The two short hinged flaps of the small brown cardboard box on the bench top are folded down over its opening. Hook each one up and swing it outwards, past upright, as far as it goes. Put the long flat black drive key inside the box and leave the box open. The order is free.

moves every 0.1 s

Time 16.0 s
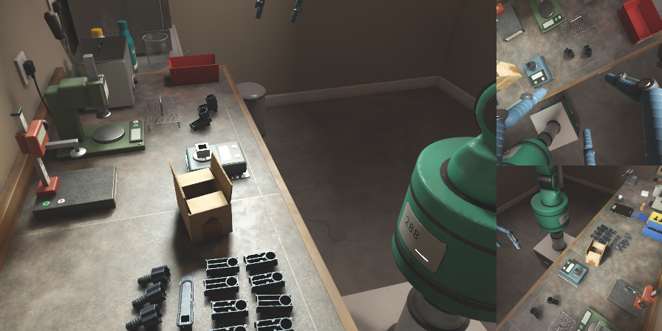C537 R516577536474597497453490587128e599455440

hold
R498500494502499501500
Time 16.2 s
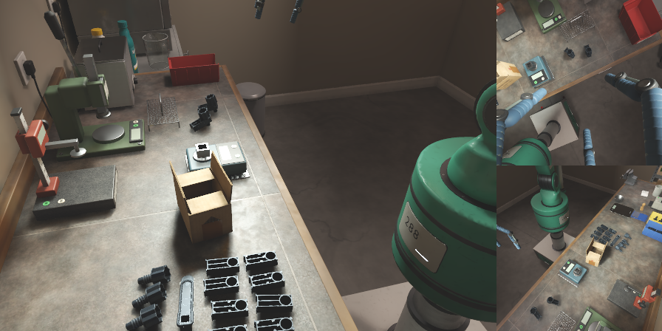C537 R516577536474597497452490587128e599455440

R494500486505496503500
R492500478508494504500
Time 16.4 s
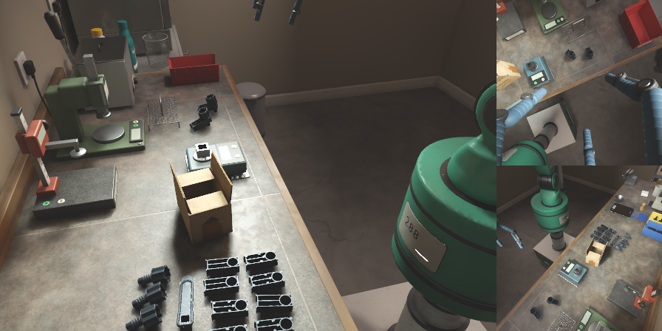C537 R514577534472596500451486586128e600454437

R490500474510493504500
R488502470511492505500
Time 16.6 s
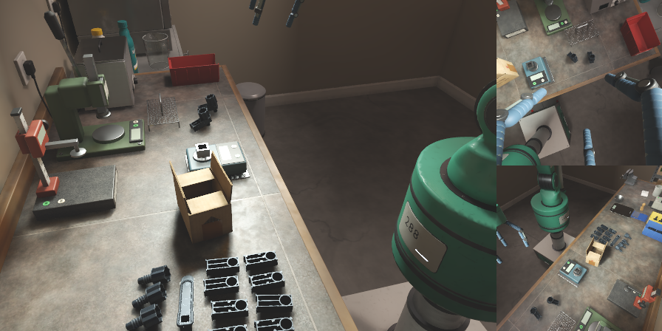C537 R512578527469595507446477581128e602452431

R486502464512490506500
R486504461513489506500
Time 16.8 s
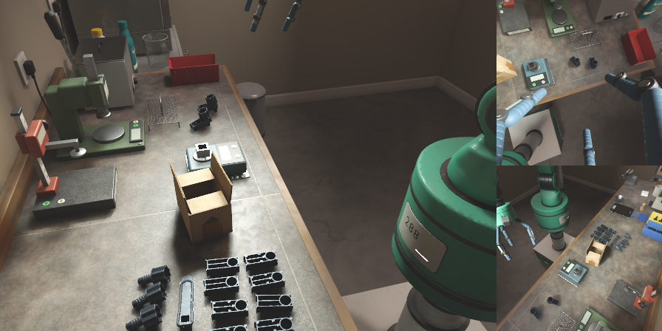C537 R509579519464593513441467574128e606451424

R484504459513489506500
R484505458513489506500
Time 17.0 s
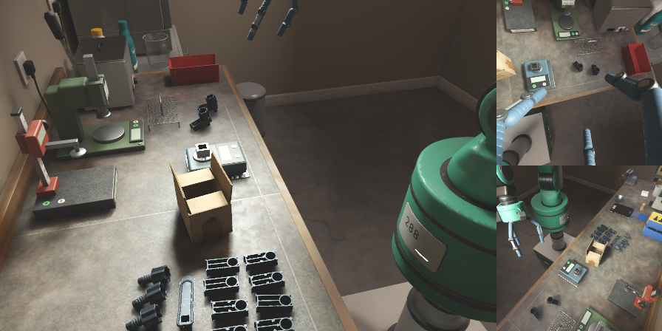C537 R506579512461590518438460567128e610450417

R483506458513488505500
R483507456513487504500
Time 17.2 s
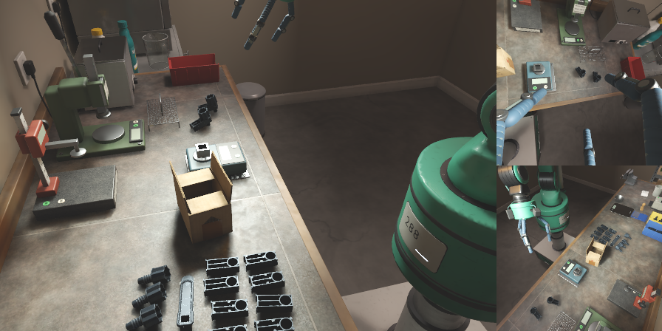C537 R501581501455586524433449555128e613450411

R482508454512487504500
R482509452511486503500
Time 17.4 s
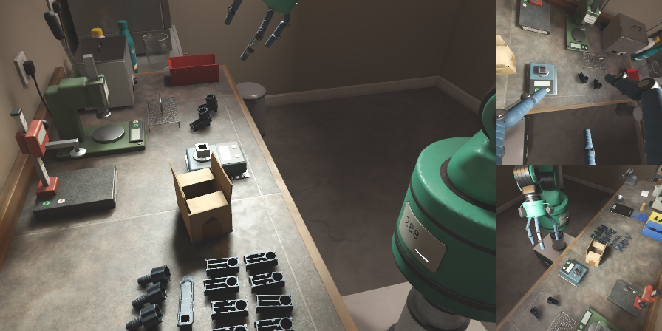C537 R498583492450582528430443543128e616450407

R482510451511486501500
R482511452510486499500
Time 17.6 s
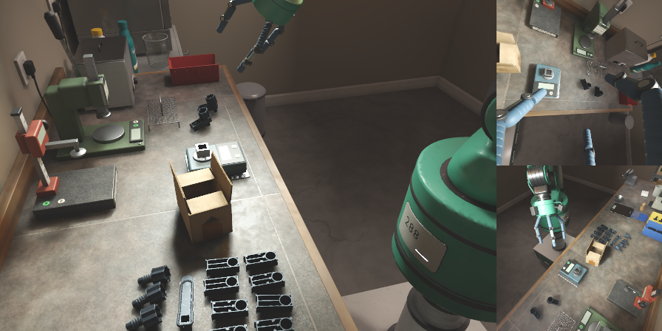C537 R494585482448580529426440531128e618450404

R482510453509486498500
R482510455508487497500
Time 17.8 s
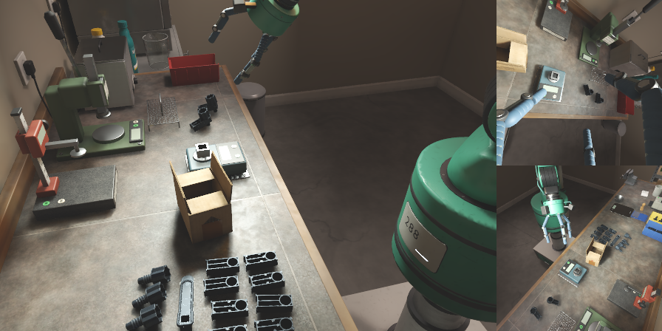C537 R490587472446579530422440519128e618449403

R483511455507487496500
R483514453507487496500
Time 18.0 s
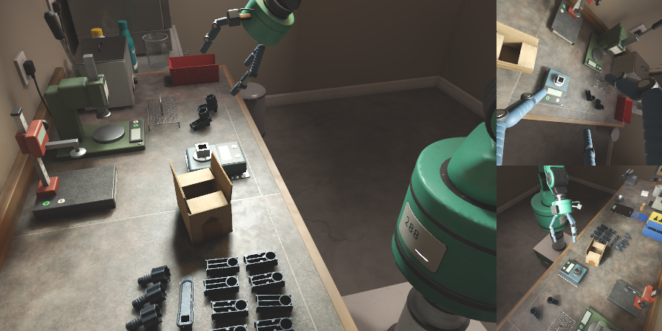C537 R487590463446579529419442508128e618451403

R483517452508487495500
R482519451508486495500
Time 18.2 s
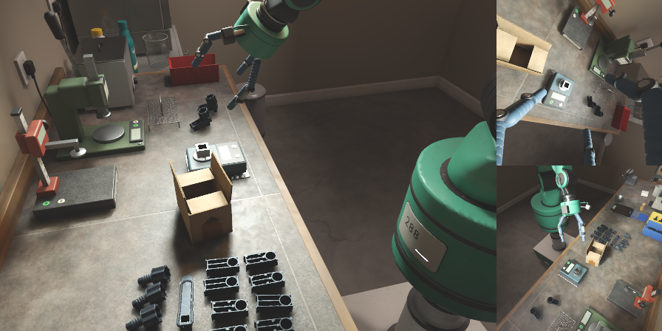C537 R483593453447579530417445497128e619455402

R482520451507486496500
R483521453507486496500
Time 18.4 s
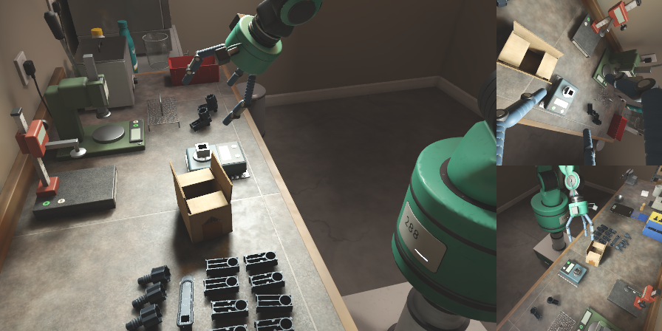C537 R479598443446579529416448485128e618460401

R484521453507486495500
R483521456506486495500
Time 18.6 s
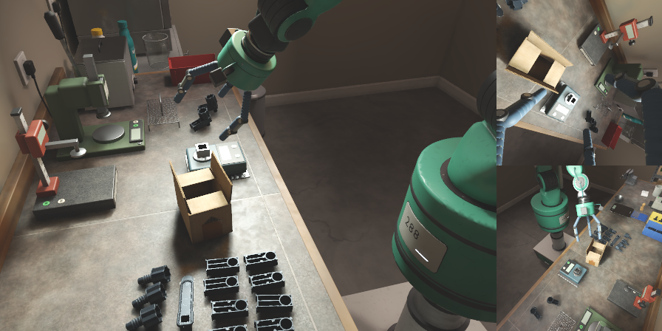C537 R475602433447580528416453474128e616463401

R485521461506487496500
R488518468505490497500
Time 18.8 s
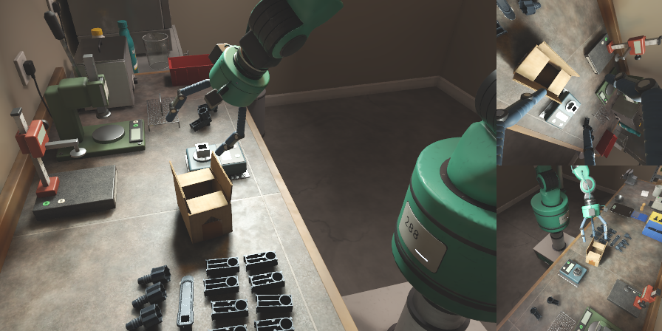C537 R472606425446580527417457464128e612466400

R491513475503492497500
R493509483502494498500
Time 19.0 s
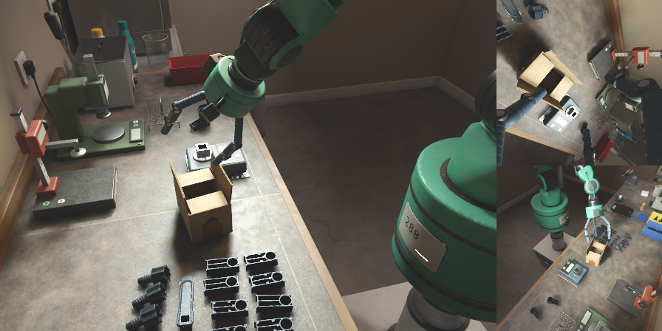C537 R470608420447581526418460459128e608467400

R497505491
R500502497500499500500
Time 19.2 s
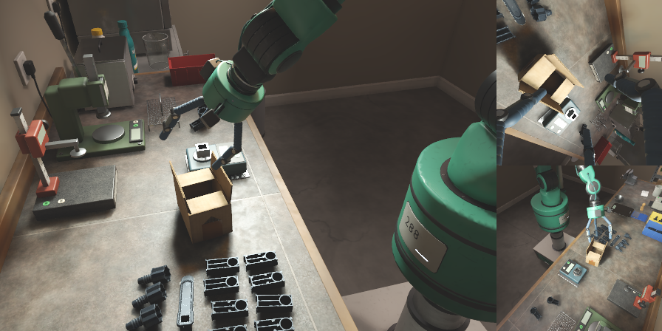C537 R470609419447580526419460458128e607468400

hold
hold
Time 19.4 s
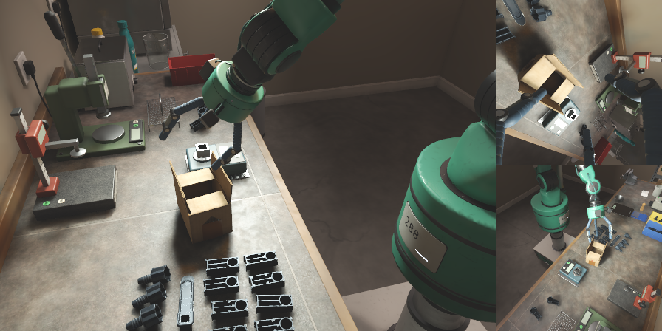C537 R470609419447581526419460458128e607468400

R500499500
hold
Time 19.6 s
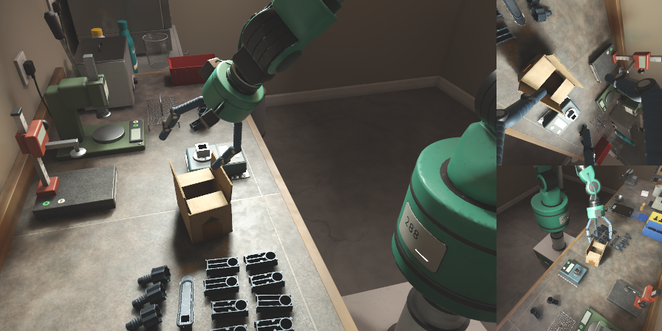C537 R470609419447581526419460458128e607468400

R497504501501500499500
R494511502504501498500
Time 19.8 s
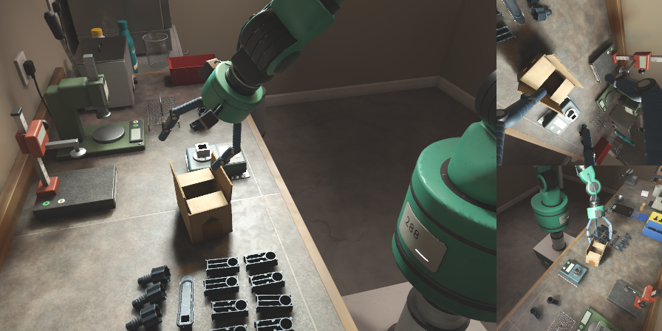C537 R469610419447581527418461457128e606468400

R489521505508503497500
R485529508511504497500
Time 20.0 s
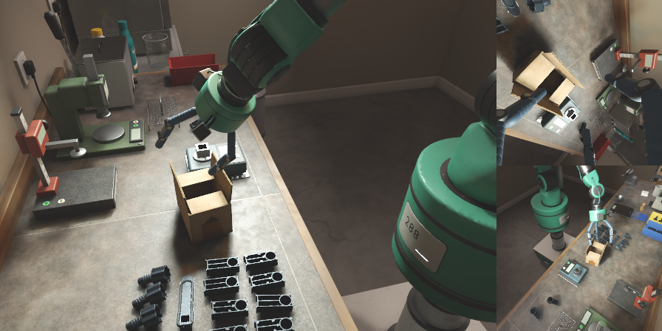C537 R467615420450580534416466457128e602472399

R482534512510503497500
R483536514508502498500
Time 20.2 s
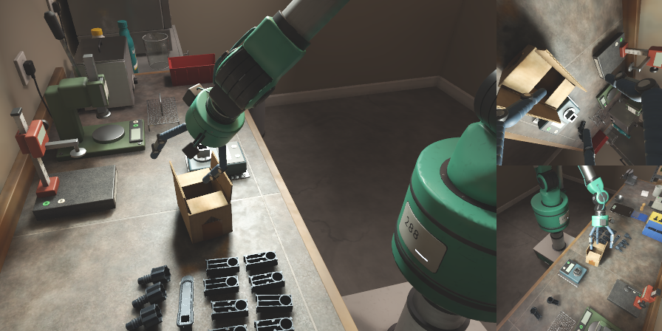C537 R463623423453579540415471457128e594478398

R486532516505502499500
R488528516
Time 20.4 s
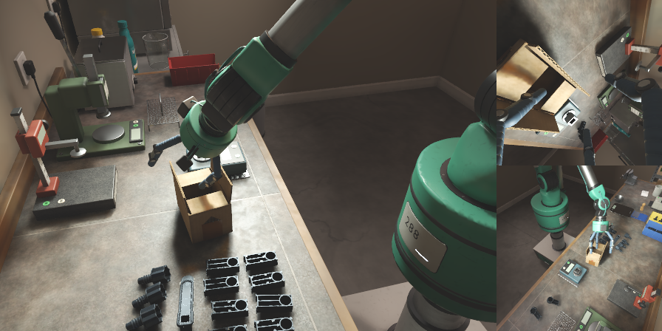C537 R460630426455578543414473457128e587483398

R489524516
R491521515
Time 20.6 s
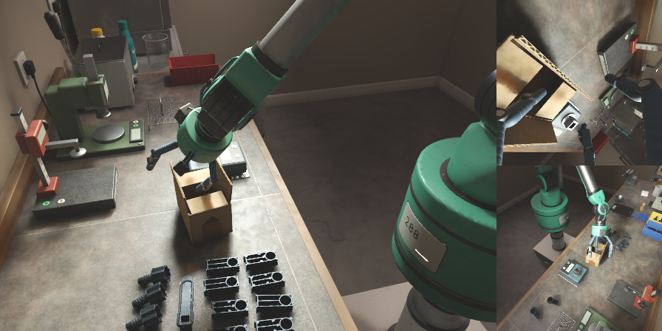C537 R458635429455578543414473457128e583487399

R493516514
R495511512
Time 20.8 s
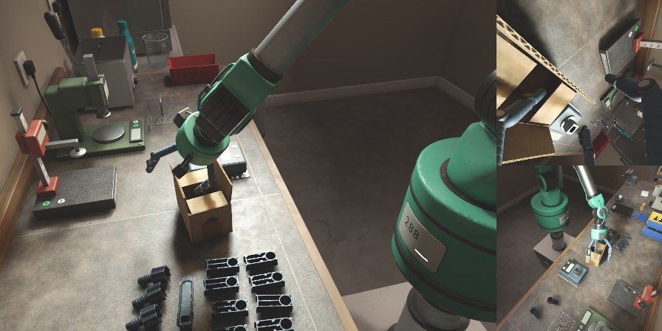C537 R456638432455578543414473457128e580489400

R497500508
R499489503
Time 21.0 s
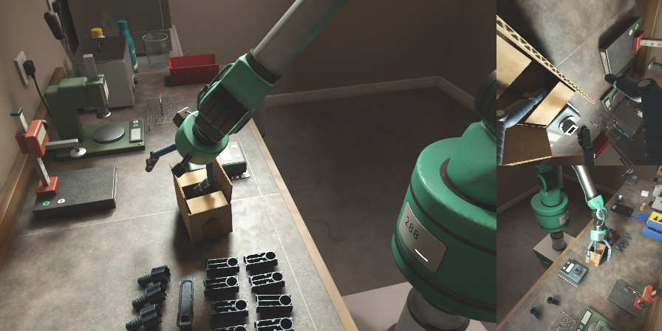C537 R456638434454578543414473457128e580490400

R500480501
R500479501
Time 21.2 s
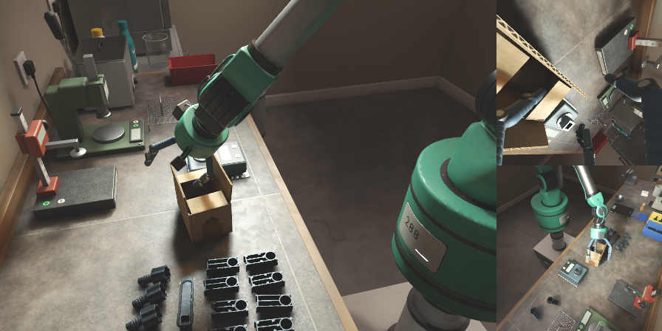C537 R456633434454578543414473457128e581488400

R499481503
R498482505
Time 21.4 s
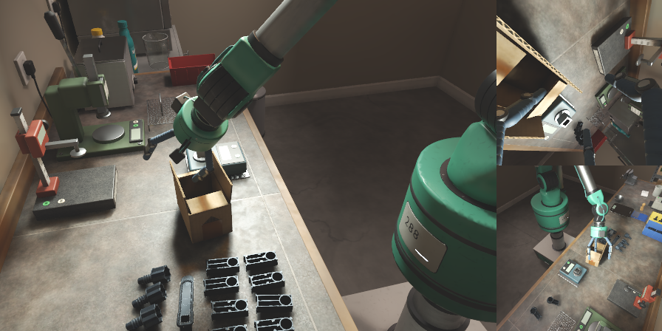C537 R455629434454578543414473457128e583485400

R498483507
R497485509
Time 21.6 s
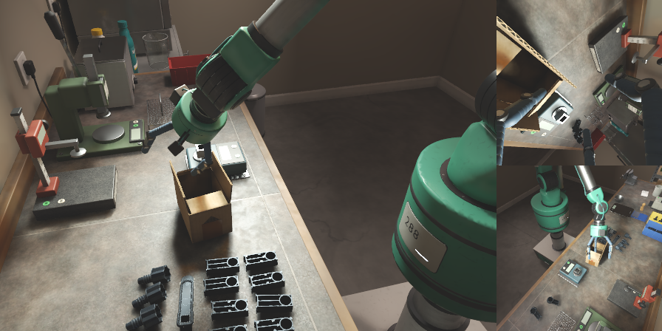C537 R455626436454578543414473457128e584483401

R497489511
R496492512499500500500
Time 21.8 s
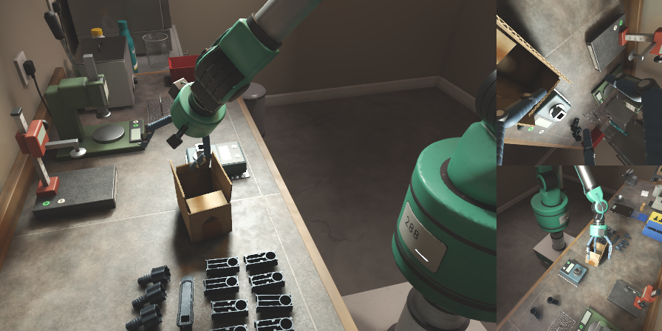C537 R454624438454578543414473457128e584482402

R496496512
R495498512498499499500
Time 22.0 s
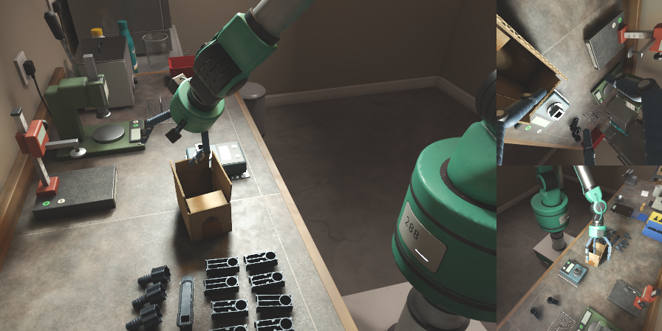C537 R453623441454578542414472457128e584481403

R494500513497499499500
R494501514496499499500
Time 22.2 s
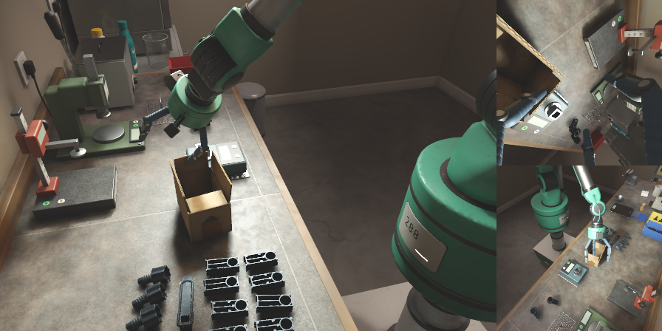C537 R452623444455580539414472457128e582480404

R495503512496499499500
R494504512495499499500
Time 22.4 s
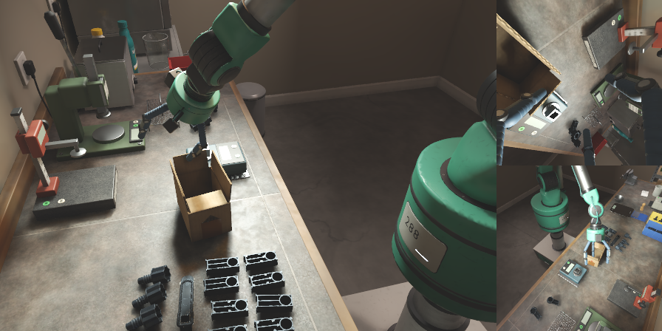C537 R451624446455582536414471457128e579479406

R495508513495499498500
R495509513495499498500
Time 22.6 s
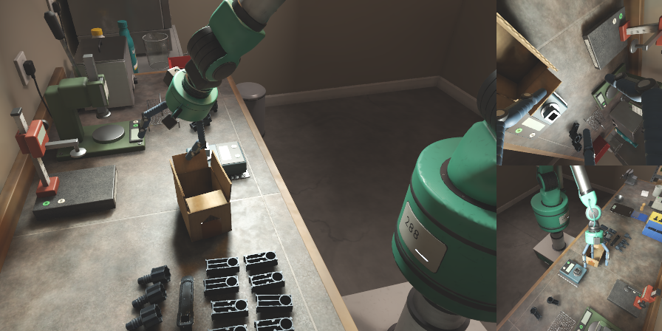C537 R450626449456584533414471458128e576477408

R495510511495499498500
R497509509495499499500
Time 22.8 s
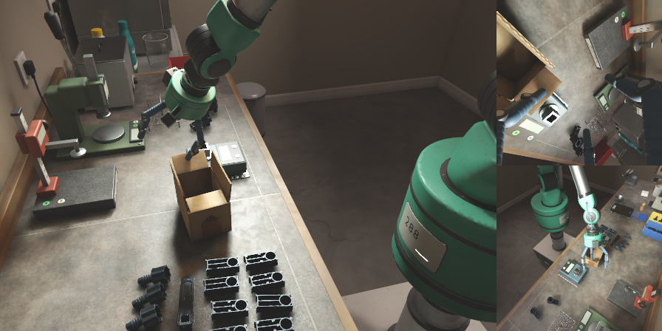C537 R449628451457585529414470458128e572476410

R498507506496500499500
R499504503
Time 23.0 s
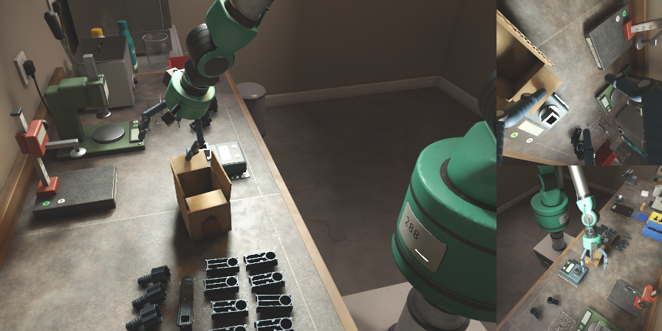C537 R449629453457586527414470459128e569475412

hold
R500501500
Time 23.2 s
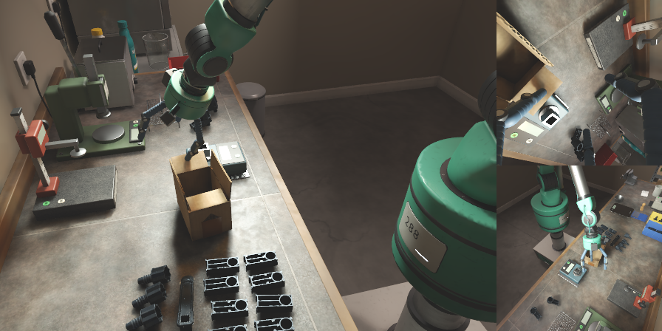C537 R449629453457586527414470459128e568475413

hold
hold
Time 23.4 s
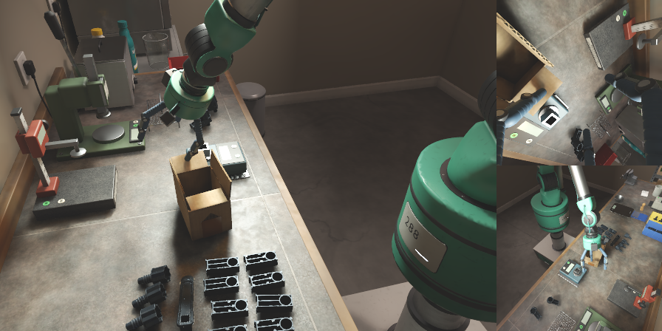C537 R448629453457586527414470459128e568475413

hold
R501497498498499499500
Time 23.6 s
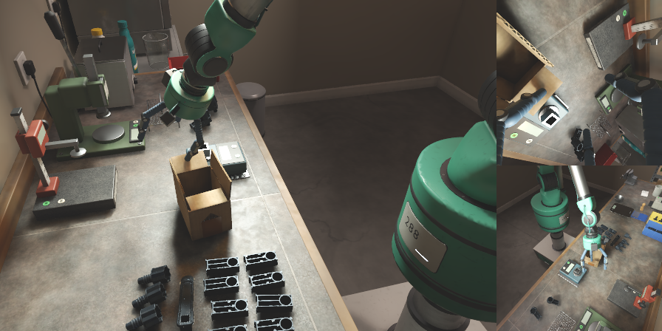C537 R449629452457587526414470459128e568475413

R501494496495499498500
R501492495493499498500
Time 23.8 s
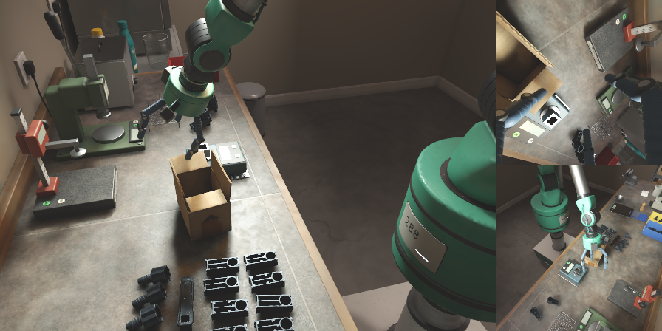C537 R449628451459588522414470460128e566472414

R502492493492498497500
R503491491491498497500
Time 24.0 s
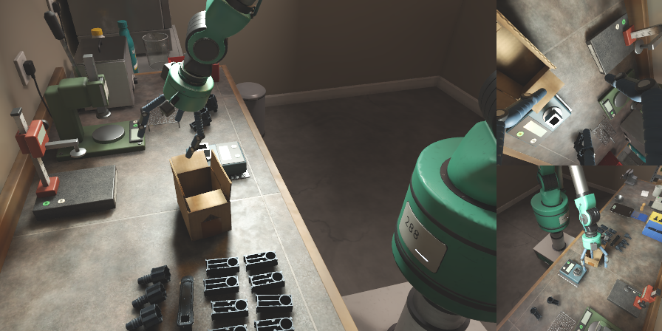C537 R449626450460590517414469460128e565468415

R503492489490498497500
R506492485488498495500
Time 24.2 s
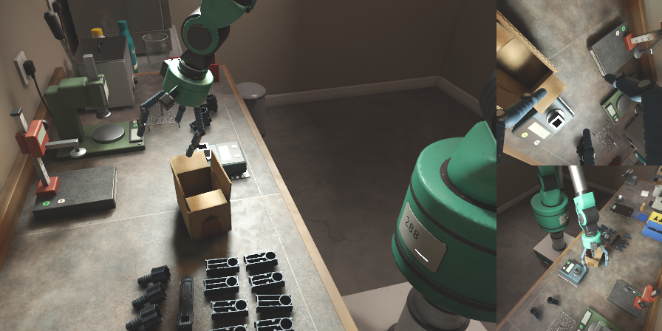C537 R450625447462592510413468462128e564466416

R508492480485497494500
R508492474483496494500
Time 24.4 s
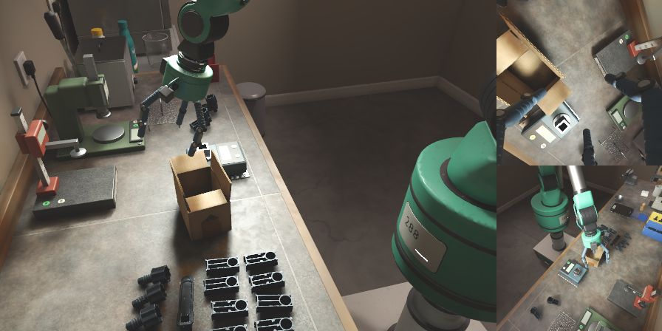C537 R452623443466594498413468464128e565465417

R510495471482496493500
R513499469481496492500
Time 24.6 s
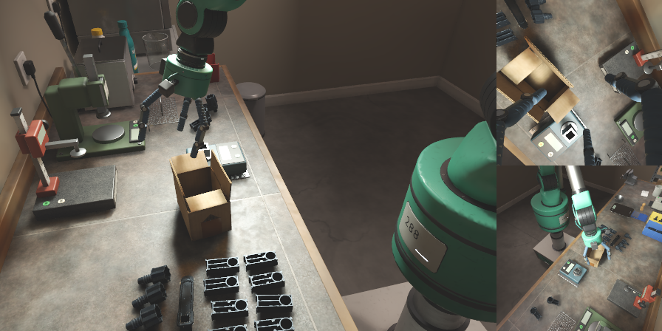C537 R454622437471595486412467465128e565465418

R517503466481496492500
R520506462481497492500
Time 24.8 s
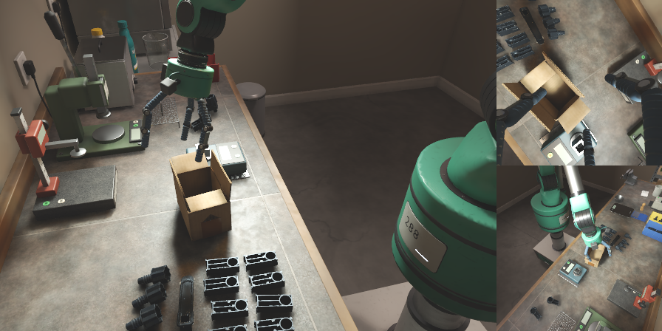C537 R458623429476593473411468467128e564466420

R522509459482497492500
R521511461484497492500
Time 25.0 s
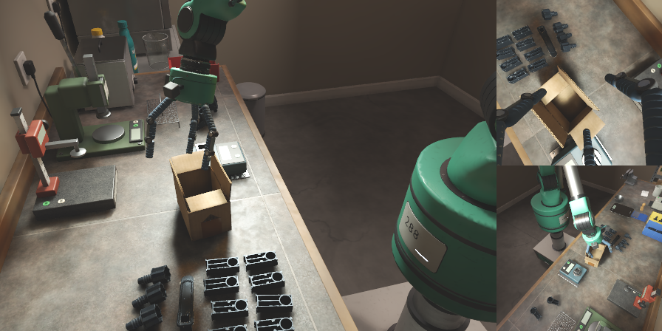C537 R462625421482590461410469470128e562468421

R518512463486497493500
R513515468488497494500
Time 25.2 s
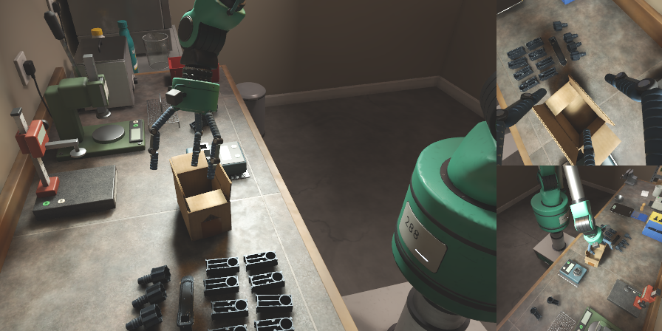C537 R465628413486587453409470471128e560470421

R511520472490498495500
R509521475492498496500
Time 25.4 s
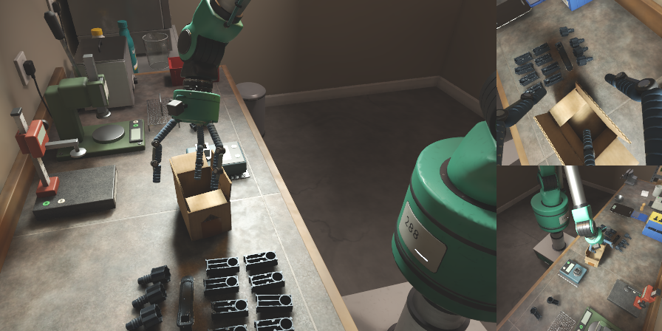C537 R467632408490584447409471471128e556473422

R509521476494499497500
R508520479496499498500
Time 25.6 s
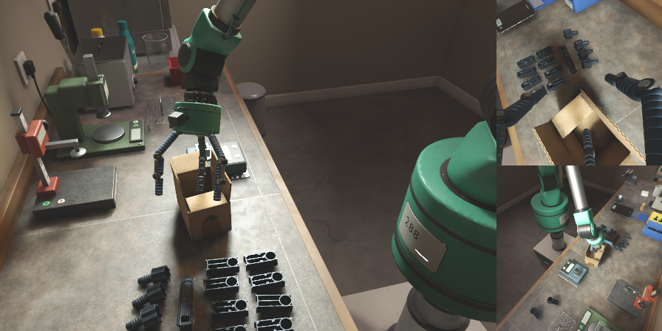C537 R469637403492582444408472472128e552475421

R507516483
R505506488
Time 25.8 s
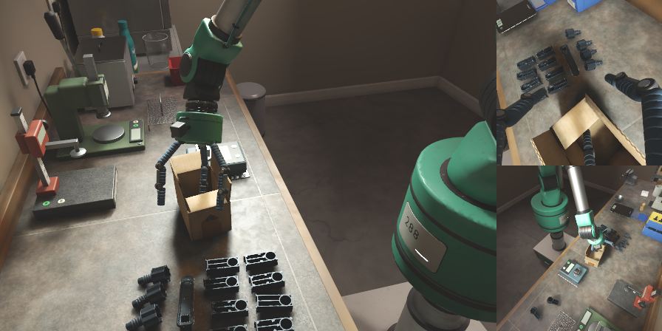C537 R470639399492582443408472471128e550477421

R504496493
R502486497
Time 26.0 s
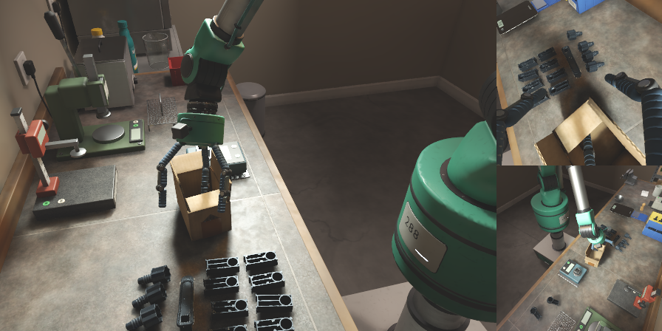C537 R471638398492582443408472472128e551477420

R500480499
R501478498
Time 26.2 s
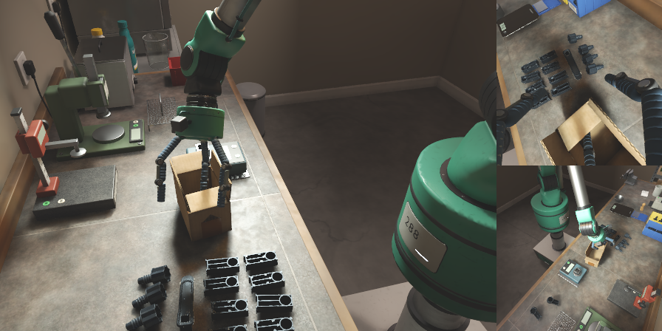C537 R470633398492582443408471472128e554474419

R502480496
R503482493
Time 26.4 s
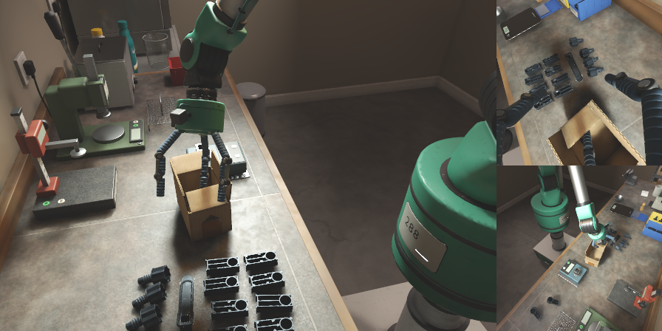C537 R471629397492582443409471472128e556472418

R504485492
R506488490
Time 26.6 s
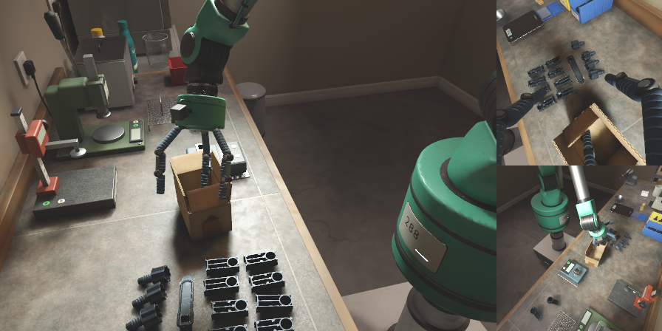C537 R472626395492582443408471472128e559470417

R506490489500500500500
R506494487501500500500
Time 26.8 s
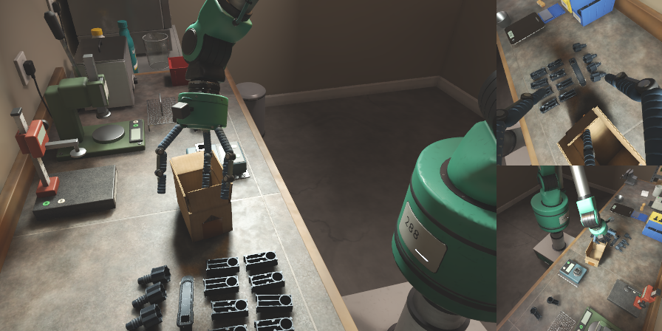C537 R473625392492582444408471472128e561468415

R505497487502501501500
R505499486502501502500
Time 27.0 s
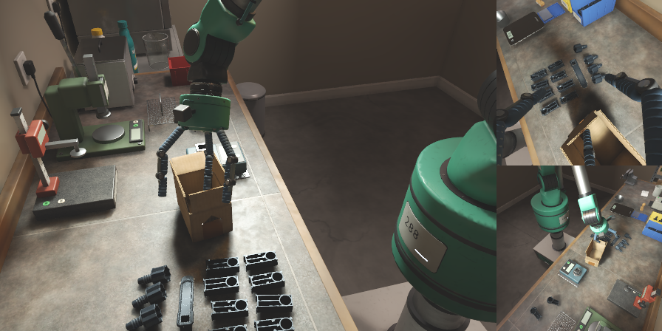C537 R474624390491583445409471472128e563467413

R506500486503500502500
R506504487504500502500
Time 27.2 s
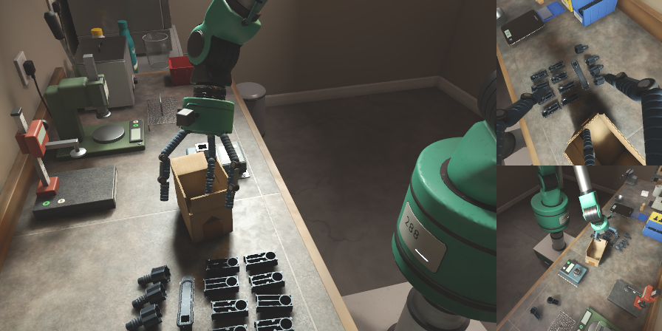C537 R475625387489584447409470471128e565466411

R505505487505501502500
R506507487505501502500
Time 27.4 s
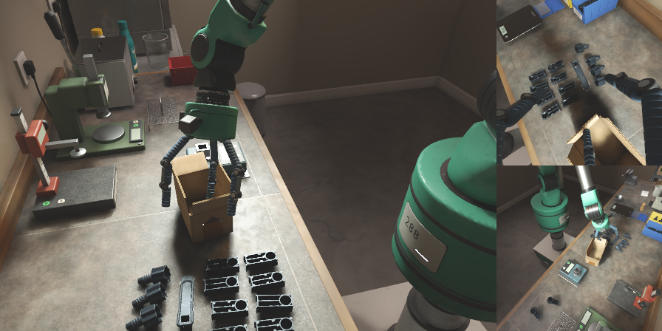C537 R476626385488586450409470471128e567465409

R505508487505501503500
R504509489505501503500
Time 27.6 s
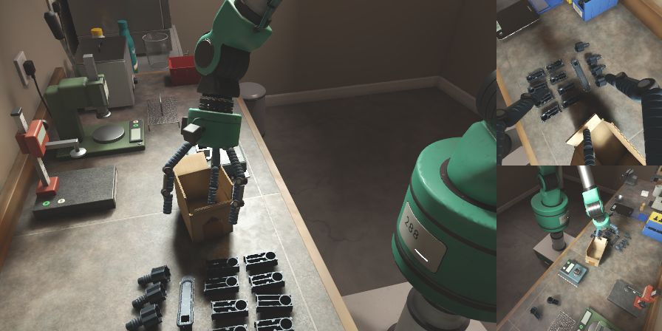C537 R477628381486588454410469470128e568465407

R504510491504501502500
R502508494503501501500
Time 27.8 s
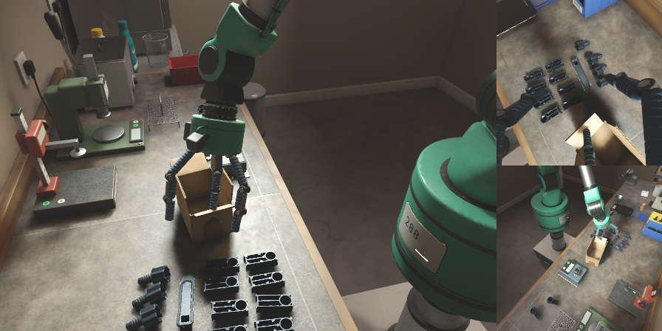C537 R478630380484589456410469470128e569464405

R501504496
R501501498501500501500
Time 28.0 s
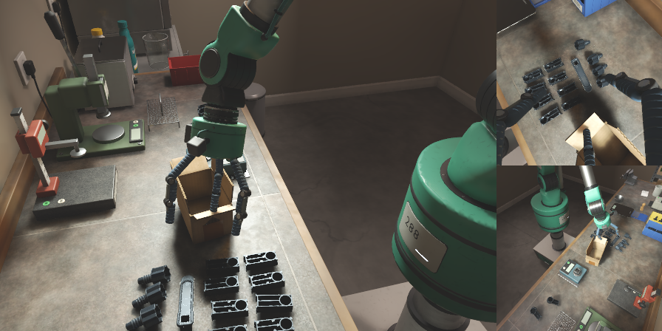C537 R478631379484589457410469470128e569465404

R500501500
hold
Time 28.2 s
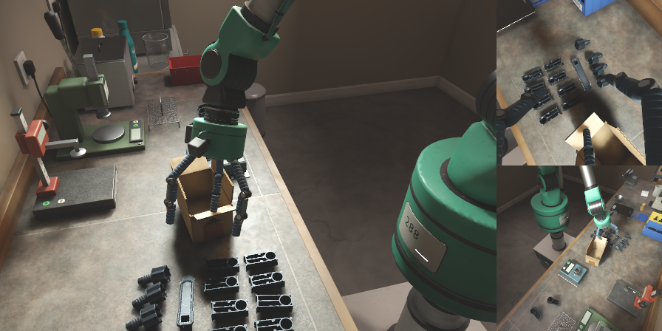C537 R478631379483589458410469470128e569464404

hold
R500498500500500500493
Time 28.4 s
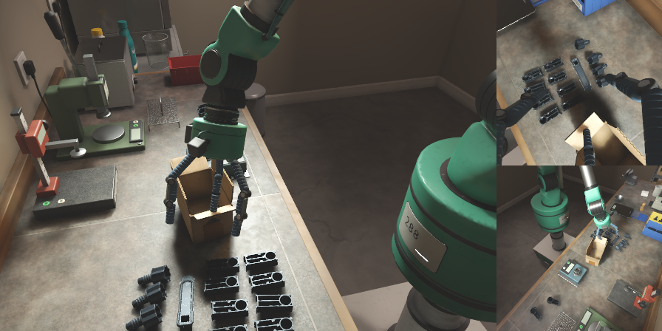C537 R478631379484589458410469470128e569464404

R499491500501501499500
R497484500503503498470
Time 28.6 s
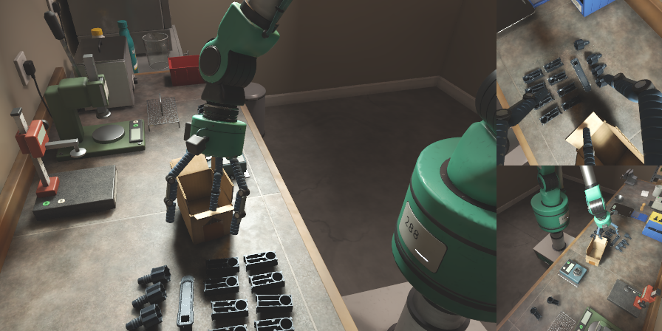C537 R478628379484590459409470470115e570464404

R494485495507505496500
R492491488510506494472
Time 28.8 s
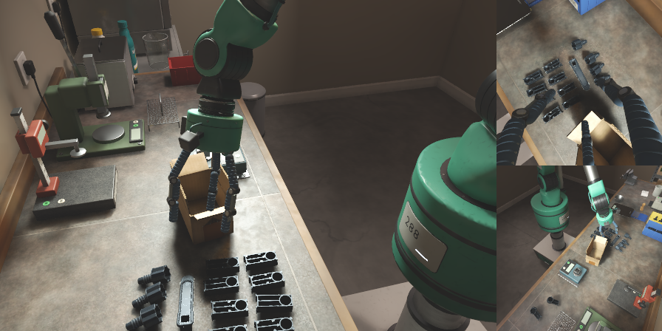C537 R477626378485592465407475473095e572461402

R491498478511507494500
R492503470512508494474
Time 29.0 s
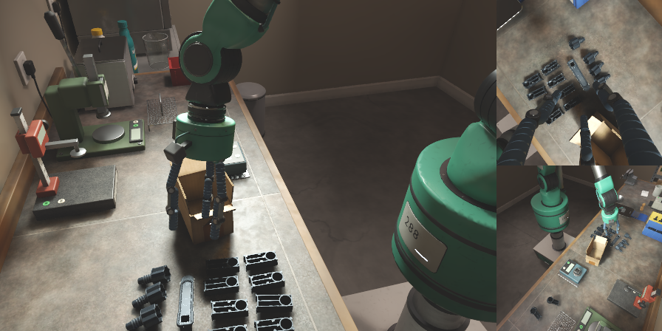C537 R475626373488596473405481476072e570460398

R493507467512509494500
R492512469512509493491
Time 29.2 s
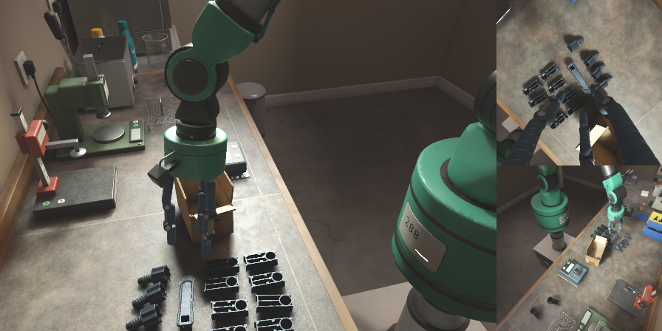C537 R473628366491598483403488480057e567461392

R493520474512508493500
R493526477511508494500
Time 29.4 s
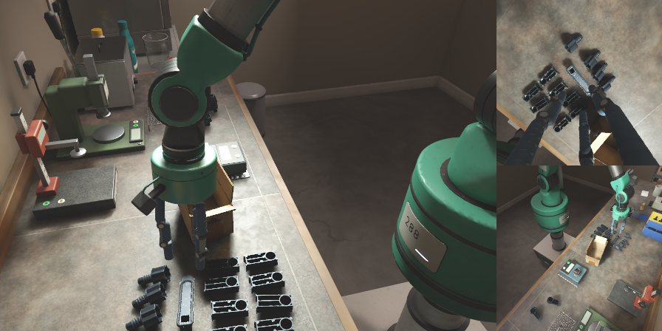C537 R472632360496600492401495485055e561464386

R495524483508506495500
R497516490505504497500
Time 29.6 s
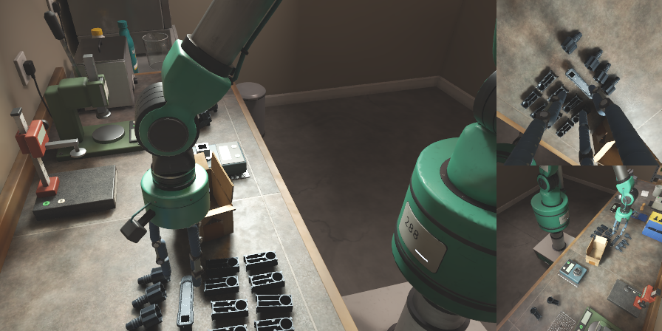C537 R470637357499600498401499489055e555468381

R498509495503502499500
R500505498501501500497
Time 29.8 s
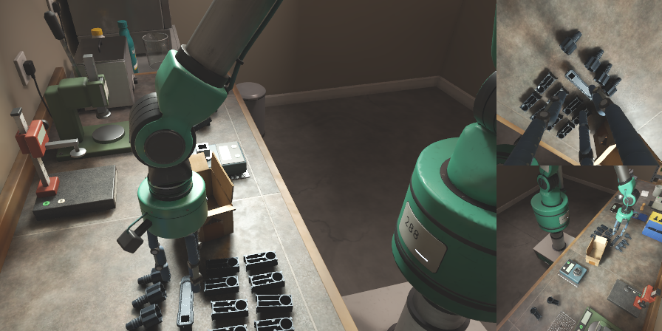C537 R470639356500600500400500490055e553470379

R500501500
hold
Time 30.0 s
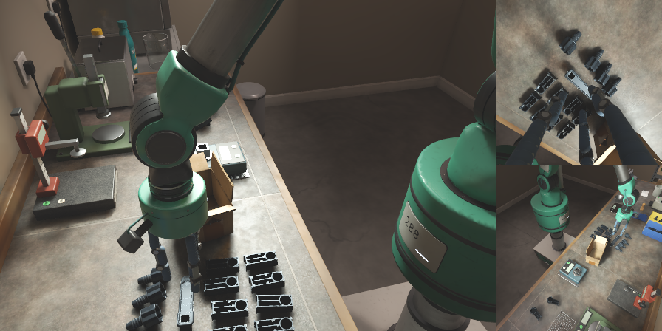C537 R470639356500600500400500490052e553470379

hold
hold
hold
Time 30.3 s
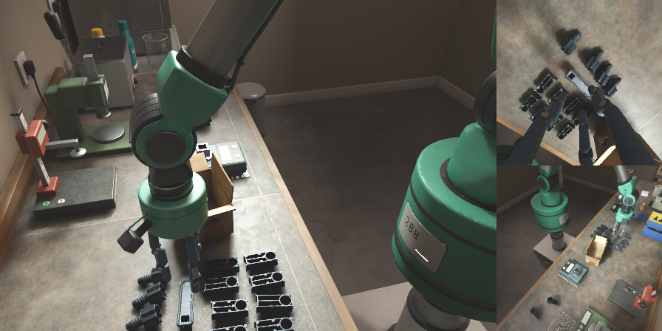C537 R470639356500600500400500490052e553470379

Re495498498
hold
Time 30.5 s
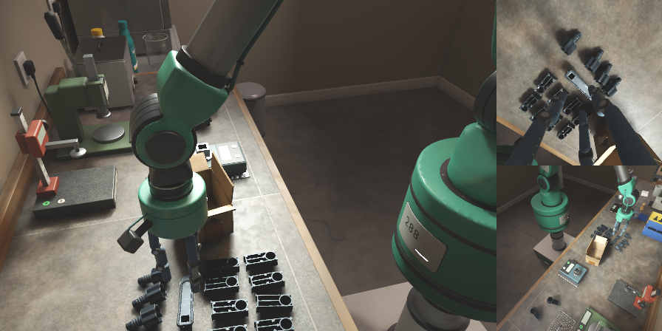C537 R470639356500600499400500490052e552470379

hold
hold
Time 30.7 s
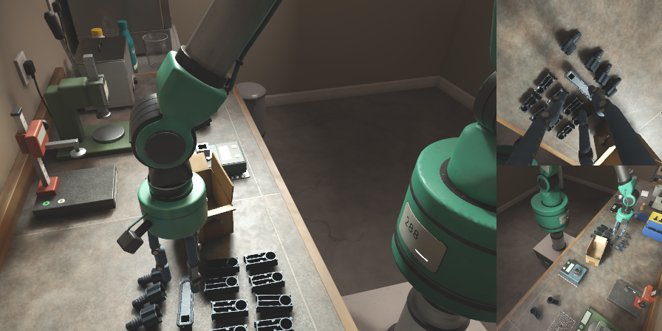C537 R470639356500600500400500490052e552469379

hold
hold
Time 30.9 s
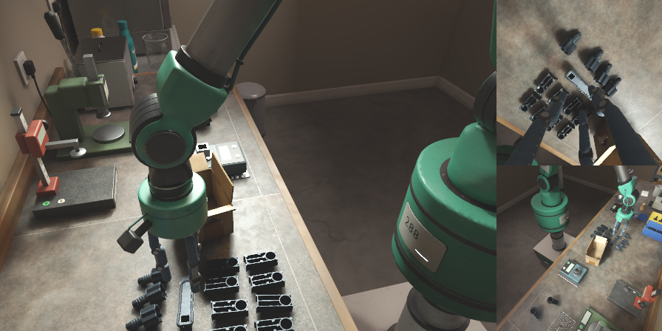C537 R470639356500600499400500490052e552469379

R500509500
R501520500
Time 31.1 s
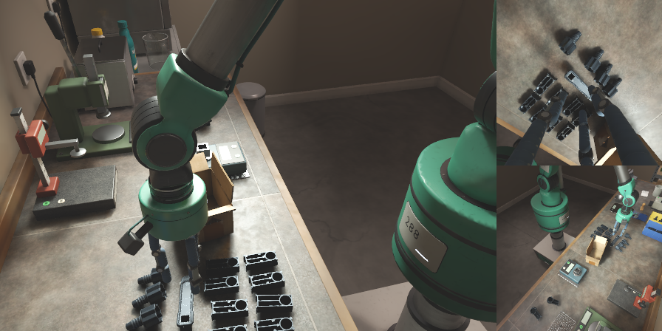C537 R470641356500600499400500490052e551470379

R501532500501500499500
R501535500
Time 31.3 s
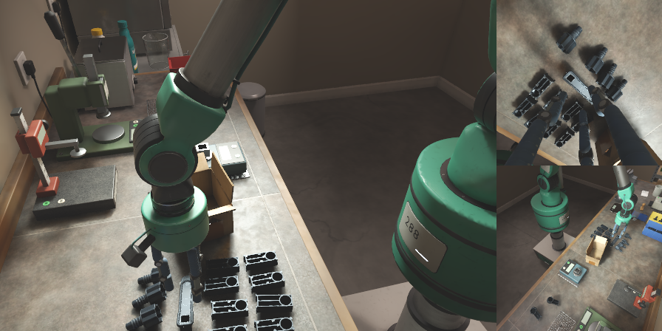C537 R470648356501600500400501490052e548473378

R500534500
R500529501
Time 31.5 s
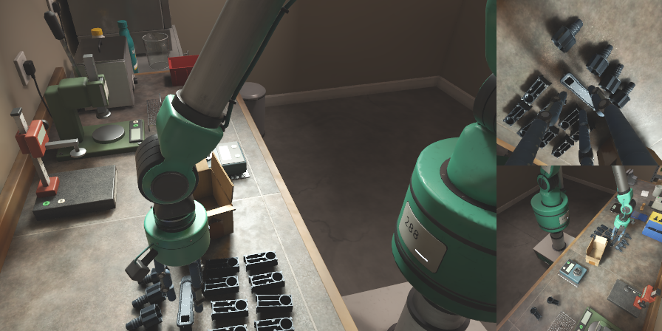C537 R470654356501600500400501490052e543477376

R500522500
R500517500
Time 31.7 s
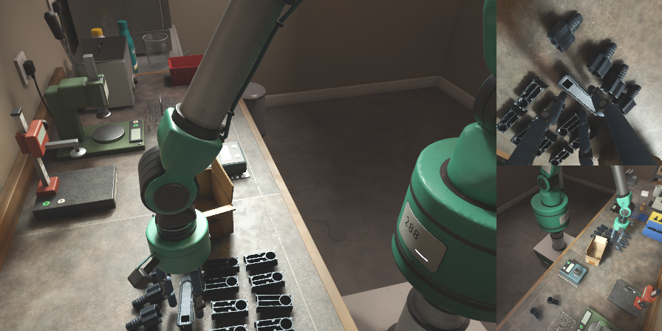C537 R470660356501600500400501490052e540480376

R501509500
hold
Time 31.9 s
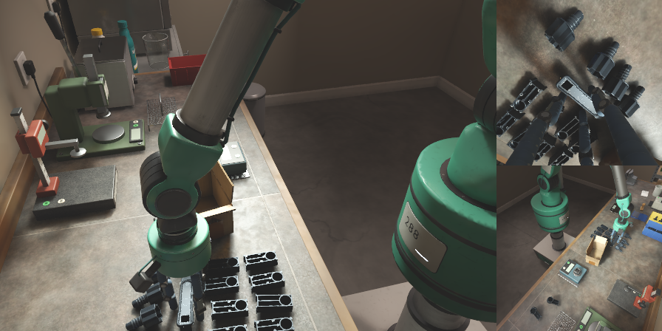C537 R470662356501600500400501490052e539482375

hold
R500499500500500500460
R500499500500500500460
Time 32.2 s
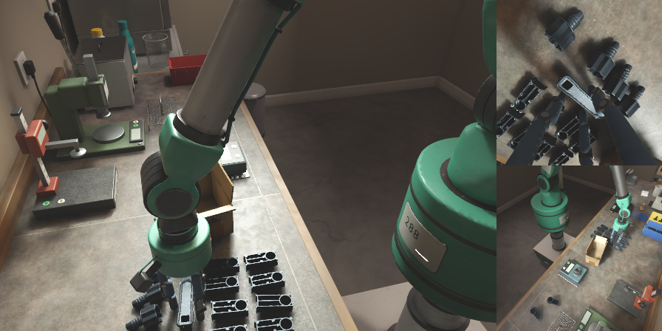C537 R470661356501600500400501490052e539482375

R500499500500500500460
R500500500
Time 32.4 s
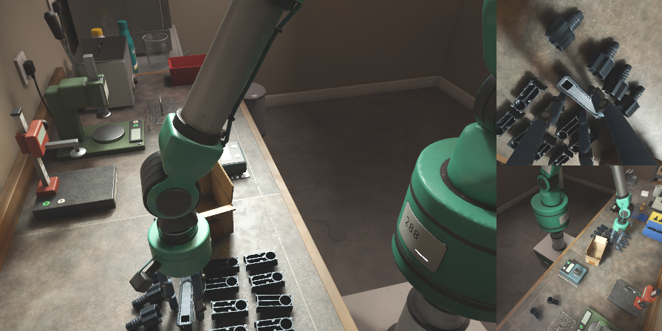C537 R470661356501600500400501490046e539482375

R500500500500500500460
R500500500500500500490
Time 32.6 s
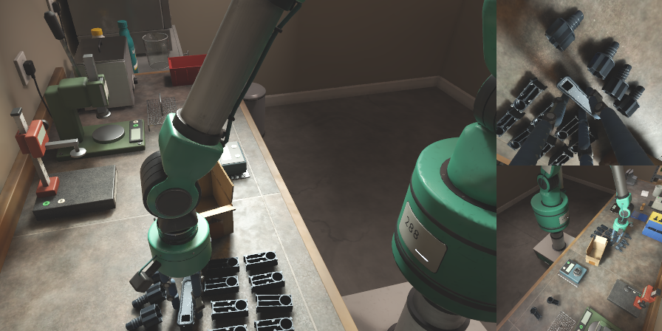C537 R470661356501600500400501490041e539482375

R500500500500500500490
R500500500500500500490
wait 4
R500490500
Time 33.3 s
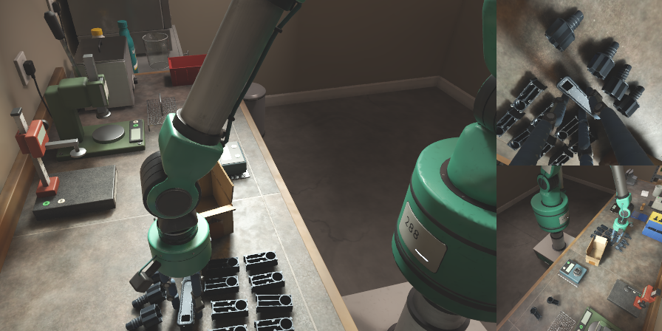C537 R470661356501600500400501490041e539482375

R500478500
R500466501499500501500
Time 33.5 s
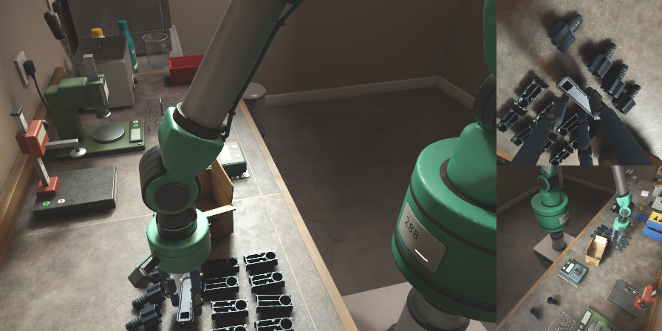C537 R470657356500600500400500490041e542479376

R500459502
R500451505500498500500
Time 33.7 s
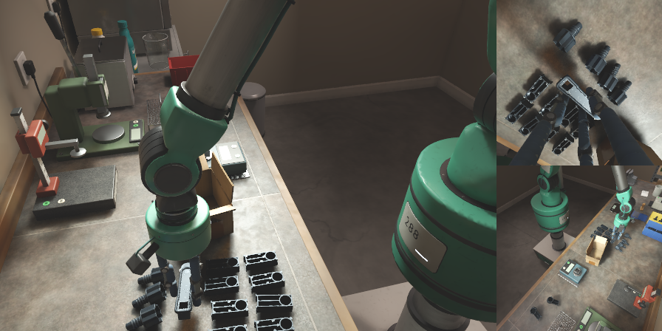C537 R470649357499600499400499490041e547474378

R501447509501497499500
R501450519500497499500
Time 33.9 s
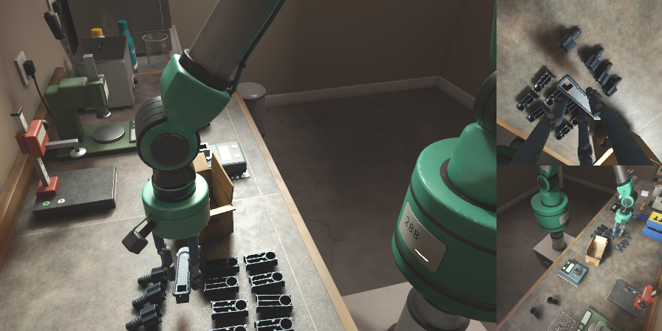C537 R471638358499600500401499488041e553469380

R501455529500496499500
R502467541500496499500
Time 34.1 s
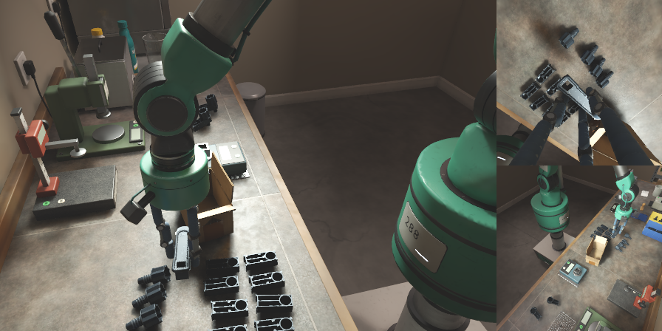C537 R471628364499600499401499486041e559464385

R503478549501496499500
R502486555501496499500
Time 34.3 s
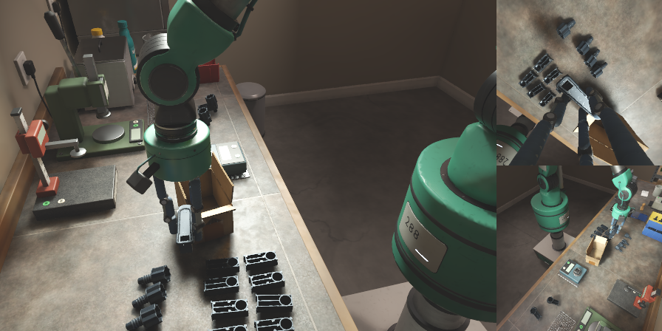C537 R471623374500600499401499483041e563461390

R502490556501497500500
R503495557501497500500
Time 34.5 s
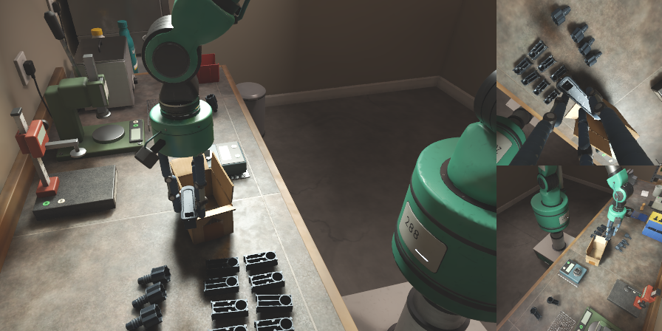C537 R472621386500600498402500480041e565460395

R503498557501496500500
R503502555502496500500
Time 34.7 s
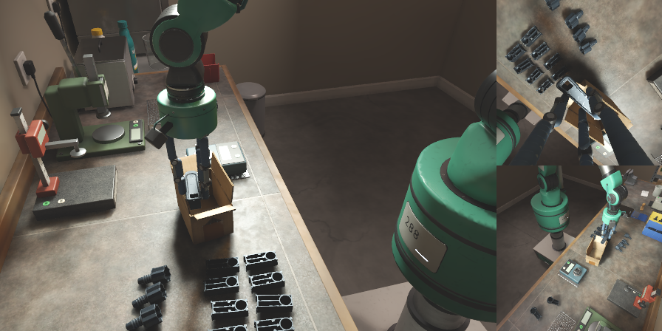C537 R473620398500600498403499478041e566459399

R502504551502497500500
R502505539
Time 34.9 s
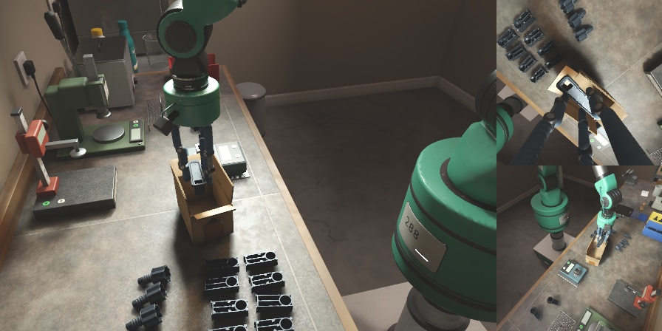C537 R473621406500600499403499476041e566459403

R501504526501498500500
R501503514
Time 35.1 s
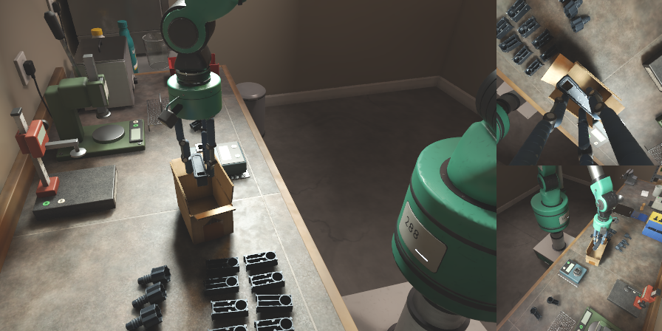C537 R474622414500600499403499474041e566460406

R500502507
hold
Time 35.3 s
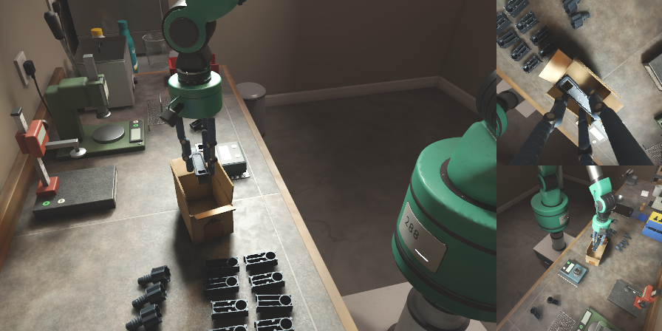C537 R474622416500600499404500474041e566460406

hold
hold
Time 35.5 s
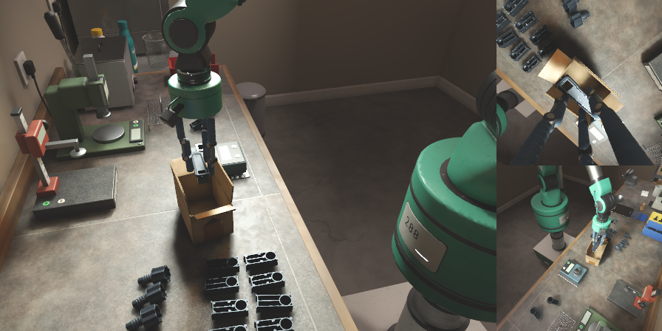C537 R474622416500600500404500474041e566460406

R500510500
R500521499
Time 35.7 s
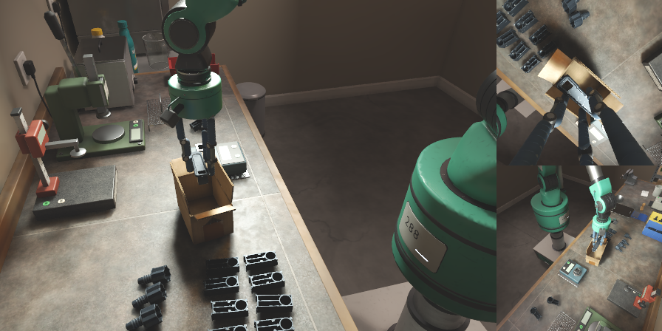C537 R474623416500600500404500474040e565460406

R500532499
R500536500
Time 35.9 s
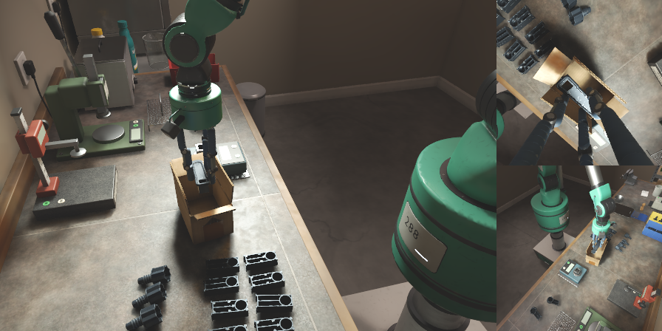C537 R474630416500600500404500474040e561463407

R500540500
R500541500
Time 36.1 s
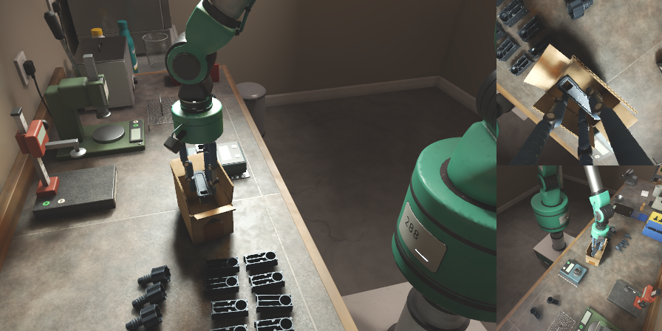C537 R474639416500600500404500474040e555467407

R500539500
R500536500
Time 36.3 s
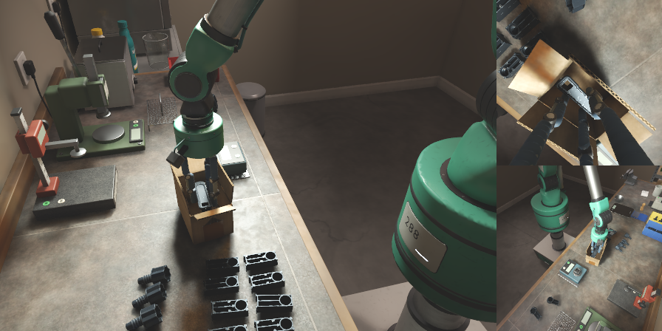C537 R474647416500600500404500474040e550471408

R500529500
R500521500
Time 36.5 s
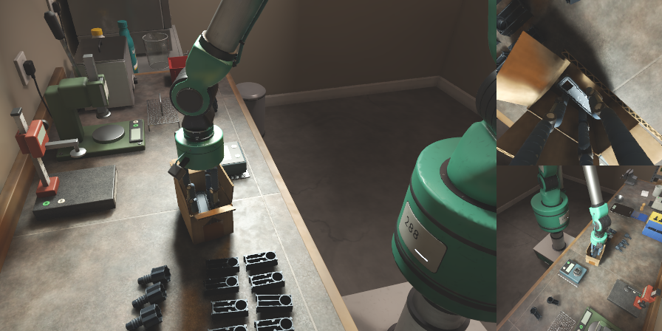C537 R474654416500600500404500474040e546475408

R501516500
R500513500
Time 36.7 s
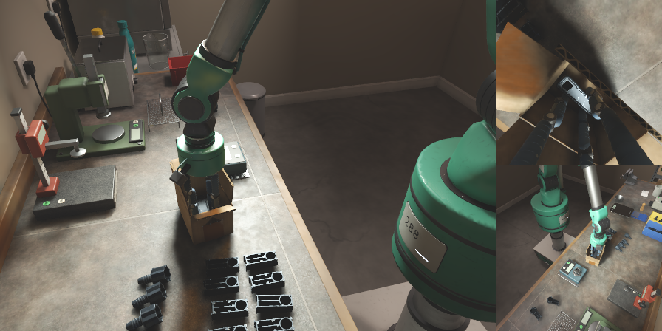C537 R474658416500600500404500474040e543477408

R500508500
hold
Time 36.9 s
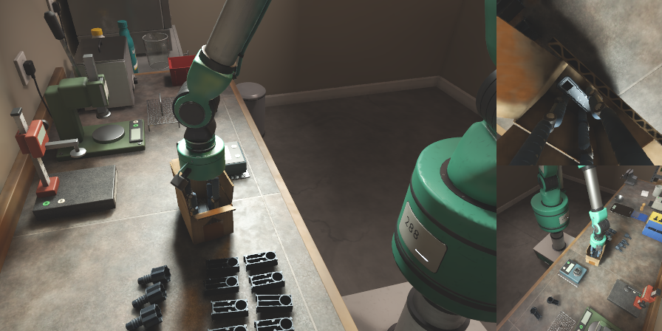C537 R474660416500600500403500474041e542478409

hold
hold
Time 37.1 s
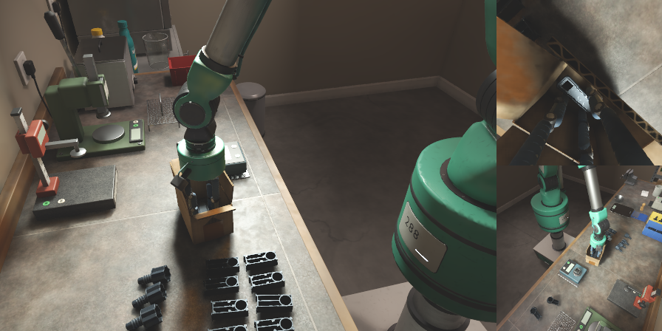C537 R474660416500600500404500474041e542478409

R501499500500500499510
R501499500500500499508
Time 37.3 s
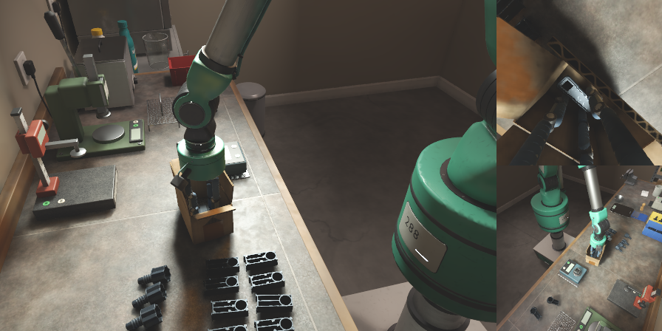C537 R474660416501600500404500474041e542478409

R500500500
hold
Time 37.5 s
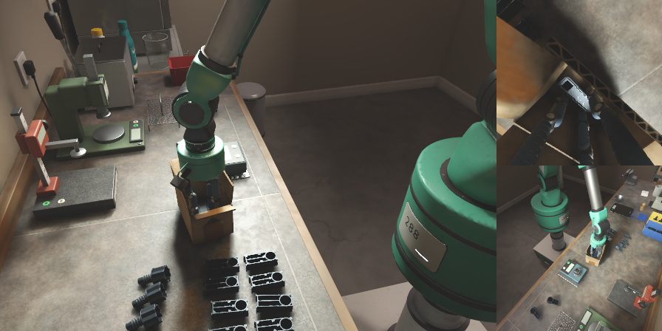C537 R474660416501600500404501474041e542478409

hold
hold
R500498500
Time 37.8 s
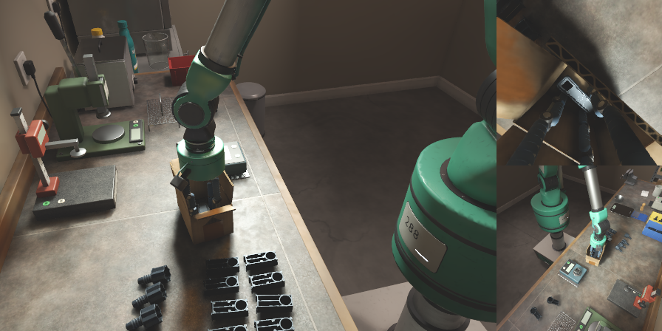C537 R474660416501600500404501474049e542478409

R500490501
R499480501501501500500
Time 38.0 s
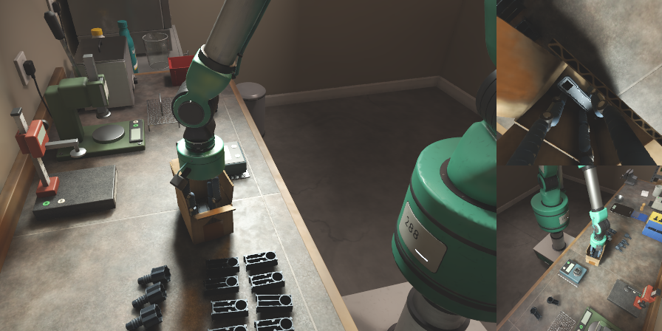C537 R474659416501600500404501474049e543477409

R500470500
R500464499500500500500
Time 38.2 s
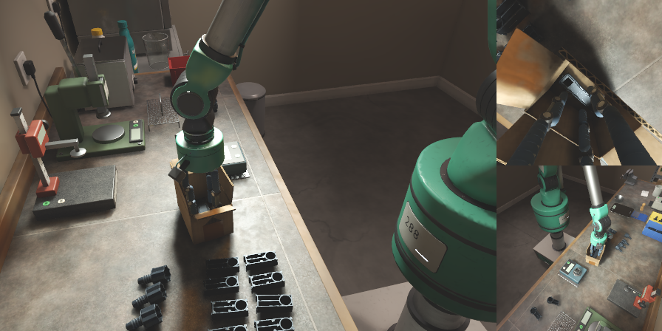C537 R474654416500600500403501474049e547474408

R500456500
R500450500
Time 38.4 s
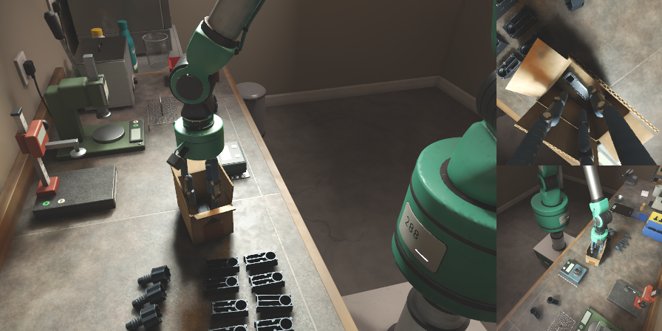C537 R474646416500600500403500474049e552469407

R499447500
R500448500500500501508
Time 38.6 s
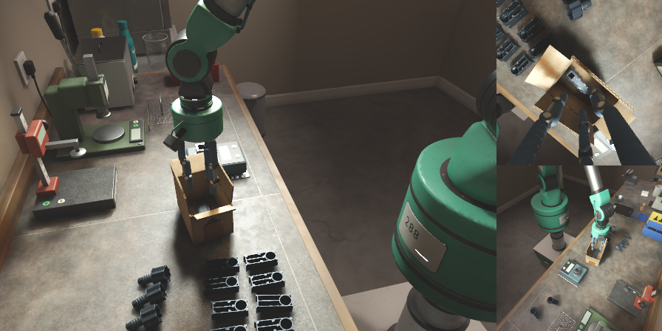C537 R474632416500600500403500474049e560464407

R500454500501500507500
R501461500501500513520
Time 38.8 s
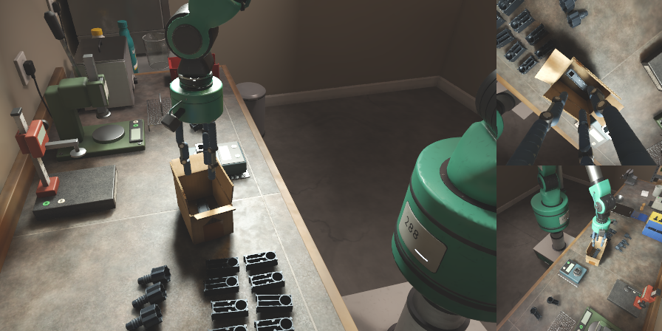C537 R473625416498600501403498474049e568459406

R502467500502500516500
R501472500502500517540
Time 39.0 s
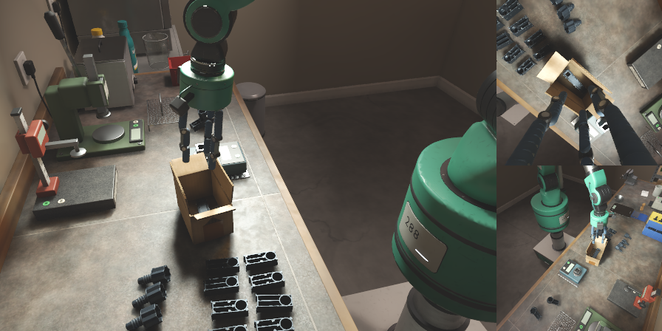C537 R474617416487599502404488474052e579455405

R502474499502500518534
R503474500502500518533
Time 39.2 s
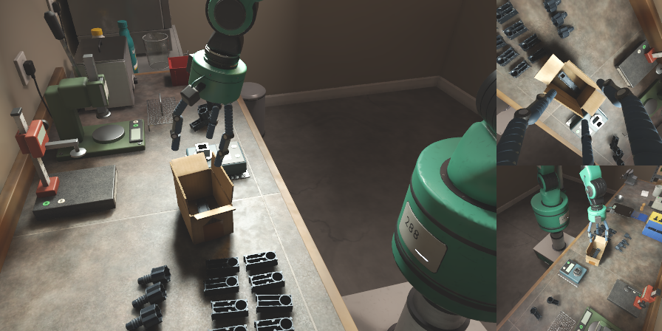C537 R474610416471596504407473474094e589452403

R504476500502500517500
R505479499501500516523
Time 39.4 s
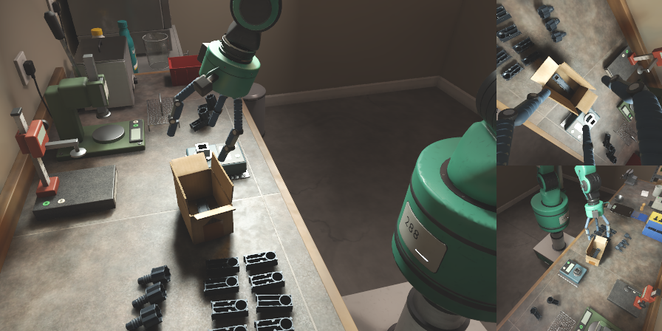C537 R475605416459591505412462473118e598450402

R504486499501500513500
R502491500501500509500
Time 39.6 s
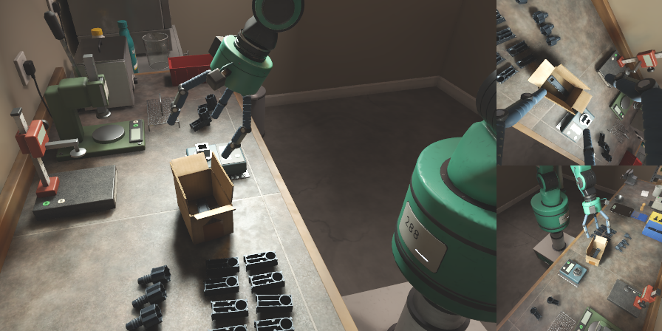C537 R476601416450586506416453473128e605449402

R501496499
R501498500
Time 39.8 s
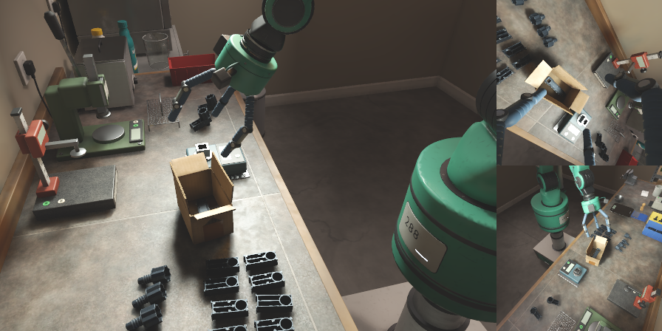C537 R476600416447584506418450473128e607449401

R500500500500500500500
hold
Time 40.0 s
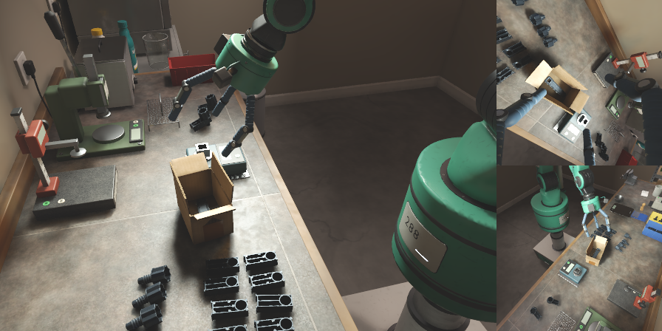C537 R476600416447584506418450473128e607449401

hold
hold
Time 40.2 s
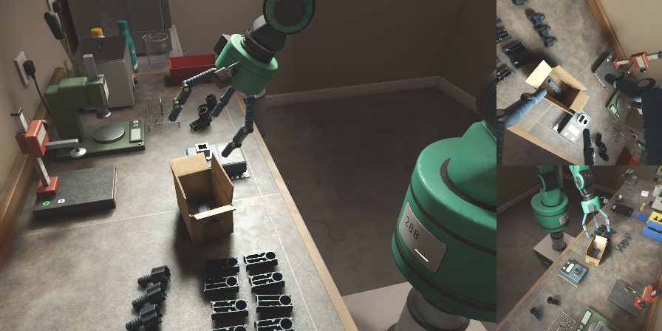C537 R476600416447584506418450473128e607449401

hold
hold
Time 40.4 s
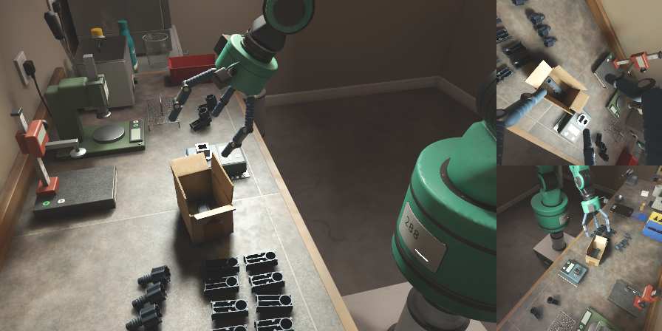C537 R476600416447584506418450473128e607449401

hold
hold
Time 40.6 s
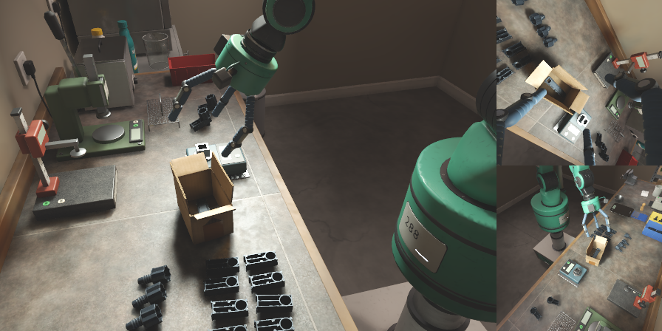C537 R476600416447584506418450473128e607449401

hold
hold
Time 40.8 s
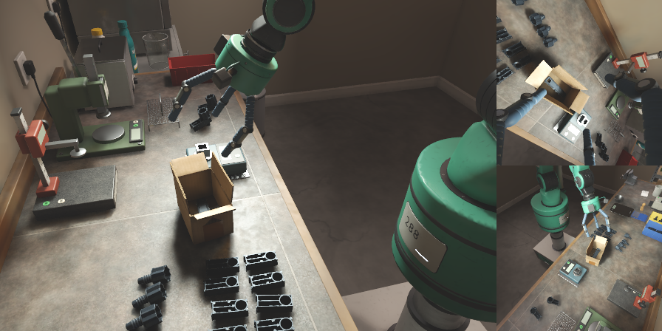C537 R476600416447584506418450473128e607449401

done
